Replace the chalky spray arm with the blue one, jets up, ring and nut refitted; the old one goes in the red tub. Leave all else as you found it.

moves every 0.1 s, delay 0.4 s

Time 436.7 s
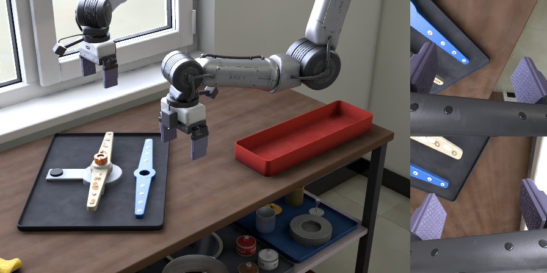C528 R433671646500600500435500576094e451619725 L490678567500600500565500424094e564641600

hold
R507500492
R517500480
R527500468
R533500461
R536500458
R536500457
R533500460
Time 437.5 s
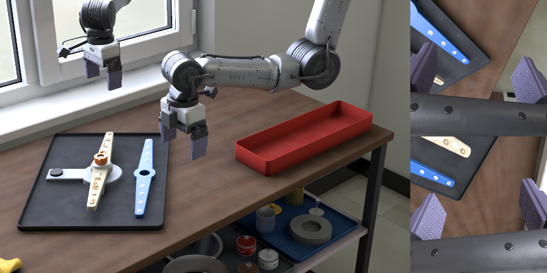C528 R437671640500600500435500576094e452621722 L489678567500600500565500424094e564641600

R530500465
R520500477
R509500490
hold
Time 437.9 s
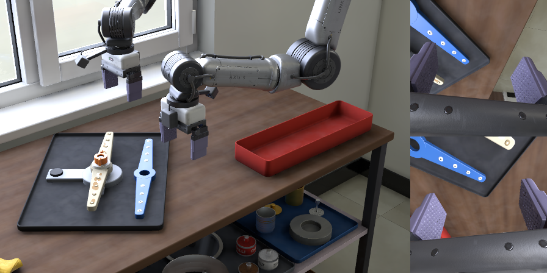C528 R452671623500600500435500576094e457628707 L490678567500600500565500424094e564641600

hold
hold
B502500502
B508500508
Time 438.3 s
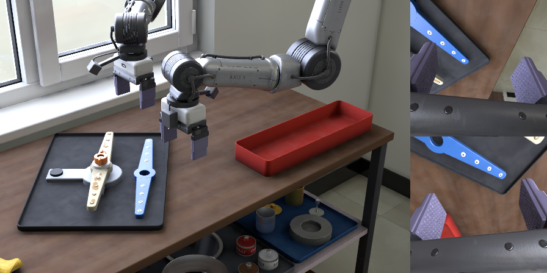C528 R459671615500600500435500576094e461631696 L490678567500600500565500424094e564641600

B516500516
B525500525
B533499533
B541498541
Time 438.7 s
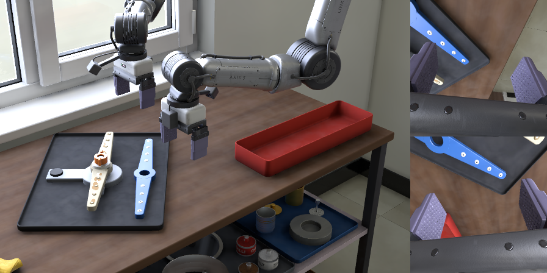C528 R458671615500600500435500576094e460631696 L490679567500600500565500424094e564641600

B548497547
B554495553
B559492558
B564488563
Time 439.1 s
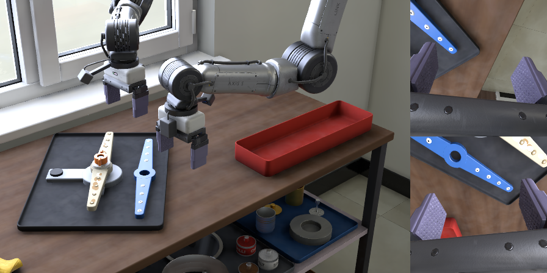C528 R453671597500600500428500569094e447631678 L488679553500600500572500431094e559641593

B568485566
B570481569
B570477570
B568474569
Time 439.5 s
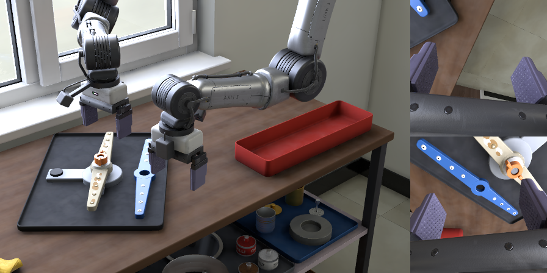C528 R445671571500600500419500558094e431631655 L487678532500600500581500441094e552641584

B567471569
B563469567
B558467564
B552467560
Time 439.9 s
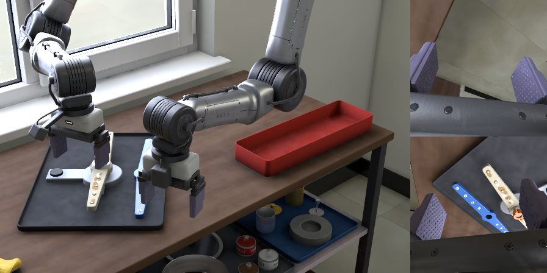C528 R437671537500600500409500541094e407631617 L485678507500600500591500459094e540641570

B546468555
B539470549
B532473542
B526477535
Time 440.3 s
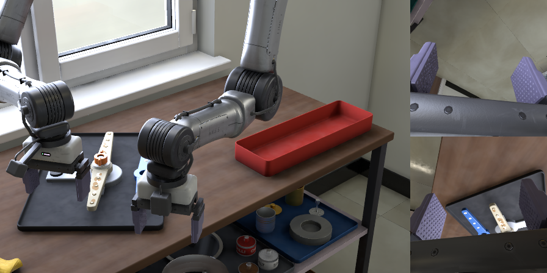C528 R431671507500600500403500523094e387631578 L485678486500600500597500477094e526641558

B520482527
B513487519
B507492511
hold
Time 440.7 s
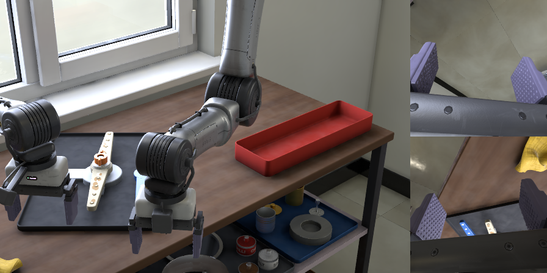C528 R429671488500600500400500510094e375631551 L485678475500600500600500490094e516641551

hold
hold
hold
hold
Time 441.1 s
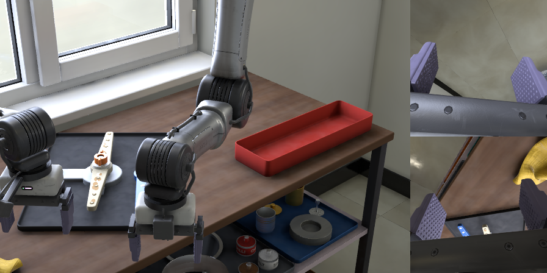C528 R428671482500600500400500505094e371631539 L485678472500600500600500495094e511641549

hold
hold
R495505518497492500482 L492501519500513500472
R491509537494484500500 L484502539500527500500
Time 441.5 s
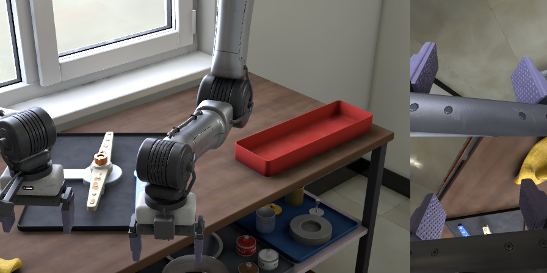C528 R429671482500600500400500505094e371631539 L485678472500600500600500495094e511641549

R487513553493479500500 L477504556500536500500
R487513554492478499500 L476504558500538500500
R487513552492477497500 L477502556500539500500
R487513553492477497500 L476502558501539500500
R488513554492477497500 L476503559501540500500
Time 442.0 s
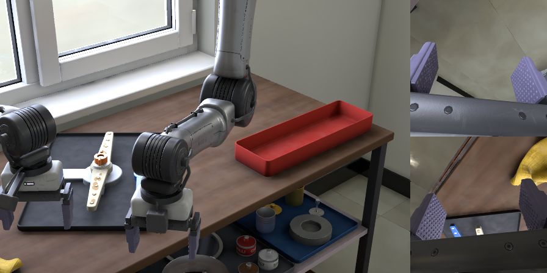C528 R427672489500600496400500494094e365631545 L482678479500600500597500477092e514642554

R489513554492476496500 L476503558500540500500
R489513554493476495500 L476503557500540500500
R488513554494477494500e469472527 L475503557501539500500
R488513555494477494500e472471523 L476503558501539500500
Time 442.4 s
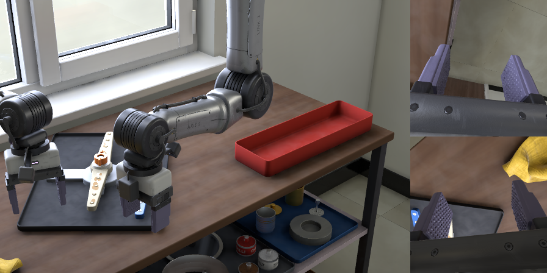C528 R422678511506599485407500462076e350626561 L472680503500600500571500429066e523643566

R488513554494477494500 L476503557500539501500
R489513555495477493500 L476503557500540501500
R489513556496477492500 L476503557501540500500
R488512555496477492500 L476502557501539500500
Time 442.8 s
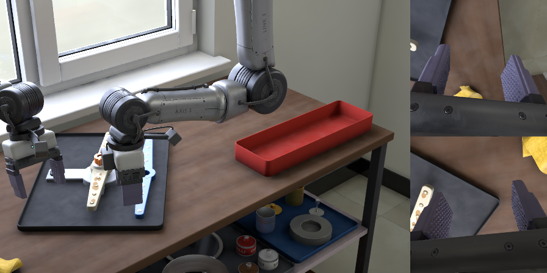C528 R416684537521595478428500430076e333613577 L461681530501600500514500401066e531642572

R488512556497477492500 L476502557500539500500
R489512557498477492500 L476503558500539500500
R489512556498477492500 L477503556500539500500
R489512553499478492500 L478502553501536500500
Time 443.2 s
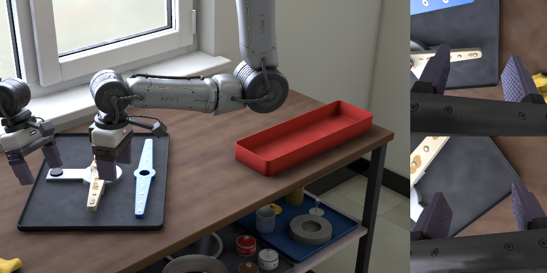C528 R412688557535591480452500412076e327605584 L452682552500600500464500407066e531642573

R490510547500481493500 L480502546501532500500
R494506528500489495500 L488501528500520500500
R498502510500496498500
L500500499
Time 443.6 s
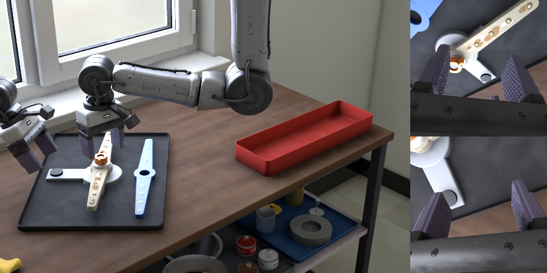C528 R408693580551586491483499401076e324599588 L442683576500600499419500441066e524643572

hold
hold
hold
R510510499 L502514507501499500500
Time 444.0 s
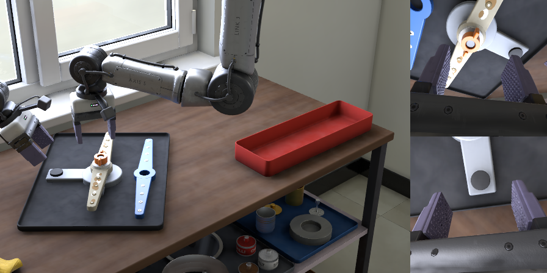C528 R405696593558582500501500400076e323598590 L437684589500600499405500469066e517643572

R518521500500500500494 L503529513500498500484
R519527501 L504536514
R512526501 L502534510500499500500
R503522499 L499527505
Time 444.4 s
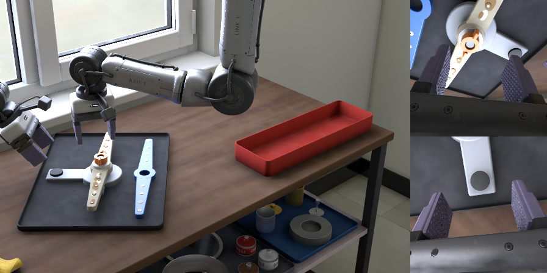C528 R405696593557582500501500400076e323598589 L437684588500600499405500468066e517643572

R500517499 L500519501
R500509500 L501510500
hold
hold
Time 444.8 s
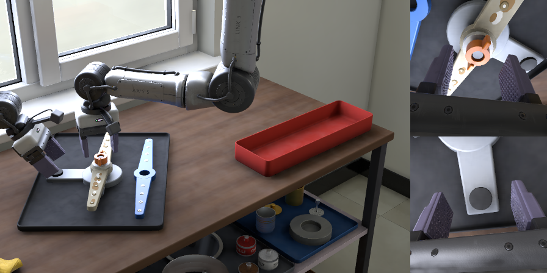C528 R411706593558582500501500400070e330607590 L438697593500600500406500466055e517643575

R499500500500500500460 L499500500500500500460
R500500500500500500460 L500500500500500500460
R500500500500500500460 L500500500500500500460
L500500500500500500460
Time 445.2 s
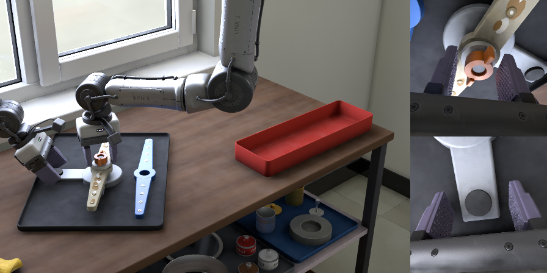C528 R411710593557582500501500400070e332610590 L438702594500600500406500466050e517643576

R500500500500500500460 L500500500500500500463
R500500500500500500460
R500500500500500500490
R500500500500500500490
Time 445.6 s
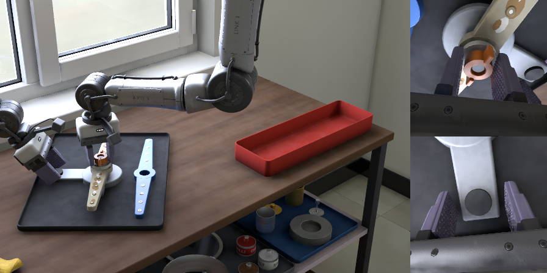C528 R411710593557582500501500400056e332610590 L438702594500600500406500466033e517643576

R500500500500500500490
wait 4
L500499500500478500500
L500499500500457500500
L500499501500446500500
L500499500500445500500
L500499500500445500500
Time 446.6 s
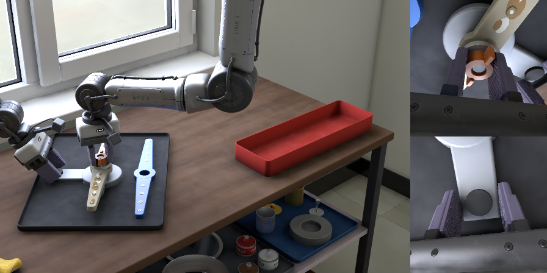C528 R411710593557582500501500400047e332610590 L438702594500600500406500466029e517643576

L500499500500446500500
L500499500500446500500
L500499500500446500500
L500499500500446500500
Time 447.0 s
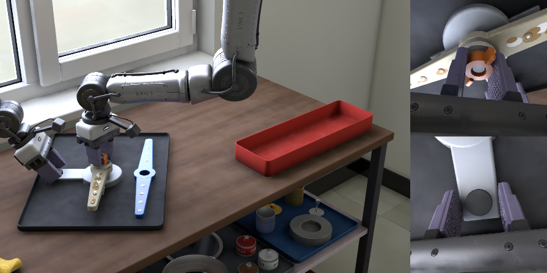C528 R411710593557582501502500400047e332610589 L438702593500600500449500414029e518641590

L500499500500446500500e490485531
L499499501500446500500
L499499500500446500500
L499499501500446500500
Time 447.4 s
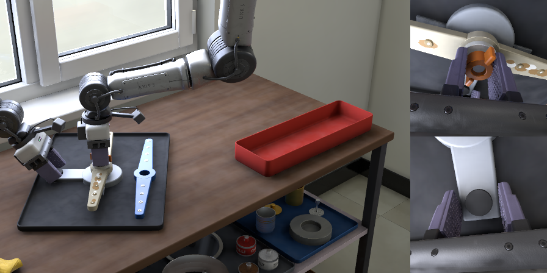C528 R411710593557582501502500400047e332610590 L438702593500600500533500406029e515634608

L499499500500447500500e484481525
L500499500500447500500e489488515
L500499500500446500500e494494507
L500499500500446500500e498498502
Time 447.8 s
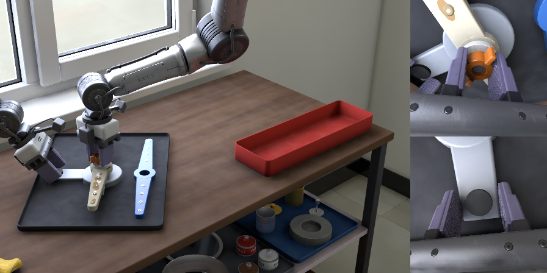C528 R411710593558582501502500400047e332610589 L438702593500600500585500448029e511629618

L499499500500446500500e500500500
L499499500500446500500e501501499
L499499500500446500500e499499502
L499499501500446500500e498498502
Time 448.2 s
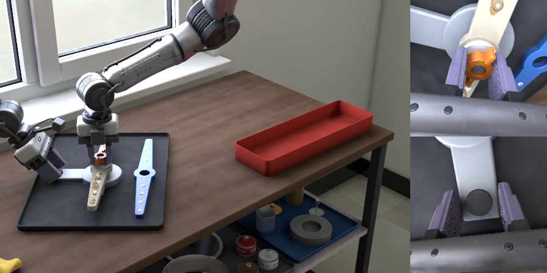C528 R411710593558582501502500400047e332610590 L438702593500600500598500522029e506623625

L499499501500446500500e499499501
L499499500500446500500e500500500
L500499500500449500531e500500500
L500499500500467500500e500500499
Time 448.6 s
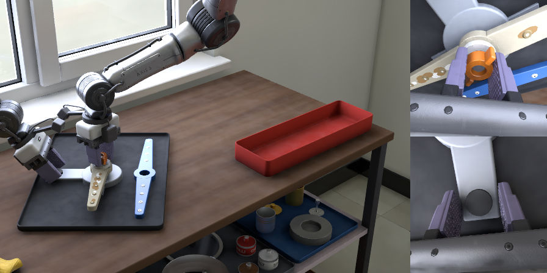C528 R411710593558582501501500400047e332610590 L438702593500600500554500584029e506623625

L499500500500487500500
L499500500
hold
hold
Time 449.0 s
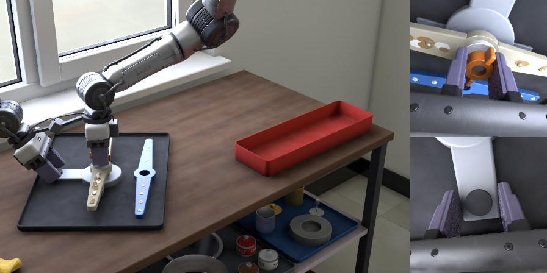C528 R411710593558582501502500400047e332610590 L438701593500600500481500598029e506623625

hold
hold
hold
hold
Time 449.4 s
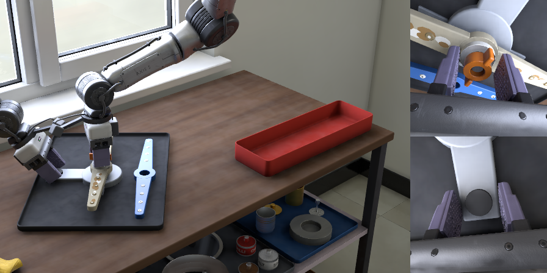C528 R411710593558582501501500400047e332610590 L438701594500600500470500595050e506623625

L500500500500522500500e502502499
L500500500500545500500
L500500499500555500500
L501500499500556500500
L500500500500556500500e517519471
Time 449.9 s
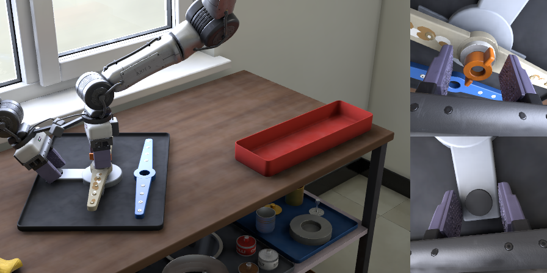C528 R411710593558582501501500400047e332610590 L438701594500600500472500596060e506623625

L500500501500556500500
L500500500500555500500e513518466
L501500500501555500500
L501500499501555500500
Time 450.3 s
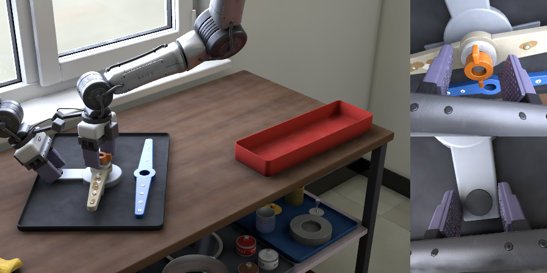C528 R411710593557582501501500400047e332610590 L438701593500600500549500587060e511628619

L500500500500556500500e506513463
L499500500500556500500
L500501499500556500500
L500501500501555500500e499509461
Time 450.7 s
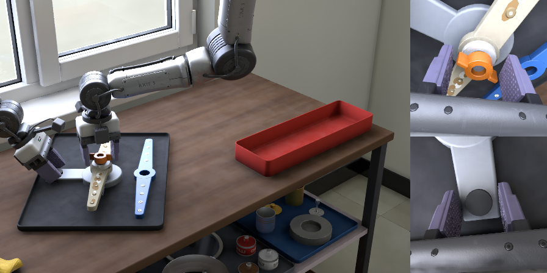C528 R411710593558582501501500400047e332610590 L438701593500600500596500526060e517636605

L500500500500556500500
L500500499500556500500
L499499501500555500500e491504461
L500500500500555500500
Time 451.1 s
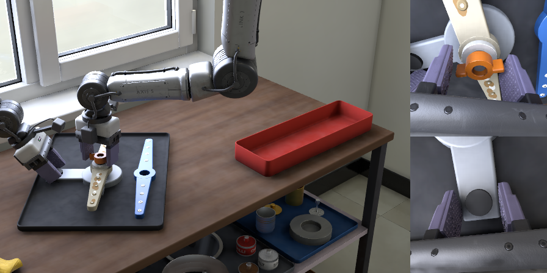C528 R411710593558582501501500400047e332610590 L438701594500600500586500448060e518641590

L500500499500556499500
L500500500500556499500
L499500500501556500500e482495462
L500500500501555500500
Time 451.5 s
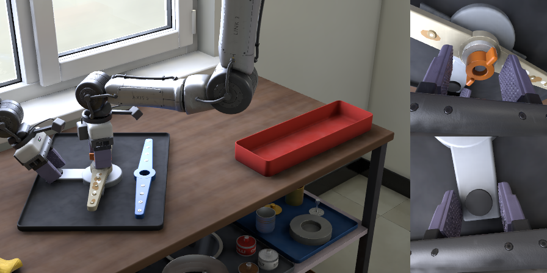C528 R411710593558582501501500400047e332610590 L438701594500600499523500403060e516643574

L500500499500555500500
L500500501500556500500
L500500500500556500500e482492476
L500499500500555499500e490496488
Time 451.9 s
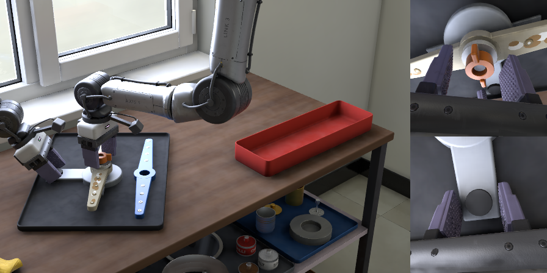C528 R411710593557582501501500400047e332610590 L438701593500600500445500416060e510642558

L500499500500555499500e497499496
L500500501501556500500e499499499
L500500500501556500500e501500501
L500500500500556500500e502501502
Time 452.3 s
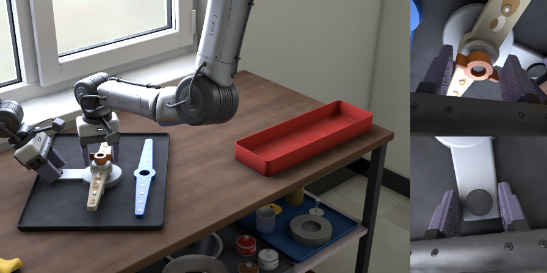C528 R411710593558582501501500400047e332610590 L438701593500600499400500491060e501639545

L500500500500556500460e501501501
L500500500500556500460e500500500
L500500500500552500460e498499498
L500500500500534500500
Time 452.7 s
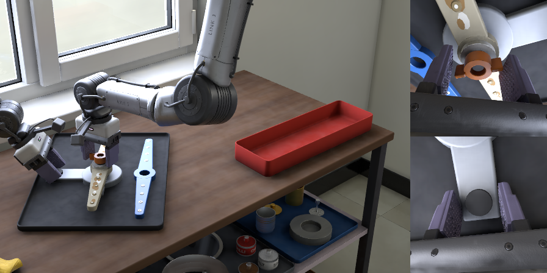C528 R411710593557582501501500400047e332610590 L438701593500600500418500557060e501638545

L500500500500510500460
L500500500500480500460
L500500500500457500467
L500500501500445500500e525511535
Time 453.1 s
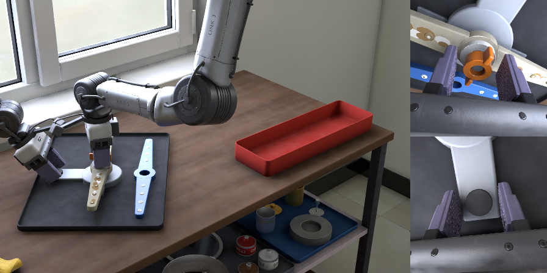C528 R411710593558582501501500400047e332610590 L438701594500600500482500598043e501638544

L500500501500443500500
L500500501500443500500
L500500501500443500500
L500500500500443500500
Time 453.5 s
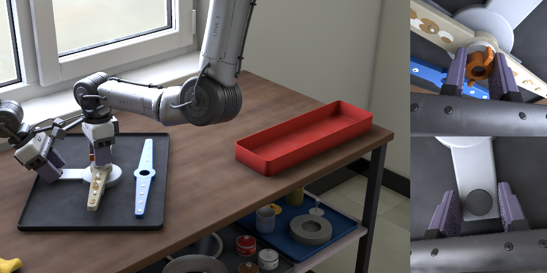C528 R411710593557582501502500400047e332610590 L438701593500600500448500585030e504640548

L500500501500443500500
L500500500500443500500
L500500501500443500500
L499500500500443500500
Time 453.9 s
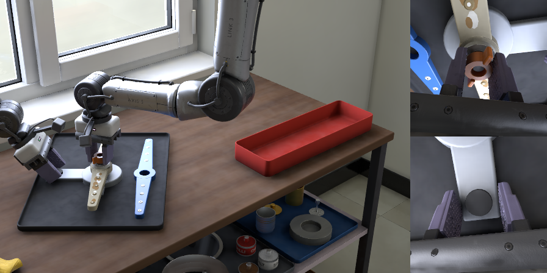C528 R411710593557582501502500400047e332610589 L438701593500600500402500521030e513643563

L499500501500443500500
L499500500500443500500
L499500500500443500500
L499500500500443500500
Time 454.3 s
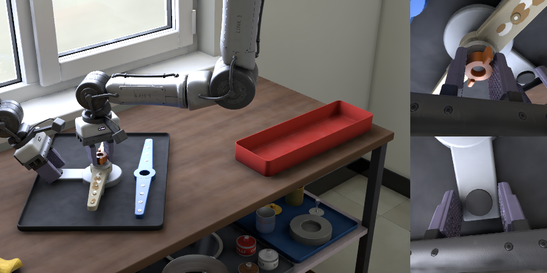C528 R411710593557582501502500400047e332610589 L438701593500600500417500444030e518643579

L499500500500443500500
L499500500500443500500
L499500500500442500500e489484533
L499500500500443500500
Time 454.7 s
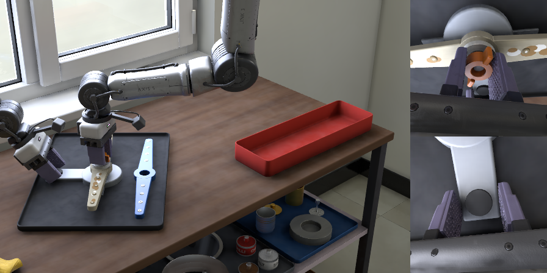C528 R411710593557582501502500400047e332610590 L438701593500600500483500401030e518639596

L499500500500443500500
L499500500500444500500
L500500500500443500500e483481525
L500500499500444500500e487486518
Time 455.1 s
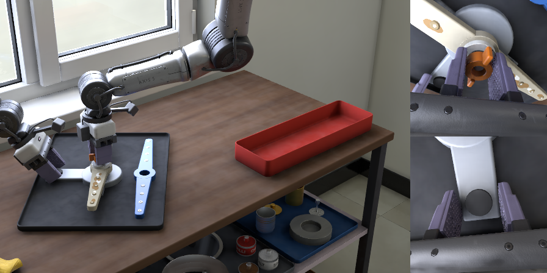C528 R411710593557582501501500400047e332610590 L438701594500600500560500420030e515633611

L500500499500443500500e493492509
L500500499500444500500e497497503
L500500500500444500500e500499500
L500500500500444500500e501500500
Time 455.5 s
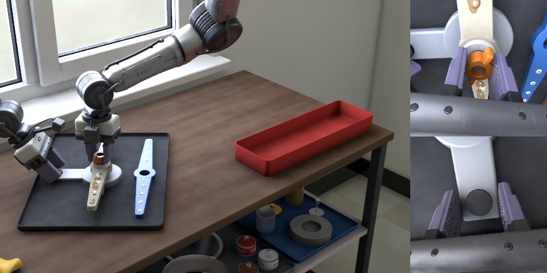C528 R411710593557582501501500400047e332610590 L438701594500600500599500488030e508625623

L500500500500444500500e501501500
L500500500500443500500e500499501
L500500500500444500500e499499501
L500500500500444500500e500499500
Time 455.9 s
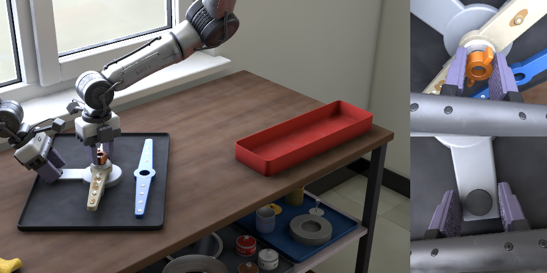C528 R411710593557582501501500400047e332610590 L438701593500600500578500563030e506623625

L500500500500447500530e499498502
L500500501500466500500
hold
L500500501500498500500
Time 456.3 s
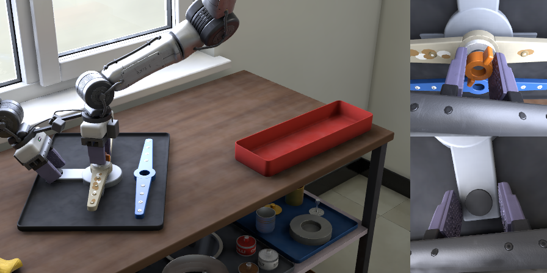C528 R411710593557582501501500400047e332610590 L438701593500600500508500600030e506623626

hold
hold
hold
hold
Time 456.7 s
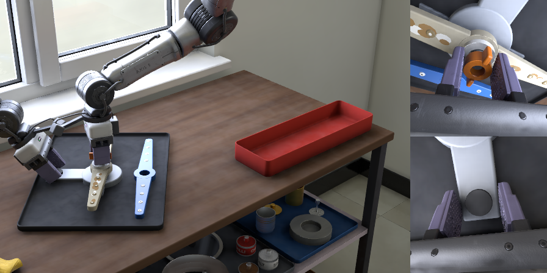C528 R411710593557582501501500400047e332610590 L438701594500600500468500595045e505622627

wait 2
L500500500500523500500e505505495
L500500500500545500500
L501500499500556500500
L501500499500557500500
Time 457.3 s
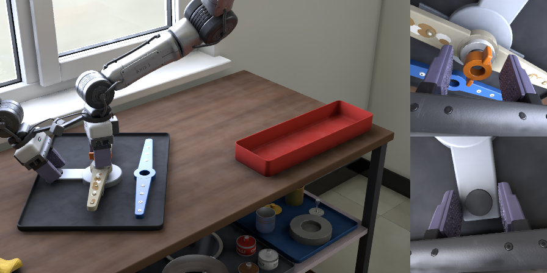C528 R411710593557582500501500400047e332610590 L438701594500600500468500595060e505622627

L500500500500557500500
L500500500500557500500e515519469
L500500500500557500500
L501501499500557500500e512518464
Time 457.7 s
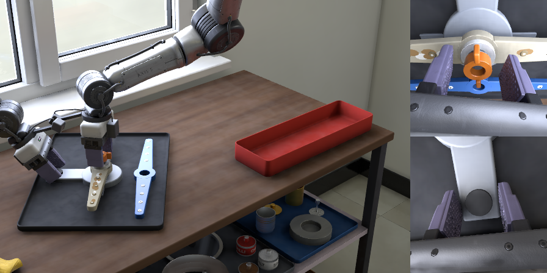C528 R411710593557582500501500400047e332610590 L438700593500600500529500596060e509626622

L500500500501557500500
L500500500500557500500
L499500500500557500500e504512461
L500501500500557500500
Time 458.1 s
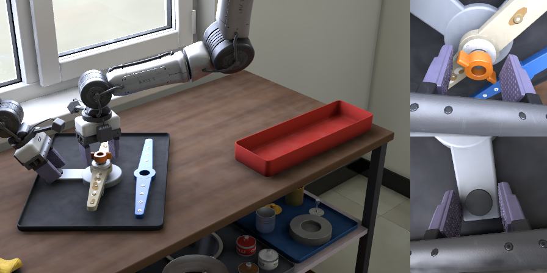C528 R411710593557582501501500400047e332610590 L438700593500600500590500544060e515634610

L500501499500556500500
L500500501501556499460e497508460
L500500500501556499460
L500500499500553500460
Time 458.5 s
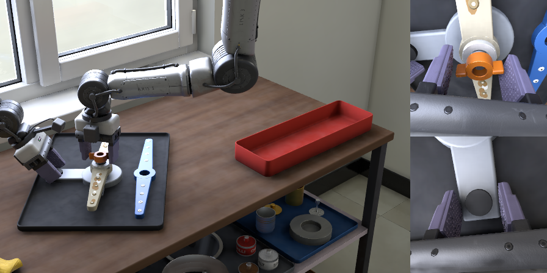C528 R411710593557582500501500400047e332610590 L438700593500600499593500464060e518640595

L500500500500534500500
L500500500500510500460
L499499500501479500460e503499512
L500499501501456500464
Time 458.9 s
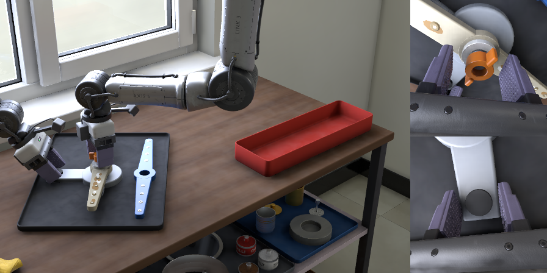C528 R411710593557582501501500400047e332610590 L438701593500600500538500408059e517643578

L500499501500445500500
L500499501500443500500e505494540
L500499500500443500500
L499499500500442500500
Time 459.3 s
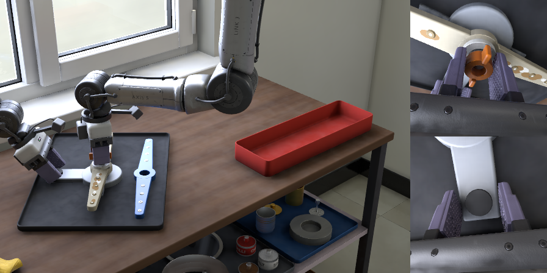C528 R411710593557582501501500400047e332610590 L438701593500600500538500408031e517643574

L499499500500443500500e497488538
L499499500500443501500
L500499500500443500500e493486535
L500499501500443500500
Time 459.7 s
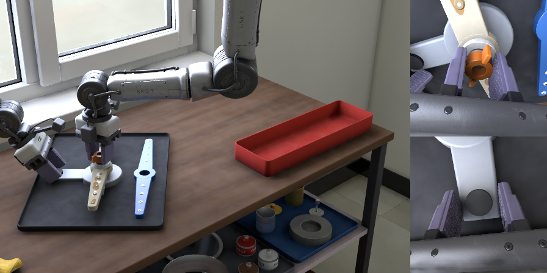C528 R411710593557582501502500400047e332610589 L438700593500600500597500474031e518640595

L499499500500443500500
L499499500500444500500e486481532
L499499500500443500500
L499499500500443500500e483480528
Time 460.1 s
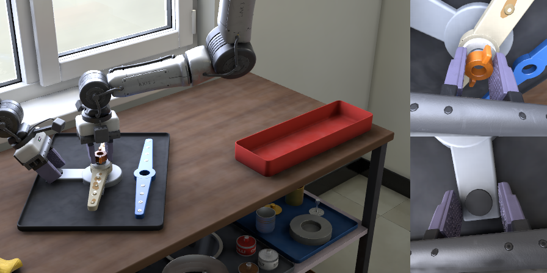C528 R411710593557582501502500400047e332610589 L438700593500600500590500544031e516635606

L499499500500443500500e483481523
L499499500500448500530e489488514
L499499500500466500500
hold
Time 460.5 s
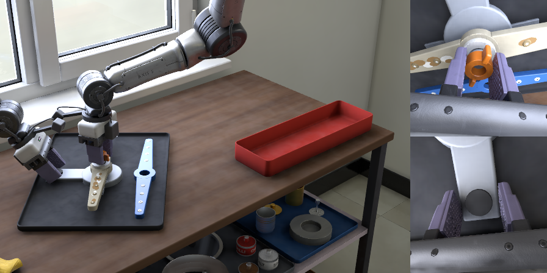C528 R411710593557582501502500400047e332610590 L438700593500600501530500596031e511628620

hold
hold
hold
hold
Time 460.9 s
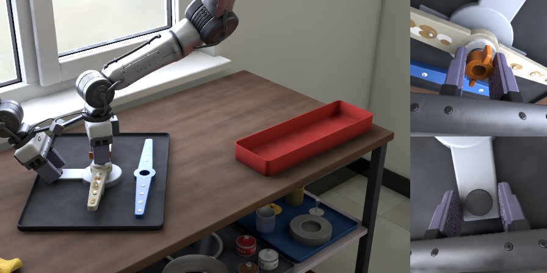C528 R411710593557582501501500400047e332610590 L438700594500600500470500595037e505622627

hold
hold
hold
L501500500500522500500e503503496
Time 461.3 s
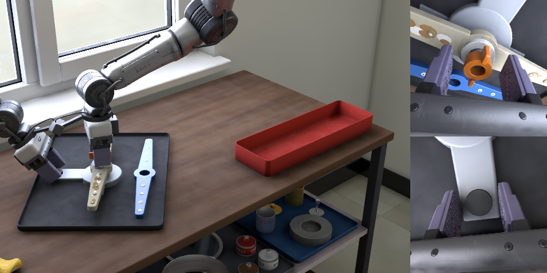C528 R411710593557582501501500400047e332610590 L438700594500600500470500595061e505622627

L501500500500545500500
L500501500500557500500
L500501499500557500500
L500500499500557500500e517520471
L500500500500557500500
L500500500500557500500e514519466
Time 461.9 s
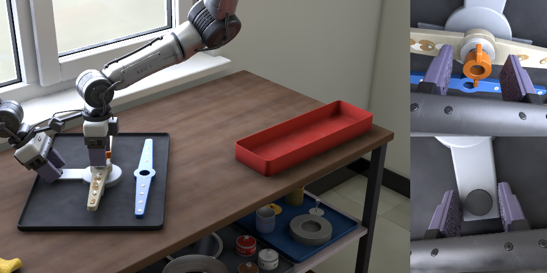C528 R411710593557582501501500400047e332610590 L438700594500600500511500599061e507624625

L500500500500556500500
L501500499500557500500
L500500500501557500500e507514462
L500500500501557500500
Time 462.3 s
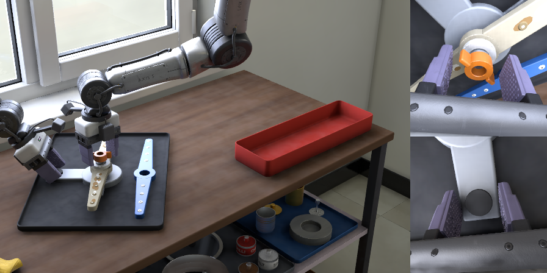C528 R411710593557582501501500400047e332610590 L438700594500600500580500560061e514632613

L500501499500557500500
L500500500500556500500e499509460
L500500500501556500500
L500500499501557500500
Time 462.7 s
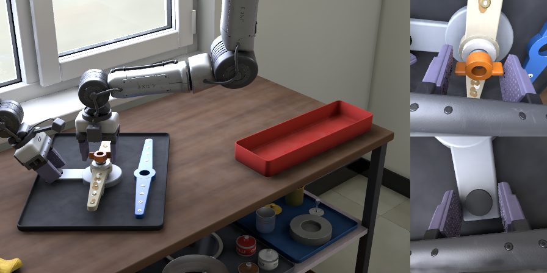C528 R411710593557582501501500400047e332610590 L438700593500600500596500472061e518640594

L499500500500557500500e491504459
L499500500500557500500
L500500500500557500500
L500499500500557500500
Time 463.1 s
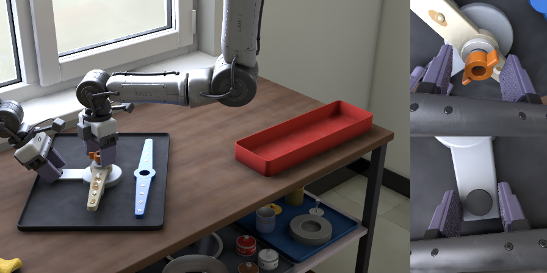C528 R411710593557582501501500400047e332610590 L438700593500600500555500416061e518642582

L500499500500556500500e481495461
L500500500500557499500
L500500500500557499500
L499500501501556500500
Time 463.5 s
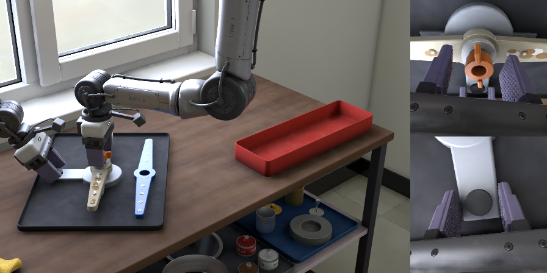C528 R411710593557582501501500400047e332610590 L438700593500600500475499403061e514643565

L500500500501556500500e484492478
L500500499500557500500e493497491
L501500501500557500500e499500499
L500500501500557500500e499500499
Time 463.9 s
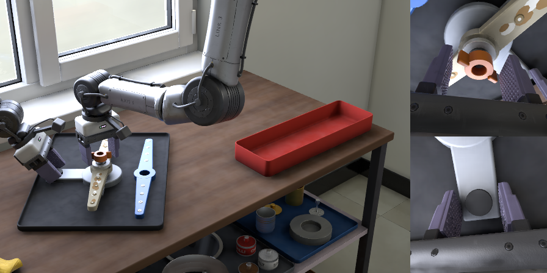C528 R411710593557582501501500400047e332610590 L438700594500600499412500452061e506640550

L500500500500556500460e498499498
L500500499500557500460e501500502
L500500500500554500460e502501502
L500500500500534500500
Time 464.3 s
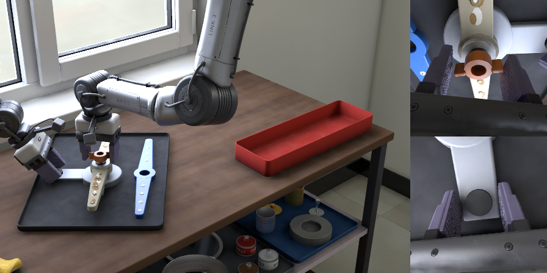C528 R411710593557582501501500400047e332610590 L438700594500600500409500541061e501638544

L500500500500509500460e503502505
L500499500500479500460e516507521
L501500501500456500460
L500500501500445500500
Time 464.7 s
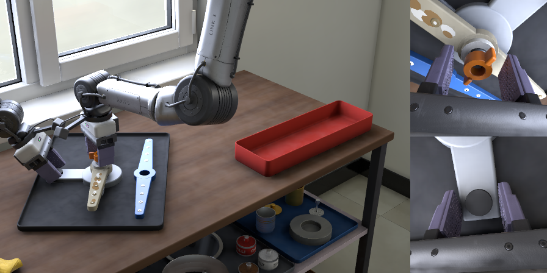C528 R411710593557582501501500400047e332610590 L438700594500600500456500590049e501638544

L500500501500442500500
L500500501500441500500
L500500501500441500500
L499500501500441500500
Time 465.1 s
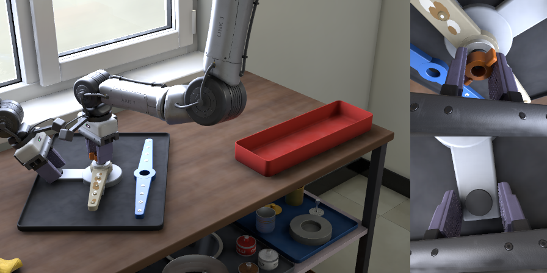C528 R411710593557582501502500400047e332610589 L438700593500600500425500566030e507641551

L499500501500441500500
L499500501500442500500
L499500501500442500500
L499500500500441501500
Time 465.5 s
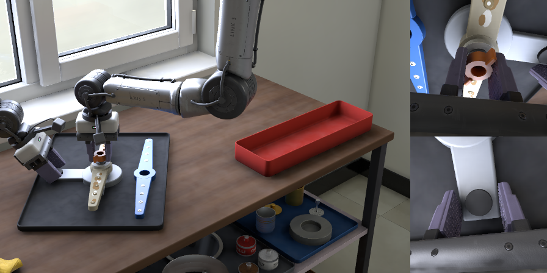C528 R411710593557582501502500400047e332610589 L438700593500600500402500479030e516643571

L499500500500441501500
L499500500500441500500
L499500500500441500500
L499500500500442500500
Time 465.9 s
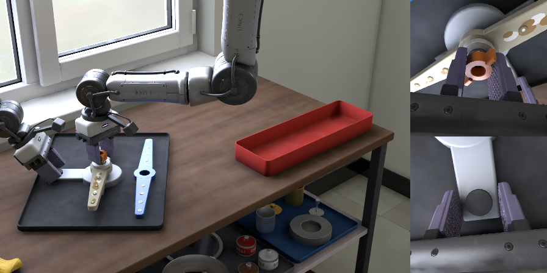C528 R411710593557582501502500400047e332610589 L438700593501600500441500420030e518642584

L499500500500442500500e491485535
L499500500500441500500
L499500499500441500500
L499500499500441500500
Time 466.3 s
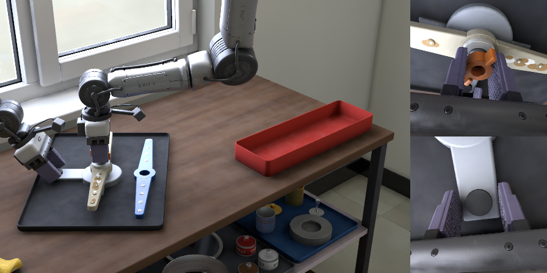C528 R411710593557582501501500400047e332610590 L438700594500600500520500402029e518637601

L499500499499442500500e483480529
L499500499499442500500e484483523
L500500499500442500500e489488514
L500500499500442500500e494494506
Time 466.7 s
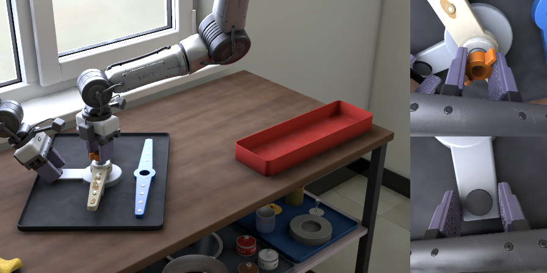C528 R411710593557582501501500400047e332610590 L438700594500600501586500449029e513630615

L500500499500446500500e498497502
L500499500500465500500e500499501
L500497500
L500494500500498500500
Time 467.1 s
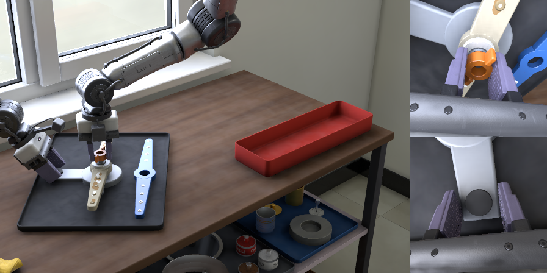C528 R411710593557582501501500400047e332610590 L438699594500600500596500529029e507623625

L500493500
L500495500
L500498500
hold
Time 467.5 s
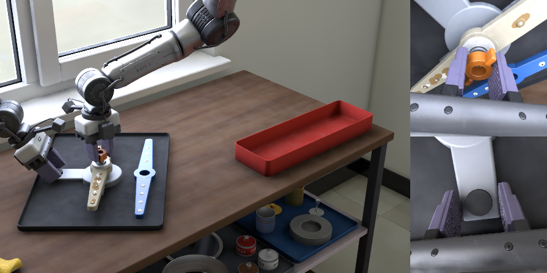C528 R411710593557582501501500400047e332610590 L438698593500600500576500565029e507622626

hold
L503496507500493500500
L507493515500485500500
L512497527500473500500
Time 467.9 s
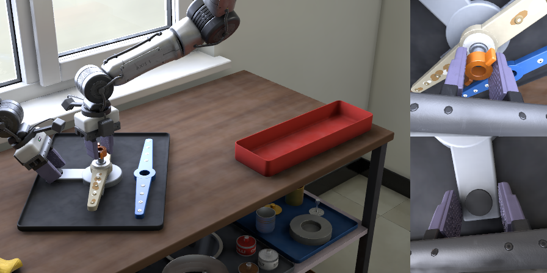C528 R411710593557582501501500400047e332610590 L438697593500600500576500565030e507622627

L516503535500463500500e505473528
L519507542500457500500e504470529
L520510543499456500500e503470526
L518517540500459500500
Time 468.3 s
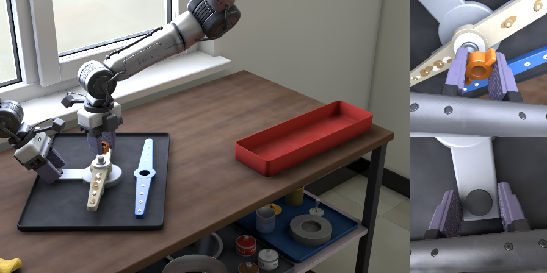C528 R411710593557582501501500400047e332610590 L441695599500600500561500580029e507617633

L515523533500465500500
L509528518500479500500
L504528507
L501523499
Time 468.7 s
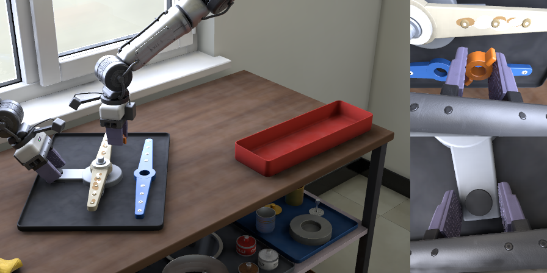C528 R411710593557582500501500400047e332610590 L448700617500600500504500600029e508605643

L500516499500500500517
L500509501
L500503500
hold
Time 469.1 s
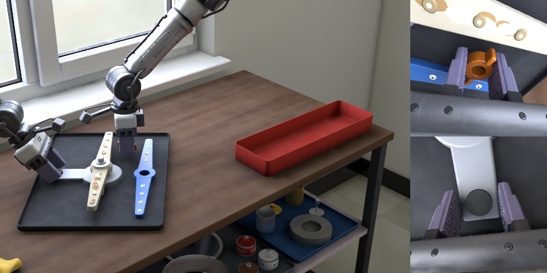C528 R411710593557582500501500400047e332610590 L451710621500600500485500599029e506606642

hold
hold
hold
hold
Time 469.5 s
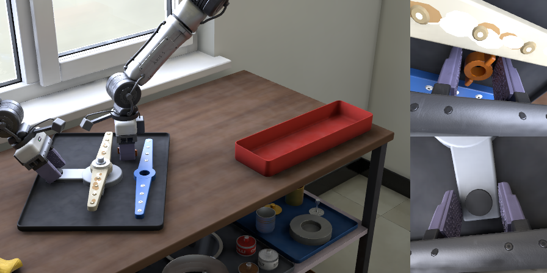C528 R411710593557582500501500400047e332610590 L451713621500600500485500599045e505608640

L500487500e506495506
L500476500e509489511
L500481501e511494506
L500493500e512506497
L500499498500500500515e514512492
L498484493500503500500e512504498
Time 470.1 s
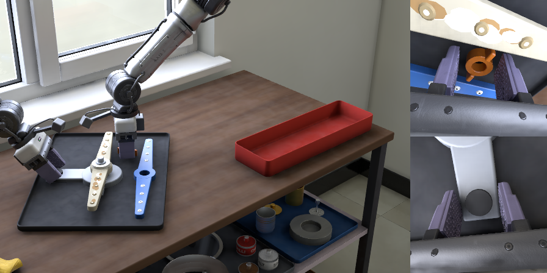C528 R411710593557582500501500400047e332610590 L451710621500600500485500599046e506608641

L493466485500507500500e508494505
L485466471500513500500e499500500
L479481456500520500500e489516486
L476493445500524500500e483528474
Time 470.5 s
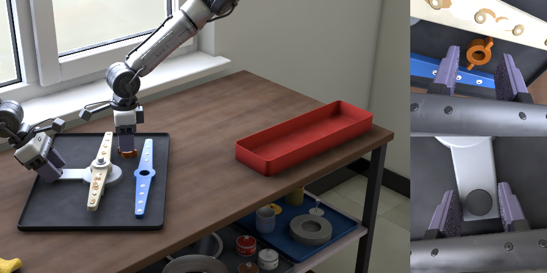C528 R411710593557582500501500400047e332610590 L450704620500600500487500599048e512608641

L475497445500524500500e481530468
L482509461500517500500e490531466
L491523481500509500500e499527468
L499527495e502518478
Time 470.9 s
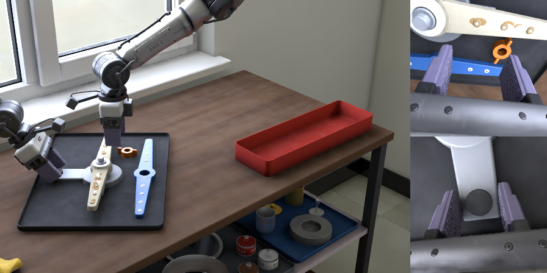C528 R411710593557582500501500400047e332610590 L443695604500600500512500599061e509613637

L500521499500501500460
L500511500500500500460
L501504501500500500460
L500501500500499500460
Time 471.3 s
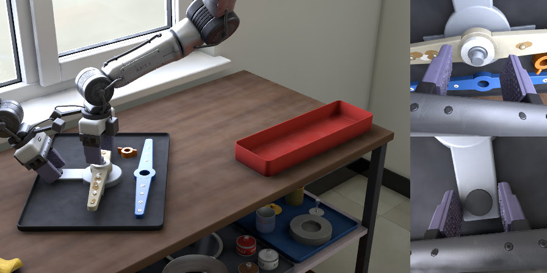C528 R411710593557582501501500400047e332610590 L438700594500600500529500596061e506622627

L500500500500500500460
L500500500500500500490
L500500500500500500490
L500500500500500500490
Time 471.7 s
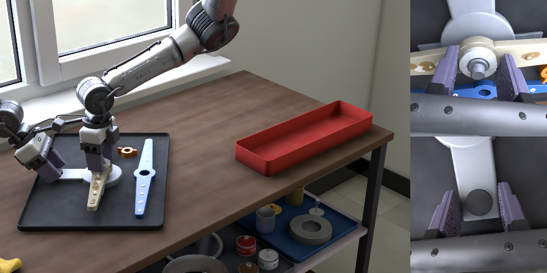C528 R411710593557582501501500400047e332610590 L438704594500600500529500596045e506624623

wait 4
L500486500
L502474497500499500500
L509477483500497500500
L517488466500494500500e509506495
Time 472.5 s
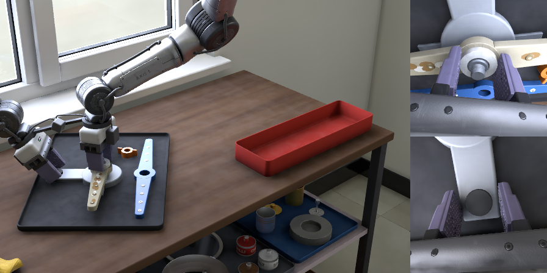C528 R411710593557582501501500400047e332610590 L438704593500600500529500596042e506624623

L523499454500493500500
L524507452500492500500
L522517455500492500500
L519525462500494500500e503515476
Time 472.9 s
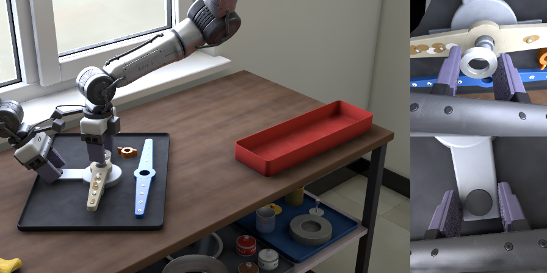C528 R411710593557582500501500400047e332610590 L440697589500600500526500597042e507622626

L511529477500497500500e502513479
L505529491e500509484
L500524500500499500500e498505490
L500517501499499500515
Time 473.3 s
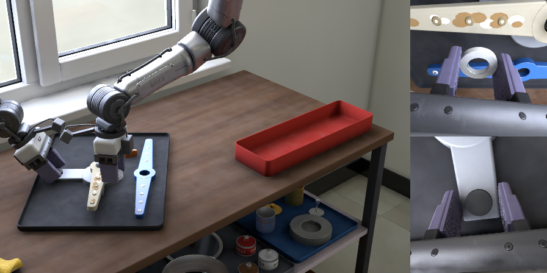C528 R411710593557582501501500400047e332610590 L449701570500600500515500599042e510628620

L500509501
hold
L500500500
hold
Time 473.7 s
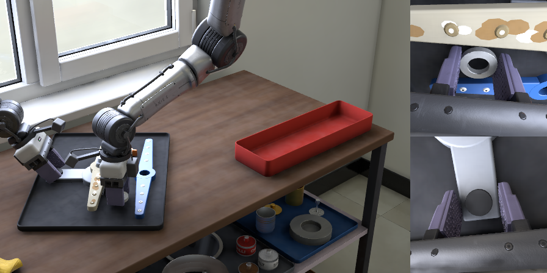C528 R411710593557582500501500400047e332610590 L451712566500600500513500599042e510632613

hold
hold
hold
L500487500
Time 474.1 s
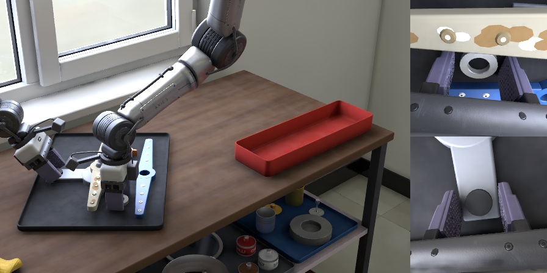C528 R411710593557582500501500400047e332610590 L451713566500600500513500599057e510632612

L500472501500502500515
L497460505500508500500e507494513
L495457511500515500500e510495510
L490469519500529500500e513500502
L487485528500542499500e515505493
L484496532500548499500e514509486
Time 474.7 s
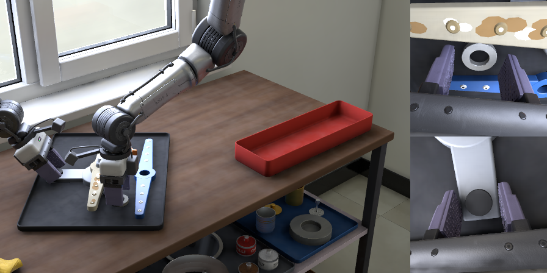C528 R411710593557582500501500400047e332610590 L451708566500600500514500599057e510631614

L485498533500549500500e511509484
L484498533501549500500e507509483
L485500532501547500500e502508483
L486507528500542500500e499508482
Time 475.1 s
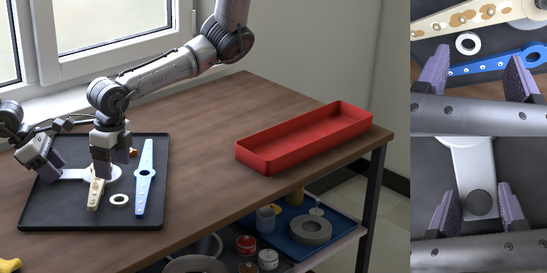C528 R411710593557582500501500400047e332610590 L447695574500600500550500587072e516631616

L489516523500535500500
L494524513501521500500
L498528505501508500500
L500524500
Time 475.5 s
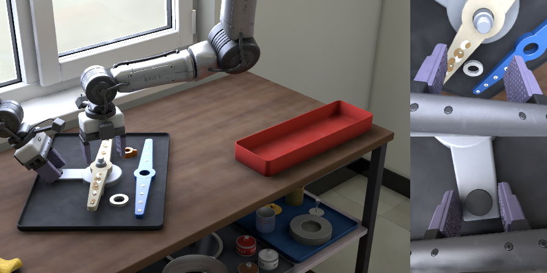C528 R411710593557582500501500400047e332610590 L441694587500600500594500534072e519634609

L499517500500499501460
L500509500500499501460
L500503500500500500460
hold
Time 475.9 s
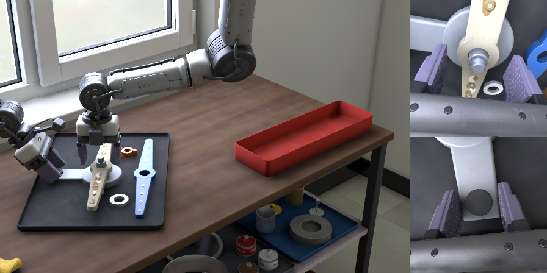C528 R411710593557582500501500400047e332610590 L438703593501600500600499500072e516637603

L500500500500500500460
L501500500500499500460
L501500500500499500490
L500500500500500500490
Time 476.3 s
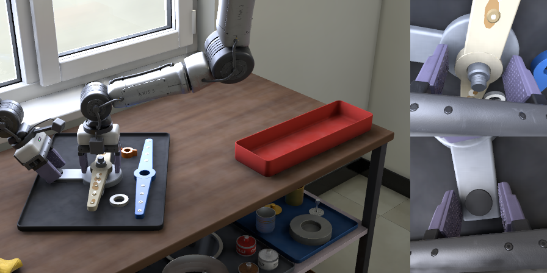C528 R411710593557582500501500400047e332610590 L438708594500600500600500501065e515637602

L500500500500500500490
hold
hold
hold
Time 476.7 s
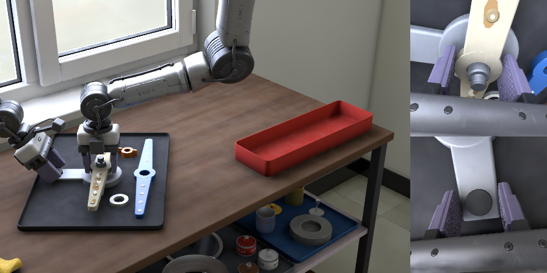C528 R411710593557582500501500400047e332610590 L438708594500600500600500501054e515637602

hold
L500493500
L500485500
L500476500e506499504
L503470501500501500500e509499505
L519471507500504500500e524497507
L537477514500507500500e540494508
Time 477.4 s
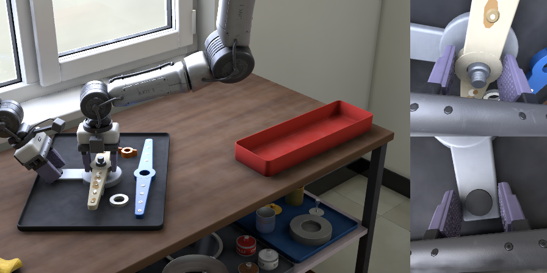C528 R411710593557582500501500400047e332610590 L438706593500600500600500501054e516637603

L552487518500510499500e552492506
L557495519500511499500e556490503
L558500520500511500500e557488500
L557501520500511500500e555485497
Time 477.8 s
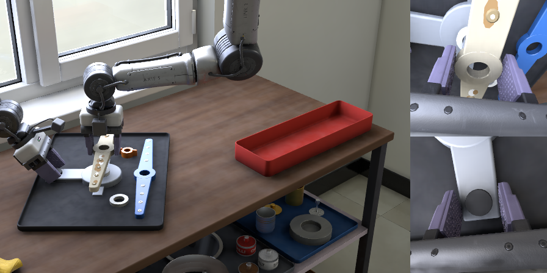C528 R411710593557582501501500400047e332610590 L445694596499600500600501496054e526635606

L558501520500511500500e554481495
L557500520500511500500e551479494
L557500520500511500500e549477493
L558500520500511500500e546475491
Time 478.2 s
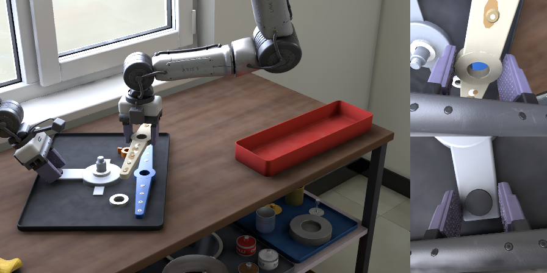C528 R411710593557582501501500400047e332610590 L466693603500600500598500482054e543632606

L558501519500511500500e543473490
L557501519500511499500e539473489
L557501520500511499500e536472489
L557501520500510500500e533471489
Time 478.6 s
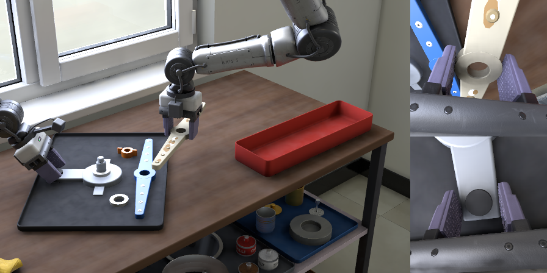C528 R411710593557582501501500400047e332610590 L490693611500600500594500467054e565623604

L558501520500511500500e531471489
L558500520500511500500e527472489
L557500520501511500500e523474490
L557500520501511500500e520475491
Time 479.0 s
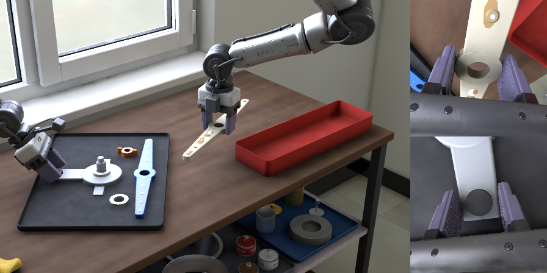C528 R411710593557582501501500400047e332610590 L514693620500600500588500452054e582612600

L557501520500511500500e517478492
L557501520500510499500e514480493
L557501520500511499500e511482495
L555501519500511500500e509485496
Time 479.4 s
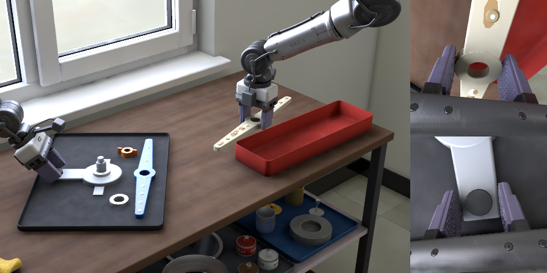C528 R411710593557582501501500400047e332610590 L538693628500600500579500439054e594600595

L543508514500508500500
L528514509500505500500
L512511505
hold
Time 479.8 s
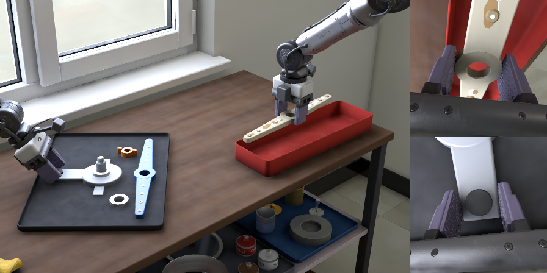C528 R411710593557582501501500400047e332610590 L561694636500600500568500427054e600592592

hold
hold
L499513499500501500500
L499525499
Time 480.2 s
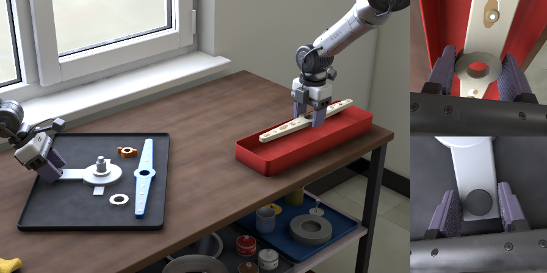C528 R411710593557582500501500400047e332610590 L572698640500600500564500423054e600591593

L498531499
L499527500
L500521500
L500516500500500500513
L500509500
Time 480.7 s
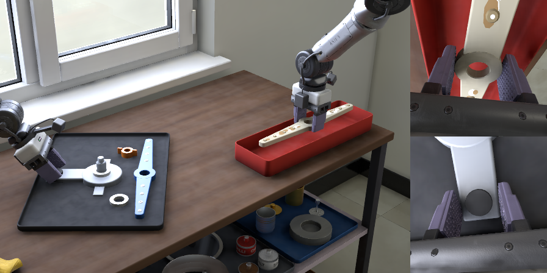C528 R411710593557582500501500400047e332610590 L572703639500600500563500422054e598594594

hold
hold
hold
hold
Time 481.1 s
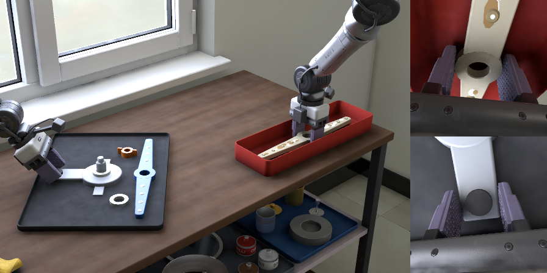C528 R411710593557582500501500400047e332610590 L571713639500600500563500422054e593600596

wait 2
L500491500
L500481500
L501470500
L498465499500500500503e516479490
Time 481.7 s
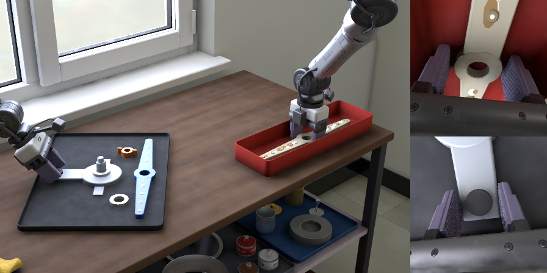C528 R411710593557582500501500400047e332610590 L571713639500600500563500422067e593601596

L485463494500497500500e514481489
L468467486500492500500
L453480480500489500500
L445493477500487500500
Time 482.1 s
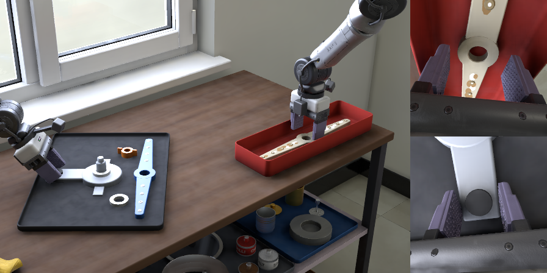C528 R411710593557582501501500400047e332610590 L571704639500600500563500422067e596596595

L441500475500486500500
L441500475500486500500
L442501475499486501500e483525505
L442501476499486501500e479528506
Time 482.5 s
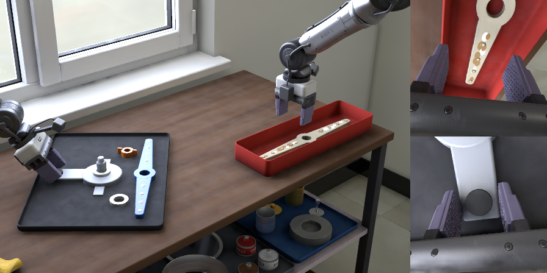C528 R411710593557582501501500400047e332610590 L558693633501600500571500430070e601590592

L442501475500486500500e476529508
L442501476500487500500e472530510
L443501476500487500500e469530509
L443501476500486500500e465531509
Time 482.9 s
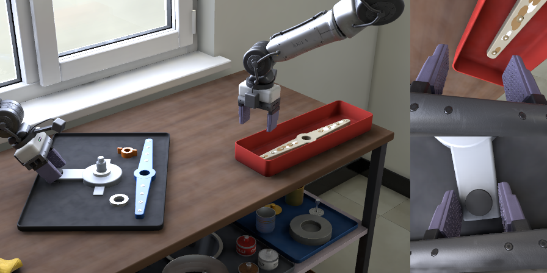C528 R411710593557582501501500400047e332610590 L533693623500600500584500446070e595599594

L443501476500486500500
L443502475500487500500
L443502475500487500500
L443502476500486500500e452527506
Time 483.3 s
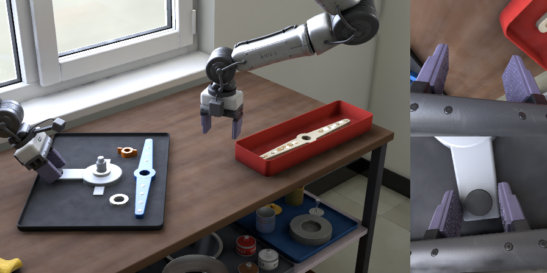C528 R411710593557582501501500400047e332610590 L509694613500600500593500464070e584611598

L443502476500486500500e449525504
L445504476499487500500e449522502
L459512483500490501500
L475519490500494501500
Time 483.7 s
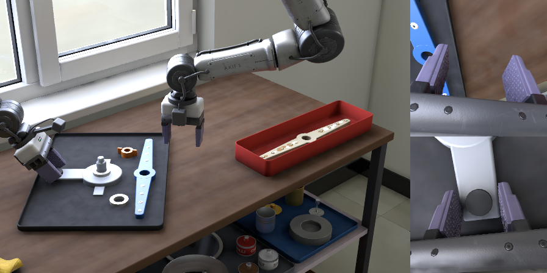C528 R411710593557582501501500400047e332610590 L485694603500600500598500483070e566624602

L491516496
hold
L501501500500500500500
hold
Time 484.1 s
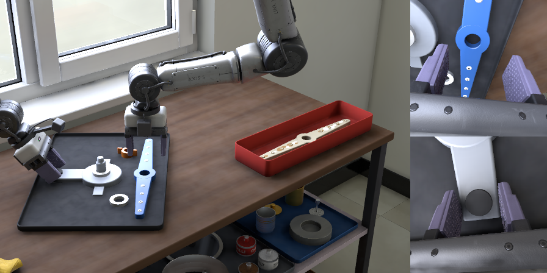C528 R411710593557582500501500400047e332610590 L466698595500600501600500499070e546633603

L500501500
L501510500
L501520500
L501523500
L501521500
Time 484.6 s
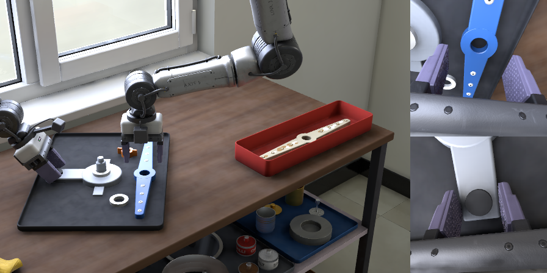C528 R411710593557582500501500400047e332610590 L464701594500600500600500500070e543634602

L501518500
L500514500
L500507500
hold
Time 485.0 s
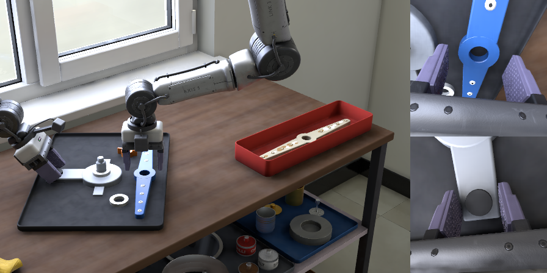C528 R411710593557582501501500400047e332610590 L464707594500600500600500500070e541635601

hold
L500500500500500500460
L500500500500500500460
L500500500500500500460
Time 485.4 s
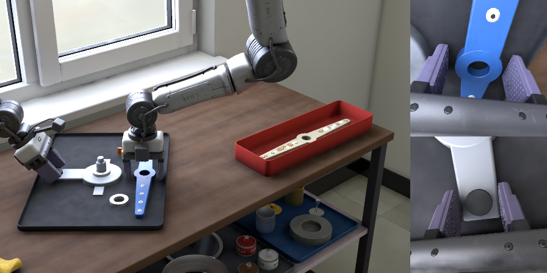C528 R411710593557582501501500400047e332610590 L464713594500600500600500500070e540635600

hold
L500500500500500500460
L500500500500500500460
L500500500500500500490
L500500500500500500490
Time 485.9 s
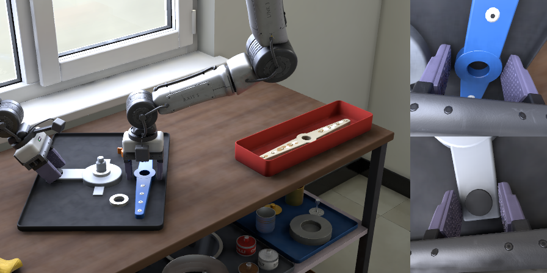C528 R411710593557582500501500400047e332610590 L464713594500600500600500500060e540635600

L500500500500500500490
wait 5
L500487500e505499499
L499473500e508497502
L495462500500499500500e505496506
L488460501e497497509
L473469501500498500500e479501508
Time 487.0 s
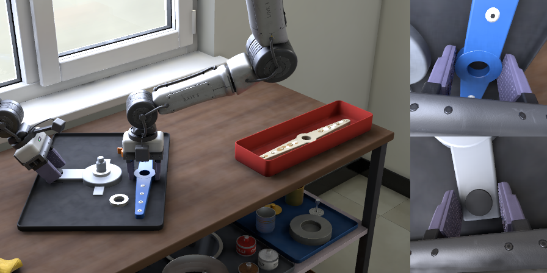C528 R411710593557582500501500400047e332610590 L464713594500600500600500500054e540635600

L459482500500497500500e463505506
L450492499500496500500e453506504
L452496498500497500500e453505502
L463503499500498500500e463503499
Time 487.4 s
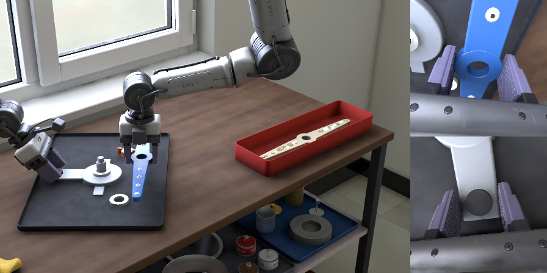C528 R411710593557582501501500400047e332610590 L462699594500600500600500501054e541634602

L477508500500498500500
L490507500
hold
L501501500
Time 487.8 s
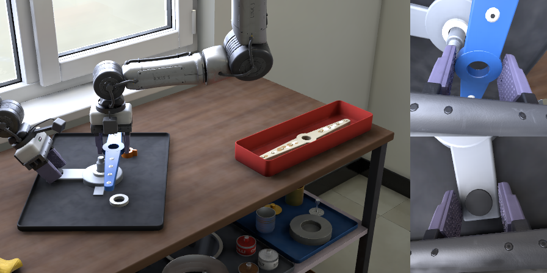C528 R411710593557582500501500400047e332610590 L444694594500600500600500506054e524636604

hold
L501501500
L500506500
L500513501
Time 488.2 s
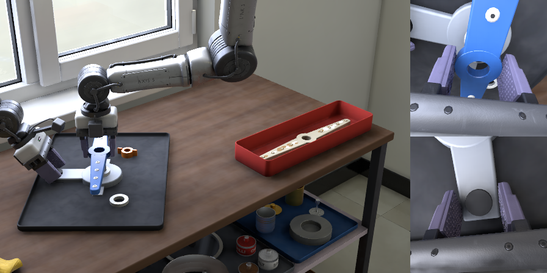C528 R411710593557582501501500400047e332610590 L438697594500600500600500507054e517636604

L499516500
L500516500
L500516500
L500517500500500500515
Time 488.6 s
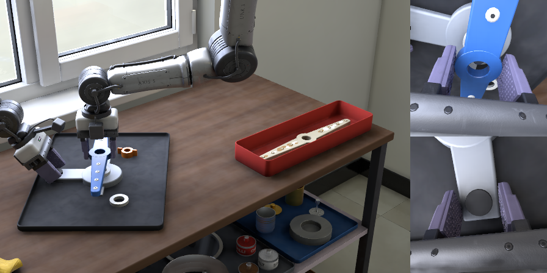C528 R411710593557582501501500400047e332610590 L438700594500600500600500507054e517637603

L500511500
hold
hold
hold
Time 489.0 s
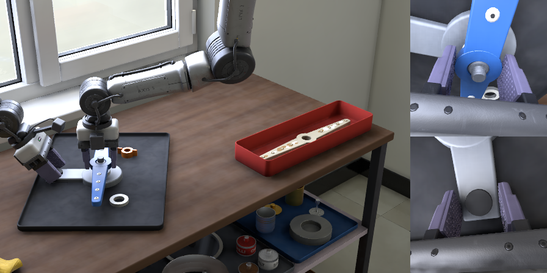C528 R411710593557582500501500400047e332610590 L438706594500600500600500507054e516637602

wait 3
L500486500
L501473499500498500493e507498505
L504469493500489500500e509497508
L507474485500478500500
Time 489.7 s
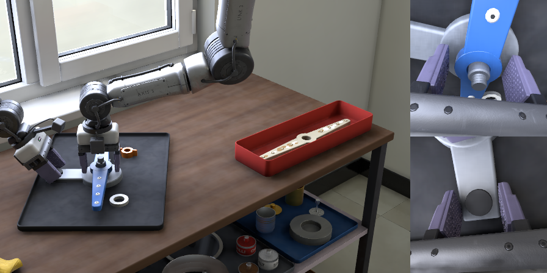C528 R411710593557582500501500400047e332610590 L438708594500600500600500507069e515637602

L511488477500467500500
L514502471499459500500
L516509469499456500500e499494512
L516509469500455500500e496494511
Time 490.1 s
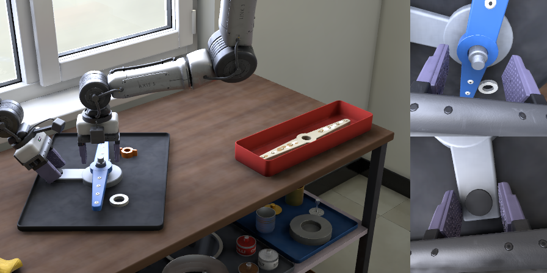C528 R411710593557582500501500400047e332610590 L438699593500600500599500513065e518636604

L516509469500455500500e492494511
L515509470500457500500e488494510
L513508474500462500500e488495508
L510506480499471500500e489497505
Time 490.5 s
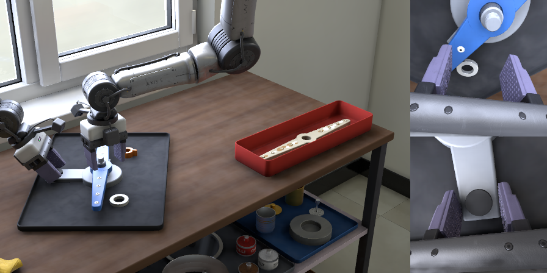C528 R411710593557582500501500400047e332610590 L445698580500600500572500569062e518633611

L506503489499484499500
hold
L500500500500499500500
hold
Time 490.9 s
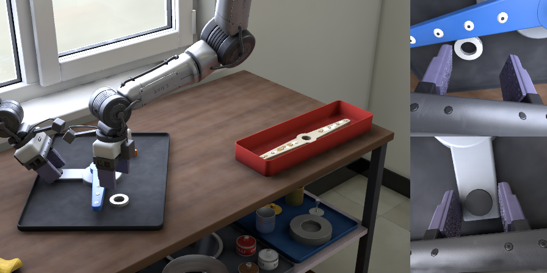C528 R411710593557582500501500400047e332610590 L450701569499600501527500596062e514631614

L500501500
L500509500
L500518500
L500521500
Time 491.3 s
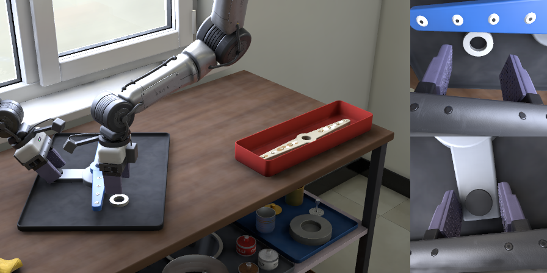C528 R411710593557582500501500400047e332610590 L451702567500600500513500599062e513631615

L500519500
L500516500
L501513500
L501507500
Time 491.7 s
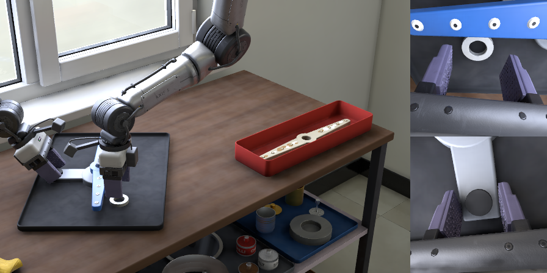C528 R411710593557582500501500400047e332610590 L451706567500600500513500599062e512631614

hold
hold
L500500500500500500460
L500500500500500500460
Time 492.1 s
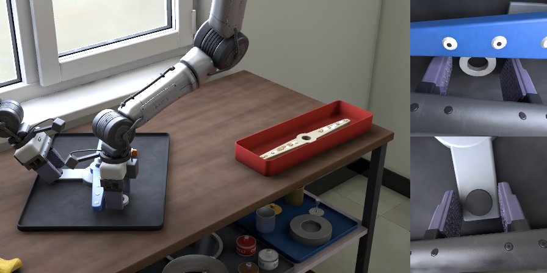C528 R411710593557582500501500400047e332610590 L451713567500600500513500599062e511633611

L500500500500500500460
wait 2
L500500500500500500460
L500500500500500500460
L500500500500500500490
L500500500500500500490
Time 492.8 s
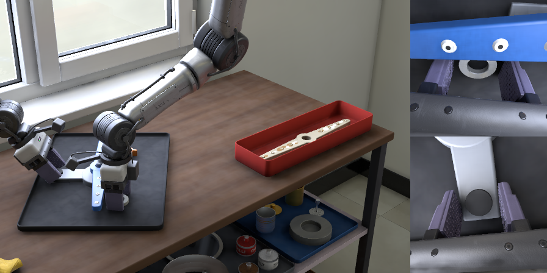C528 R411710593557582500501500400047e332610590 L451713567500600500513500599054e511633611

L500500500500500500490
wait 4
L500487500e505499503
L500472501500501500500e506496509
L497461507500503500500e505492515
L493458515500506500500e503490518
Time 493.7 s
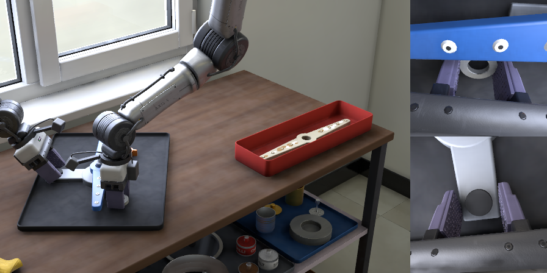C528 R411710593557582500501500400047e332610590 L451713567500600500513500599042e511633611

L486469529500511500500e501490517
L479483541500516499500e499491514
L475493549500520499500e497492511
L476497547500519500500e495494509
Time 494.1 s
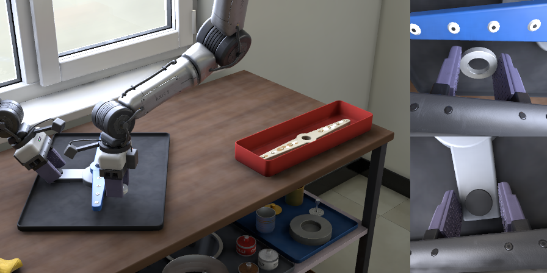C528 R411710593557582500501500400047e332610590 L451701568499600500516500599042e513630616

L482504537501515501500e495497505
L488509524501510501500e495500500
L494507511500505500500
hold
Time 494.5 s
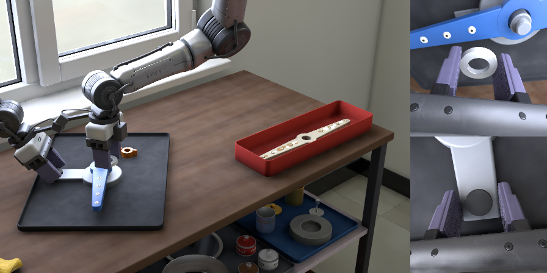C528 R411710593557582500501500400047e332610590 L443695582500600500535500594042e513627620

hold
hold
L501506500
L501511499
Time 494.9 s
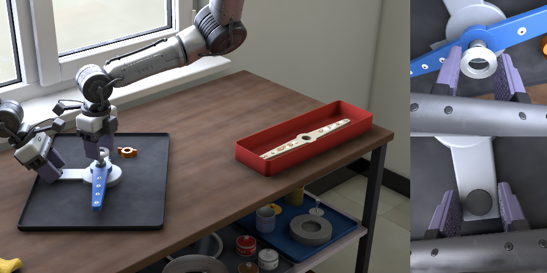C528 R411710593557582500501500400047e332610590 L438697594500600500549500587042e511627621

L500513499
L500511500
L500511500
L500511500500500500518
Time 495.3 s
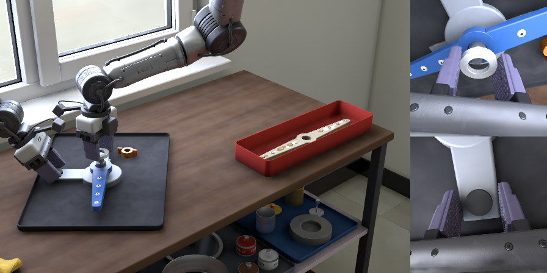C528 R411710593557582500501500400047e332610590 L438698594500600500549500587042e511627621

L500508500
hold
hold
hold
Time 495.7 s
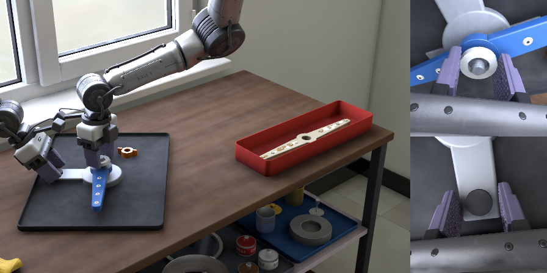C528 R411710593557582500501500400047e332610590 L438704593500600500549500587042e509628619

hold
hold
hold
L500492500
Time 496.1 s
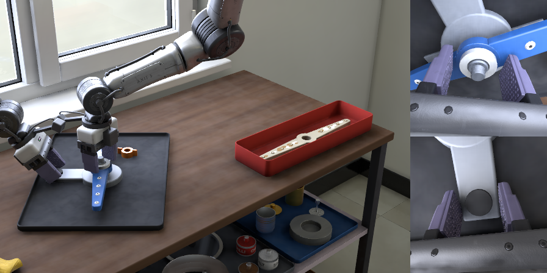C528 R411710593557582500501500400047e332610590 L438705594500600500549500587060e509628619

L501485503500500500490
L507480516500503500500e513493512
L515483531500506500500e522490516
L522495545500508500500e527489517
L524508552500509500500e526490515
L523514550500509500500e522492511
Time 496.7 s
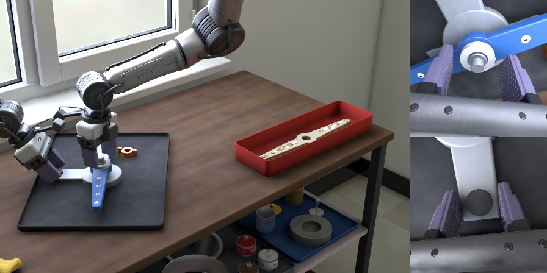C528 R411710593557582500501500400047e332610590 L438700594500600500550500587060e510627620

L520512541500508500500e517493508
L512507524
L504502509
hold
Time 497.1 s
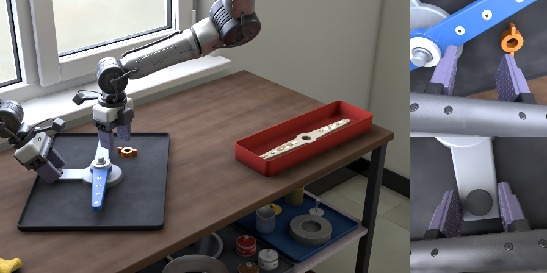C528 R411710593557582500501500400047e332610590 L448700615500600500561500579050e522622628

hold
L500510500501501500500
L501519500
L501522499
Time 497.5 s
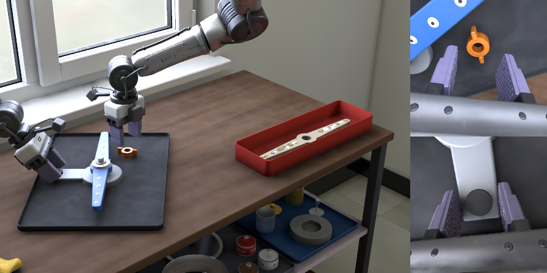C528 R411710593557582500501500400047e332610590 L451702622500600500564500577050e525621629

L500519500
L500516500
L500512499
L500507499
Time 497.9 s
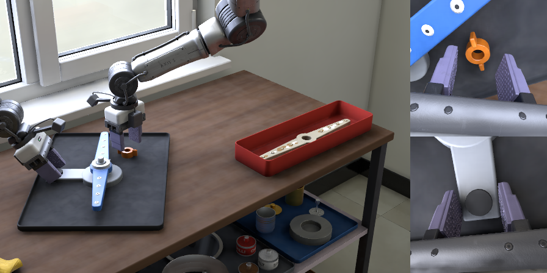C528 R411710593557582500501500400047e332610590 L451708622500600500565500576050e523623627

hold
hold
L501500500500500500460
L501500501500500500460
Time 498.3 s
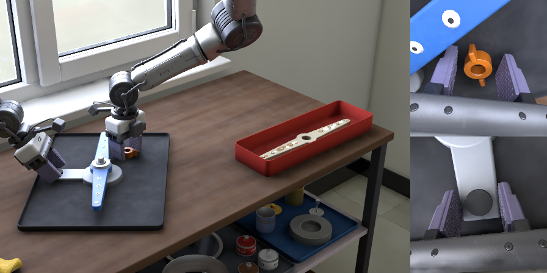C528 R411710593557582500501500400047e332610590 L451713621500600500565500576050e520624625

L500500501500500500460
hold
hold
L500500499500500500460
L500500499500500500467
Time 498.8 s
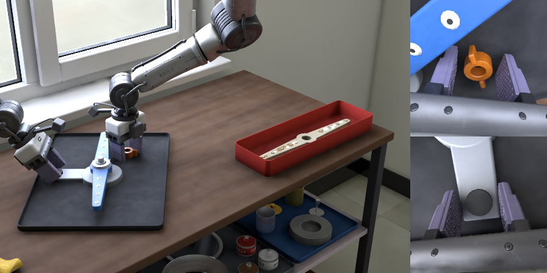C528 R411710593557582500501500400047e332610590 L451714621500600500564500576050e521624625

hold
hold
hold
hold
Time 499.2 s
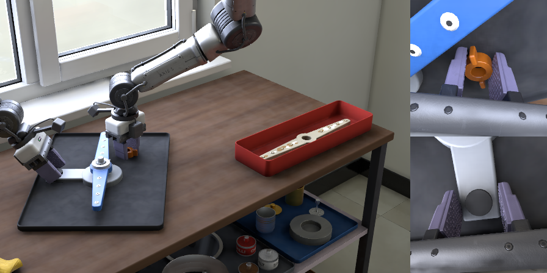C528 R411710593557582500501500400047e332610590 L451713622500600500565500576030e520624625

hold
Le503504495
Le505508489
Le506509486
L500497500e505506490
L501485501e507498502
L500472499500498500500e509492511
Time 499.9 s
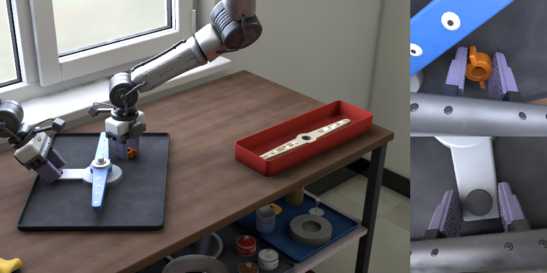C528 R411710593557582500501500400047e332610590 L451713622500600500564500576029e521626623

L496460493500492500500e508488516
L491457482499482500500e501487517
L484469467500467500500e485489515
L479486455500454499500e469493510
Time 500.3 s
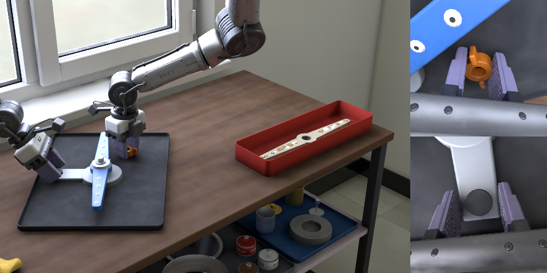C528 R411710593557582501501500400047e332610590 L451709622500600501564500577029e525626623

L475495449500449499500e459495506
L477498454499452500500e460497501
L484505466499464500500e472502494
L491510479500478500500e483505491
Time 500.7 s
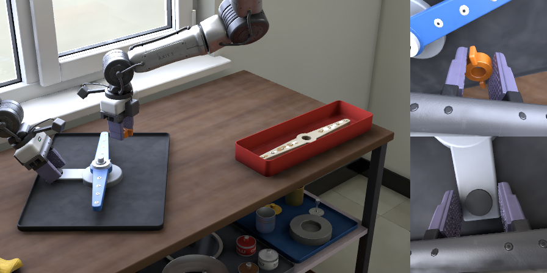C528 R411710593557582500501500400047e332610590 L447696615499600500543500590029e524622628

L496507490500490500500
L498502497
hold
L500500500500500500500
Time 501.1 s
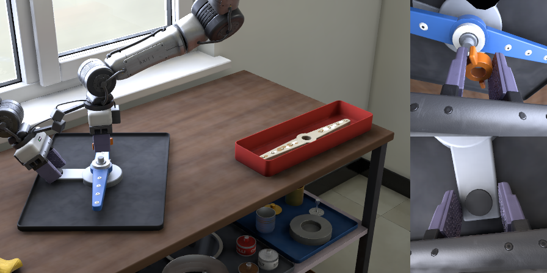C528 R411710593557582500501500400047e332610590 L438695596500600500479500598029e508621628

L500501500
L500503500
L500505500
L500505500
L500504500
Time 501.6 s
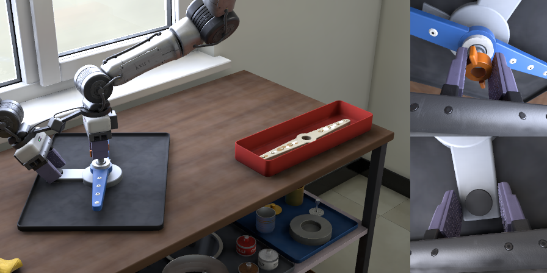C528 R411710593557582501501500400047e332610590 L437697593500600500470500595029e506622627

L500504500
L500504500500505500500
L500504500500524500500e503504496
L500504500500544501500e509510488
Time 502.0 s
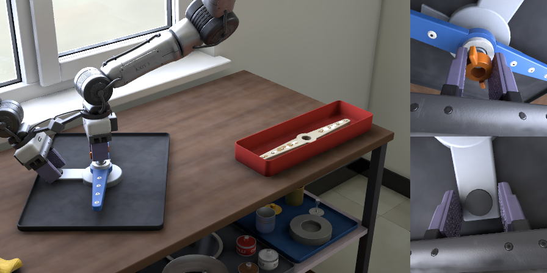C528 R411710593557582501501500400047e332610590 L437699593500600500470500595029e506622626

L499502500500554501500e515517479
L499502499500556500500
L499502499500556500500
L499502499500556500500e515520467
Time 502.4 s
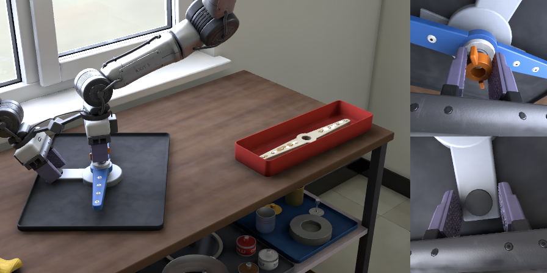C528 R411710593557582501501500400048e332610590 L437700594500600500483500598029e506623625

L499502499500556500500
L499502499500556500500
L499502499500556500500e508516463
R501500499 L499502499500556500500
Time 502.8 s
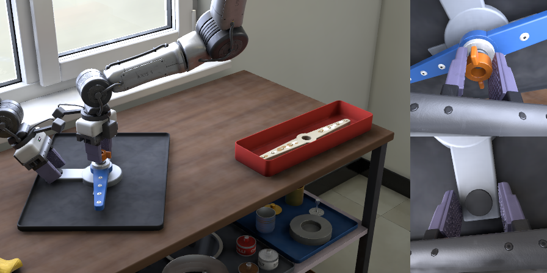C528 R411710593557582501501500400047e332610590 L437700594500600500556500583029e512630616

L498502499500556500500
L498502499500556500500e500511460
L498502499500556500500
L497502499500557500500
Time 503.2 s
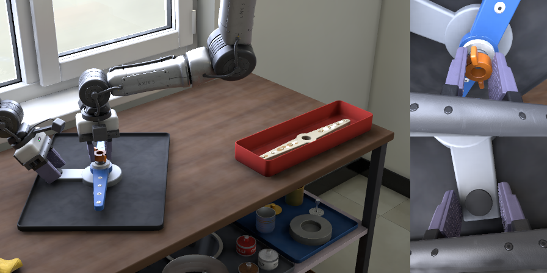C528 R411710593557582501501500400047e332610590 L438700594500600500598500517029e517637602

L497502499500556500500e492505459
L497502499500556500500
L496502500500556500500
L496502500500556500500e485500461
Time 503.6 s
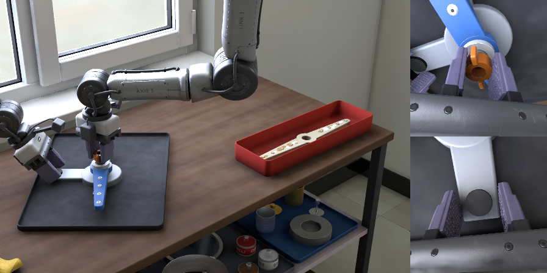C528 R411711593557582501501500400047e332610590 L438700594500600500581500442029e518642587

L496502501500556500500e482498460
L496502501500556501500e480496462
L496502501500556501500e479494464
L497502502500556501500e477492466
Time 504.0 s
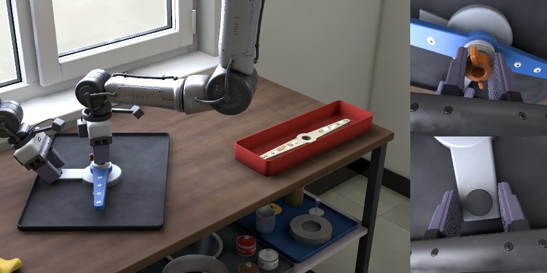C528 R411711593557582501502500400047e332610589 L438700594500600500516500401029e516643571

L497502502500556501500
L497502502500557500500e479491477
L498502503500557500500e489495490
L498502503501556500500e498500500
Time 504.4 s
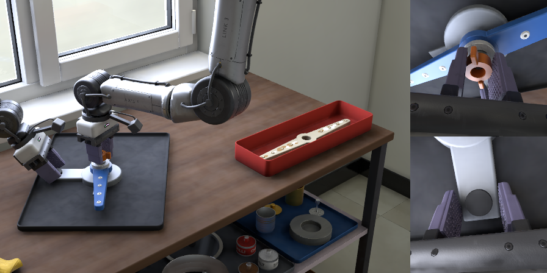C528 R411711593557582501502500400047e332610589 L438700593501600500440500420029e509642555

L499502503501556500500e500501503
L499502503501557500500e500500502
L499502503501556500500e499499501
L500502503501556500500e498500500
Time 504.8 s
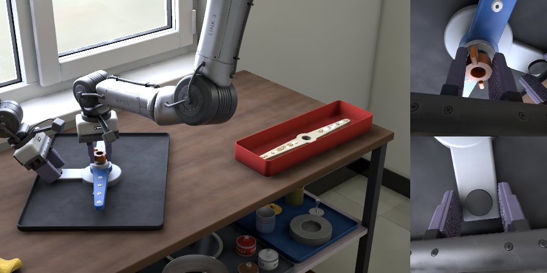C528 R411711593557582501502500400047e332610589 L438700593500600499401500487029e501638545

L500502503501556500500e498500500
L500502502500556500500e499500500
L501502502500556500500e498499499
L501502502500557500500e490495491
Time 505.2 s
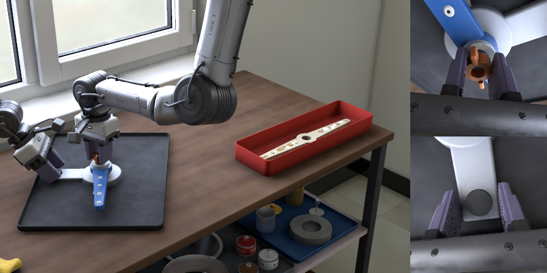C528 R411711593557582501502500400047e332610589 L437700593500600499421500561029e501638545

L501502502500557500500e491495492
L501502501500551499500e495498496
L501502501500532500500
hold
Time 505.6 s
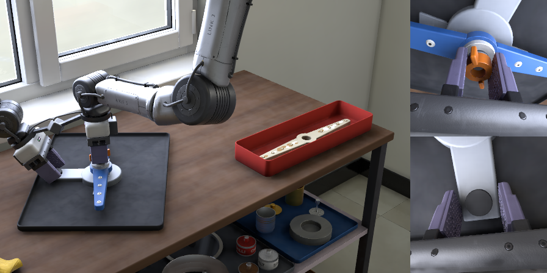C528 R411710593557582501502500400047e332610589 L437700594500600500488500599029e501638544

hold
L501502500500500500531
hold
hold
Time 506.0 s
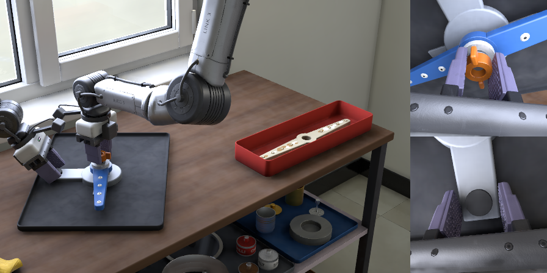C528 R411710593557582501502500400047e332610589 L437700594499600500553500585029e498637542

hold
hold
hold
hold
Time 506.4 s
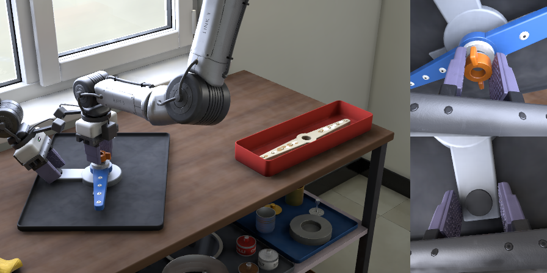C528 R411710593557582501502500400047e332610589 L437701594500600500554500584036e498637541

L500500500500486500500e508504510
L500500500500465500500
L501500501500450500500
L500500501500445500500
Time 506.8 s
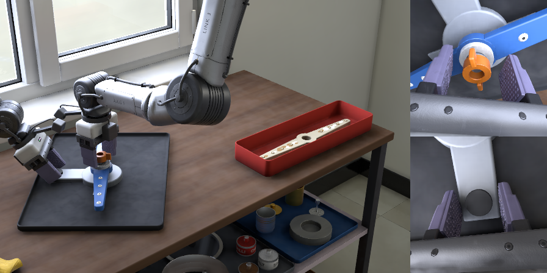C528 R411710593557582501501500400047e332610589 L437701594500600500554500584060e498637542

L500500501500444500500
L501500500500444500500e521508538
L501500500500444500500
L500500500500445500500
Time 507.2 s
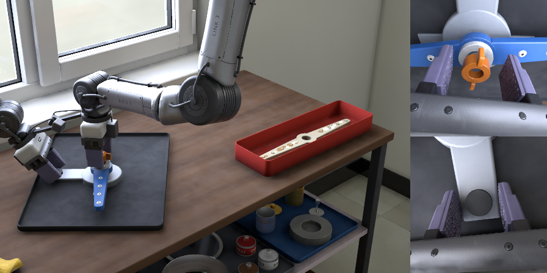C528 R411710593557582501501500400047e332610589 L437701594500600500495500600060e506641552

L500500500500445500500
L500500500499445500500
L500500501499444500500
L500500500500444500500
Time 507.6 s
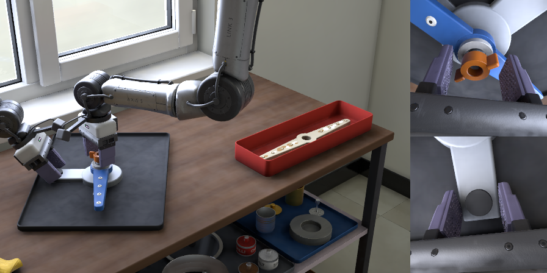C528 R411710593557582501501500400047e332610590 L437701594500600501424500565060e514643567

L501500500500445500500
L500500500499445500500
L500500501499444500500
L500500500500444500500
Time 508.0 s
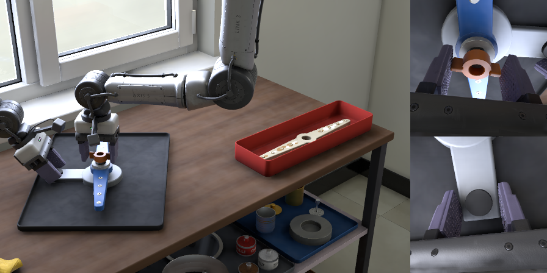C528 R411710593557582501501500400047e332610590 L437701594500600500400500500060e517643579

L500499500500444500500
L500499500500445500500
L500500500499444500500
L500500500499445500500
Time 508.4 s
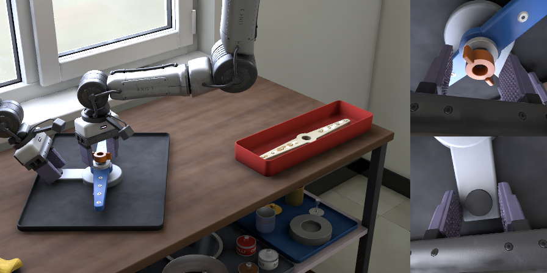C528 R411710593557582501501500400047e332610590 L438701594500600500430500428060e518639595

L500500500500445500500
L500499500500445500500
L500500500500444500500
L500500501500444500500e485483521
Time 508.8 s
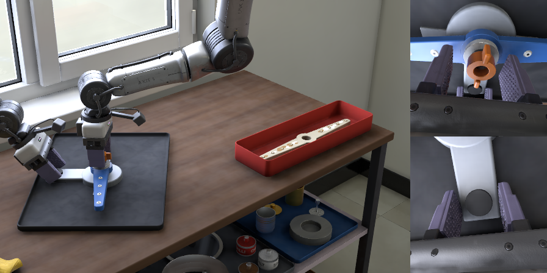C528 R411710593557582501501500400047e332610590 L438701594500600500503500400060e515633610

L500500500500444500500e493492509
L500499499500444500500e499499501
L500499499500444500500e499498502
L501500500500444500500e498498503
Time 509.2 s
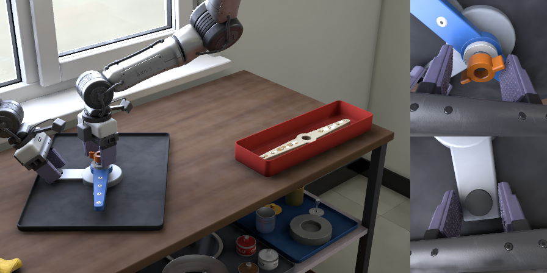C528 R411710593557582501501500400047e332610590 L438701594500600500574500433060e508625623

L500500500500444500500e499499501
L500500500500445499460e501501499
L500500500500445500460e500500500
L501500500500444500460e501500500
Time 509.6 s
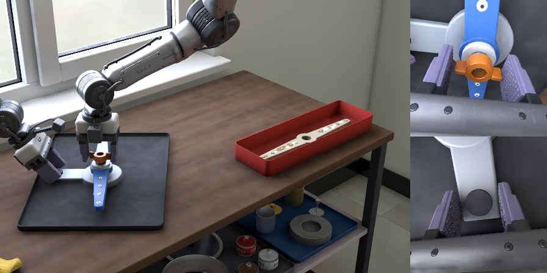C528 R411710593557582501501500400047e332610590 L438701594500600500600500506060e506623625

L501500500500458500500e502501499
L500500500500480500460
L500500500500509500460
L500500500500535500460
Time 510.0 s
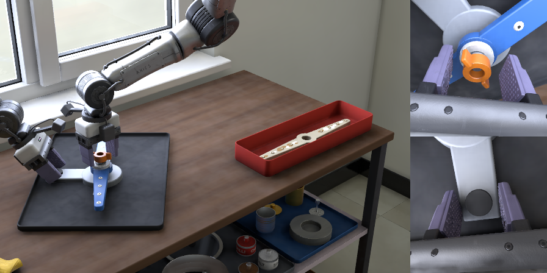C528 R411710593557582501501500400047e332610590 L438701594500600500565500576060e506623626

L500500500500551500500
L500500500500556500500
L500500500500556500500
L500500501500556500500e514518469
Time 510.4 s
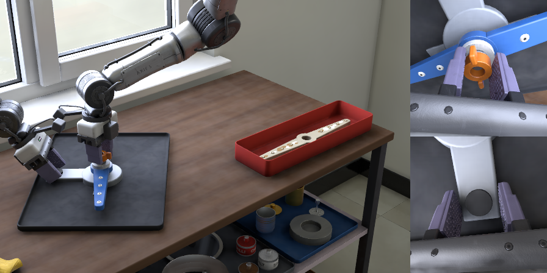C528 R411710594557582501502500400047e332610590 L438701594500600500553500585030e507623625

L500500501500556500500
L500500500500556500500
L499501500500556500500e508515464
L499500500500556500500
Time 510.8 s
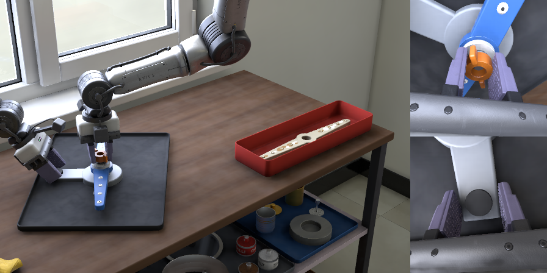C528 R411710593557582501502500400047e332610589 L438701594500600500598500521029e513631615

L499500500500556500500
L499500501500556500500e501510461
L499500501500556500500
L499501500500556500500
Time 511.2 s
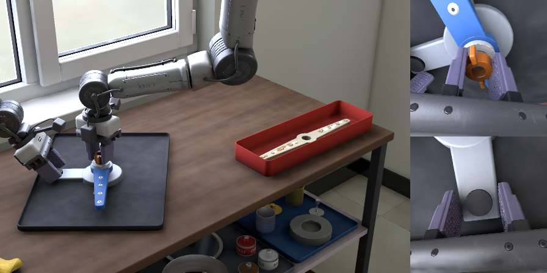C528 R411710593557582501502500400047e332610589 L438701594500600500583500444029e518637601

L499500500500556500500
L499500501500556500500e491503460
L499500501500555500500
L499500500501556500500
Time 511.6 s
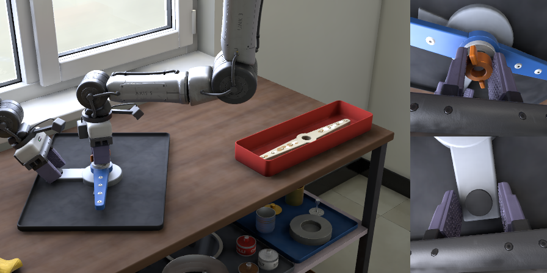C528 R411710593557582501502500400047e332610589 L438701594500600500517500401029e518642585

L499500501500556500500
L499500501500556500500
L499500501501556500500e479493463
L499500501501556500500
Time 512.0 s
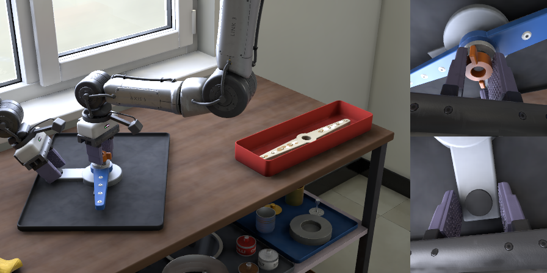C528 R411710594557582501502500400047e332610589 L438701594500600500441500419029e515643569

L500500501500555500500
L500500501500555500500e485493481
L500501501500556500500e495498495
L500501501500556500500e500500501
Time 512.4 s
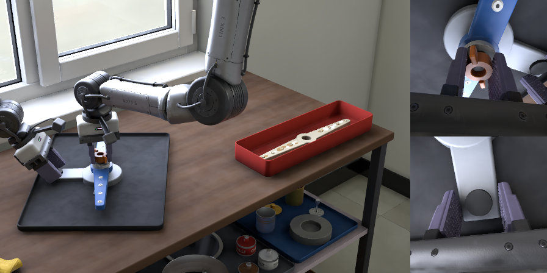C528 R411710594557582501502500400047e332610589 L438701594500600500401500487029e508641554

L500500501500556500500e500500501
L500501501500556500500e500500500
L500501501500556500500e499500499
L500500501500556500500e491496491
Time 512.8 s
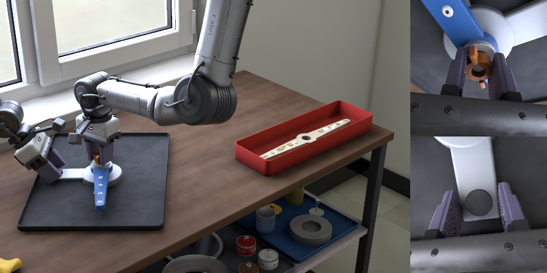C528 R411710593557582501502500400047e332610589 L438701594500600500428500570029e501638545

L501500500500556500500e489494489
L500501500500556500531e493496493
L500501501500542500500e496498497
L500500501500520500500
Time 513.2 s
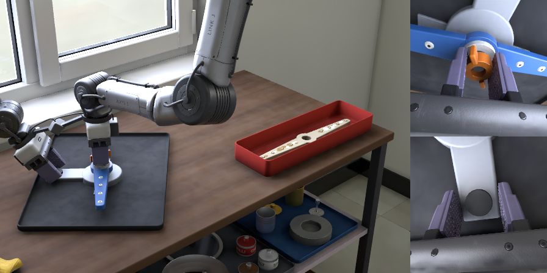C528 R411710593557582501503500400047e332610589 L438701594500600500491500600029e501638545

hold
L500500499
hold
hold
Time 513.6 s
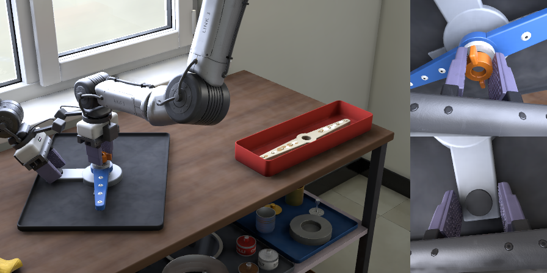C528 R411710593557582501502500400047e332610589 L438701594500600500555500584032e497636541

hold
hold
hold
L499500500500478500500
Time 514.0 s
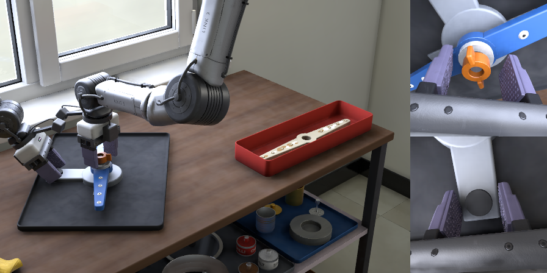C528 R411710593557582501501500400047e332610589 L438701594500600500556500583060e497636541

L499500500500456500500
L501500501500445500500
L501500500500445500500e526512534
L500500500500445500500
L500500500500445500500
L500500500499445500500
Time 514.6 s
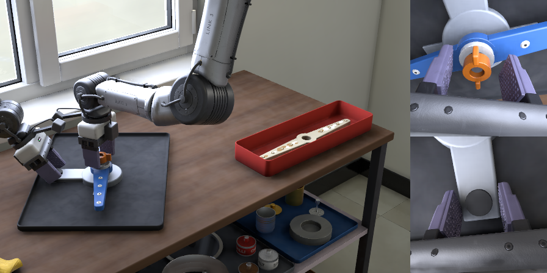C528 R411710593557582501501500400047e332610589 L438701594500600500529500596060e501638545

L500500500499446500500
L500500500500445500500
L501500500500445500500
L500500500500445500500
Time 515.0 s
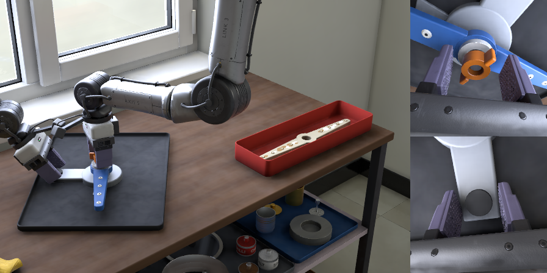C528 R411710593557582501501500400047e332610590 L438701594500600500443500582060e512643563

L500500500499445500500
L500501500499445500500
L500500501500445500500
L500500500500446500500
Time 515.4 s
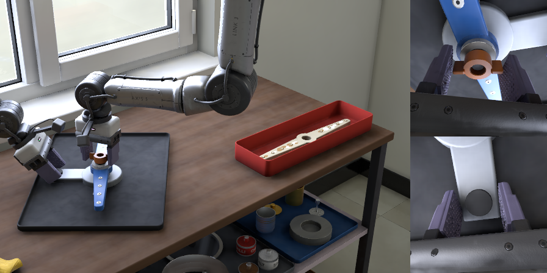C528 R411710593557582501501500400047e332610590 L438701594500600500404500527060e516643574

L500499500499445500500
L500500500499445500500
L500500500500445500500
L500500500500446500500
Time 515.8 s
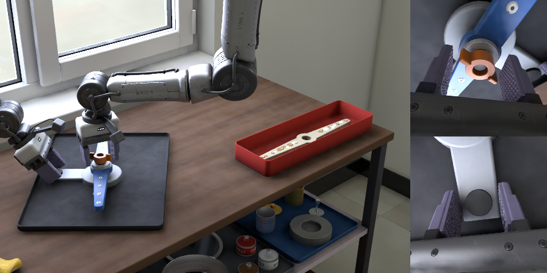C528 R411710593557582501501500400047e332610590 L438702594500600500413500450060e518641590

L500499500500445500500
L500500500500445500500
L500500500499445500500
L500500500499445500500
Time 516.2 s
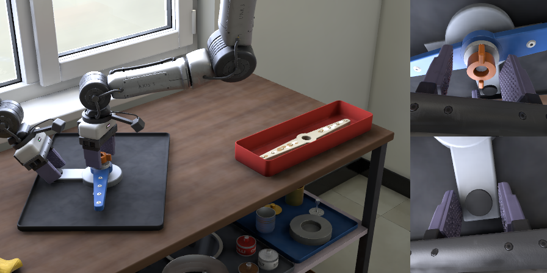C528 R411710593557582501501500400047e332610590 L438702594500600500484500401060e515634609

L500499500500446500500e483481523
L500500500500446500500e490490512
L500500500500445500500e496495505
L501500500500444500500e498498502
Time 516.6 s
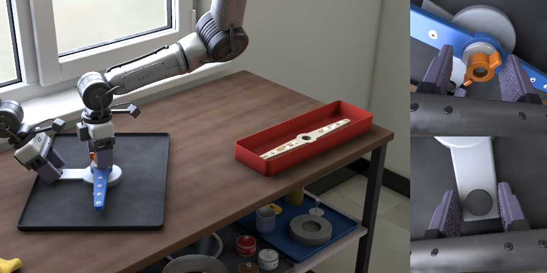C528 R411710593557582501501500400047e332610590 L438702594500600500551500414060e511628619

L500499500500445500500e499499501
L500500500500445500500e501501499
L500500500500445500460e501502498
L500500500500445500460e501502498
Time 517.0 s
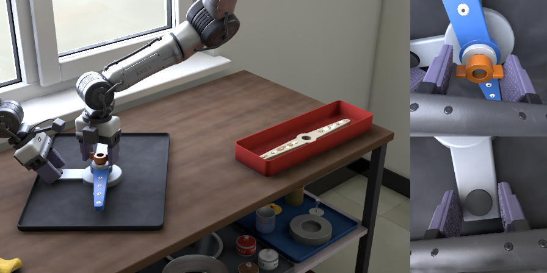C528 R411710593557582501501500400047e332610590 L438702594500600500597500476060e506623625

L500500500500449500460e499500501
L500500500500466500500
L500500500500490500460
L500500500500521500460e509509489
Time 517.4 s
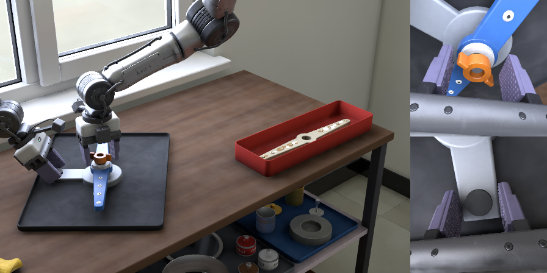C528 R411710593557582501501500400047e332610590 L438701594500600500585500552060e506623625

L501500500500544500464
L501501500500554500500
L500501500500556500500e517521470
L500501500500557500500
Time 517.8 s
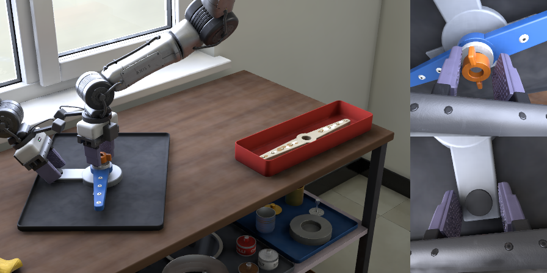C528 R411710593557582501501500400047e332610590 L438701594500600500551500586036e506622626

L500501500500557500500
L499501500500556500500e510517465
L499501500500557500500
L499501500500557500500
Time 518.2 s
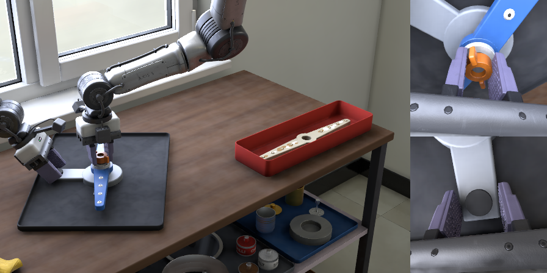C528 R411710593557582501501500400047e332610589 L438701594500600500594500533029e513630616

L499501500500556500500e503512461
L498501500500556500500
L498501500500557500500
L498501500500557500500
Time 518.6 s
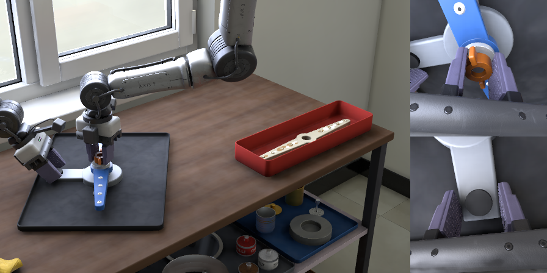C528 R411710593557582501502500400047e332610589 L438701594500600500589500454029e517637602

L498501501500556500500e493506460
L498501501500556500500
L498501501500557500500
L498501502500557500500
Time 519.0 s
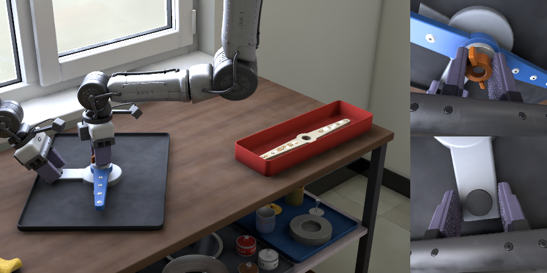C528 R411710593557582501502500400047e332610589 L438702594500600500527500404029e518641586

L498501502500557500500
L498501502500557500500e481495461
L499501502501556500500
L499501502501556500500
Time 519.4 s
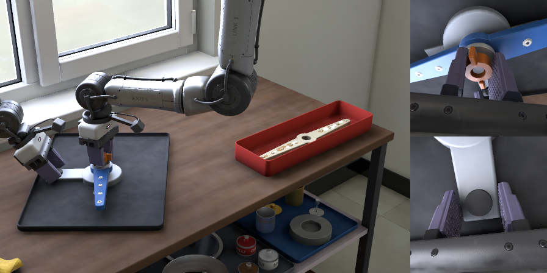C528 R411710593557582501502500400047e332610589 L438702594500600500441500419029e514643566

L499501503500556500500
L500501502500557500500e483493480
L500501502501557500500e493497492
L501501502501556500500e498499499
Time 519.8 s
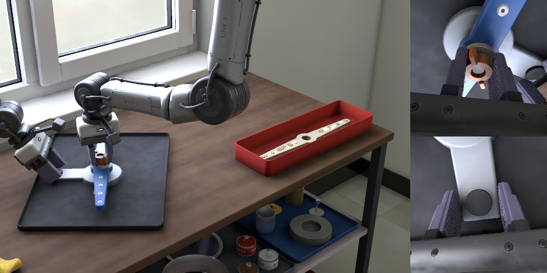C528 R411710593557582501503500400047e332610589 L438702593500600500403500478029e508641554

L501501502500555500500e501500503
L501501502500549500500e502501503
L501501502500541499500e500501501
L501501501500534499500e500501501
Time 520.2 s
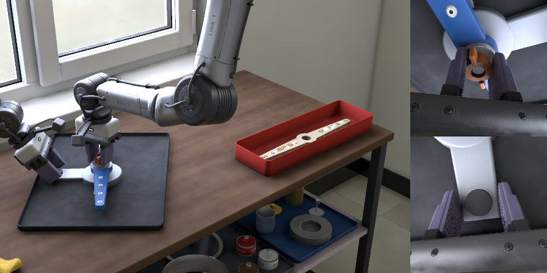C528 R411710593557582501502500400047e332610589 L438702594500600500417500556029e502639545

L501500501500528500500e500499500
L502500501500516500500
L501500501500507500500
hold
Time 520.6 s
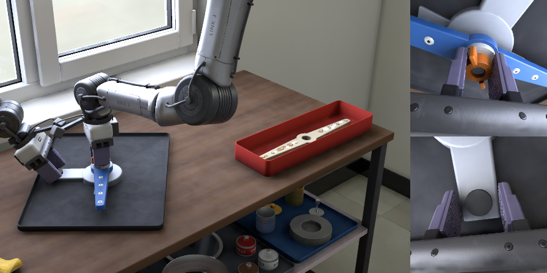C528 R411710593557582501502500400047e332610589 L438702594500600500472500596029e502639546

hold
L499500502501509500500
L500500502501516500500
L499500502500513500500
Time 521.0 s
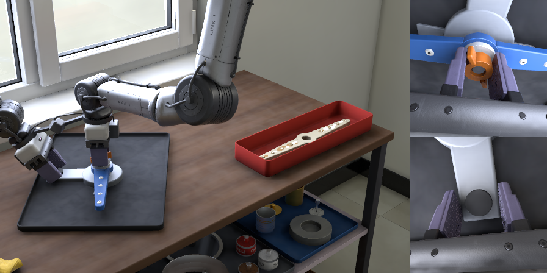C528 R411710593557582501501500400047e332610590 L438702594500600499496501600030e502638545

L499500503
hold
L499500504501506500500
hold
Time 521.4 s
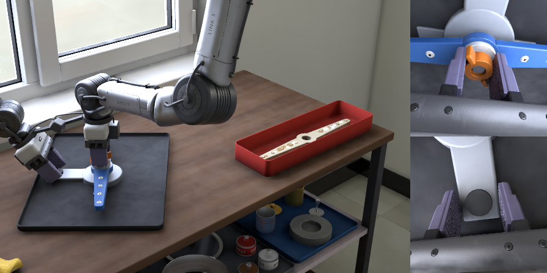C528 R411710594557582500499500400048e333610591 L438702593500600500506500600031e500638543

hold
R500500498500497500525 L499500504501506500531
hold
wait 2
L498500500500502500500
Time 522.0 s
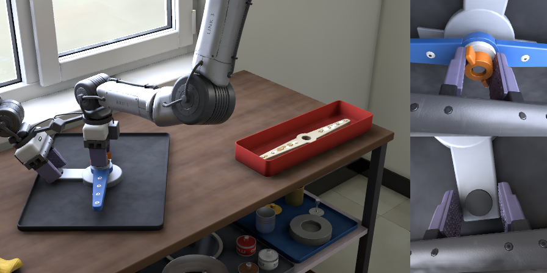C528 R411710594557582500499500400047e333610591 L438702593500600499507501600031e500638543

hold
R500498500 L500498500
R499491500 L500488500
R499481500 L502477500
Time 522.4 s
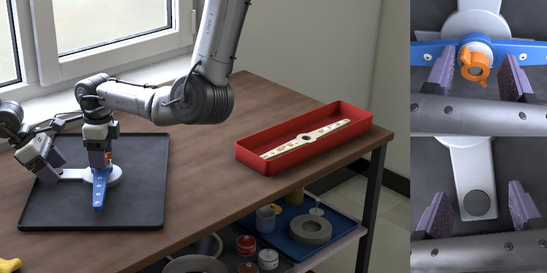C528 R411710593557582501501500400072e332610589 L438702594500600500511500599060e500638543

R497469500 L508466503
R495461500 L517461506
R492458501 L525460509
R491459500 L529463510
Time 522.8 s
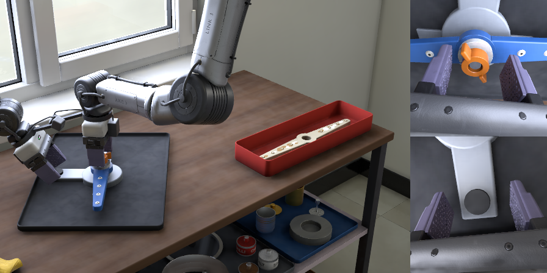C528 R411707593557582501502500400072e330608589 L438697594500600500512500599062e500637542

R492465500 L527469509
R494474500 L521476507e512503502
R496486500 L512487504e508503503
Le502501502
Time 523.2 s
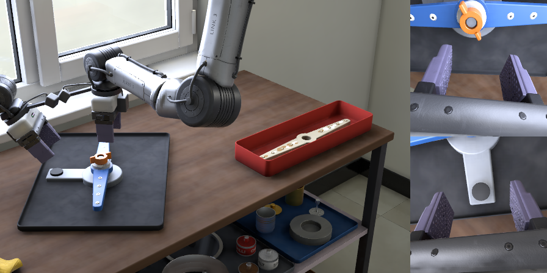C528 R408690593557582501502500400072e322596588 L447681597500600500512500599062e504637538

hold
L500500500
hold
hold
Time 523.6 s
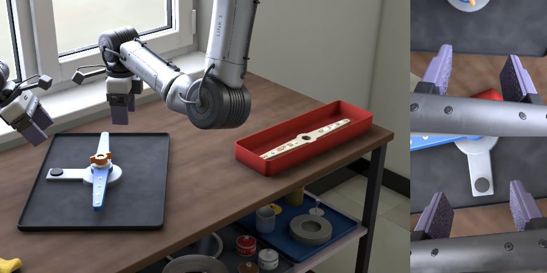C528 R406683593557582501502500400072e319591588 L453675599500600500512500599062e508638539

hold
hold
R501500501
hold
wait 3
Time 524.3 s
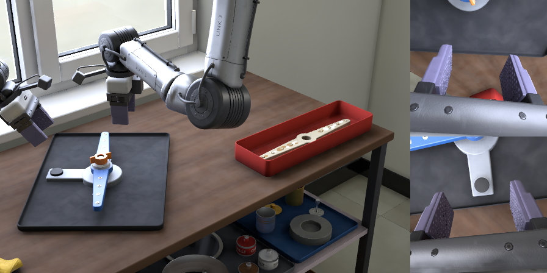C528 R406683593557582501502500400072e319591588 L453675599500600500512500599062e508638539

hold
hold
hold
hold
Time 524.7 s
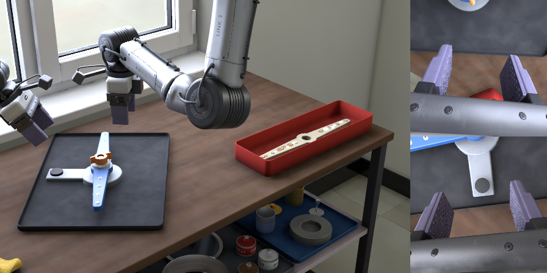C528 R407683593557582501502500400072e319591588 L453675599500600500512500599062e508638539

hold
hold
hold
hold
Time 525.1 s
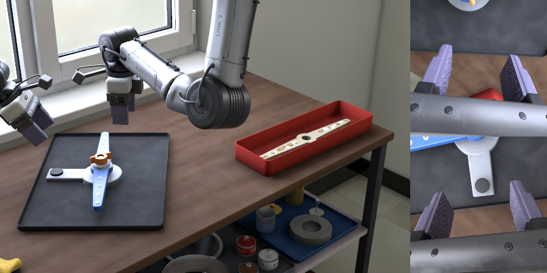C528 R407683593557582501502500400072e319591588 L453675599500600500512500599062e508638539

done
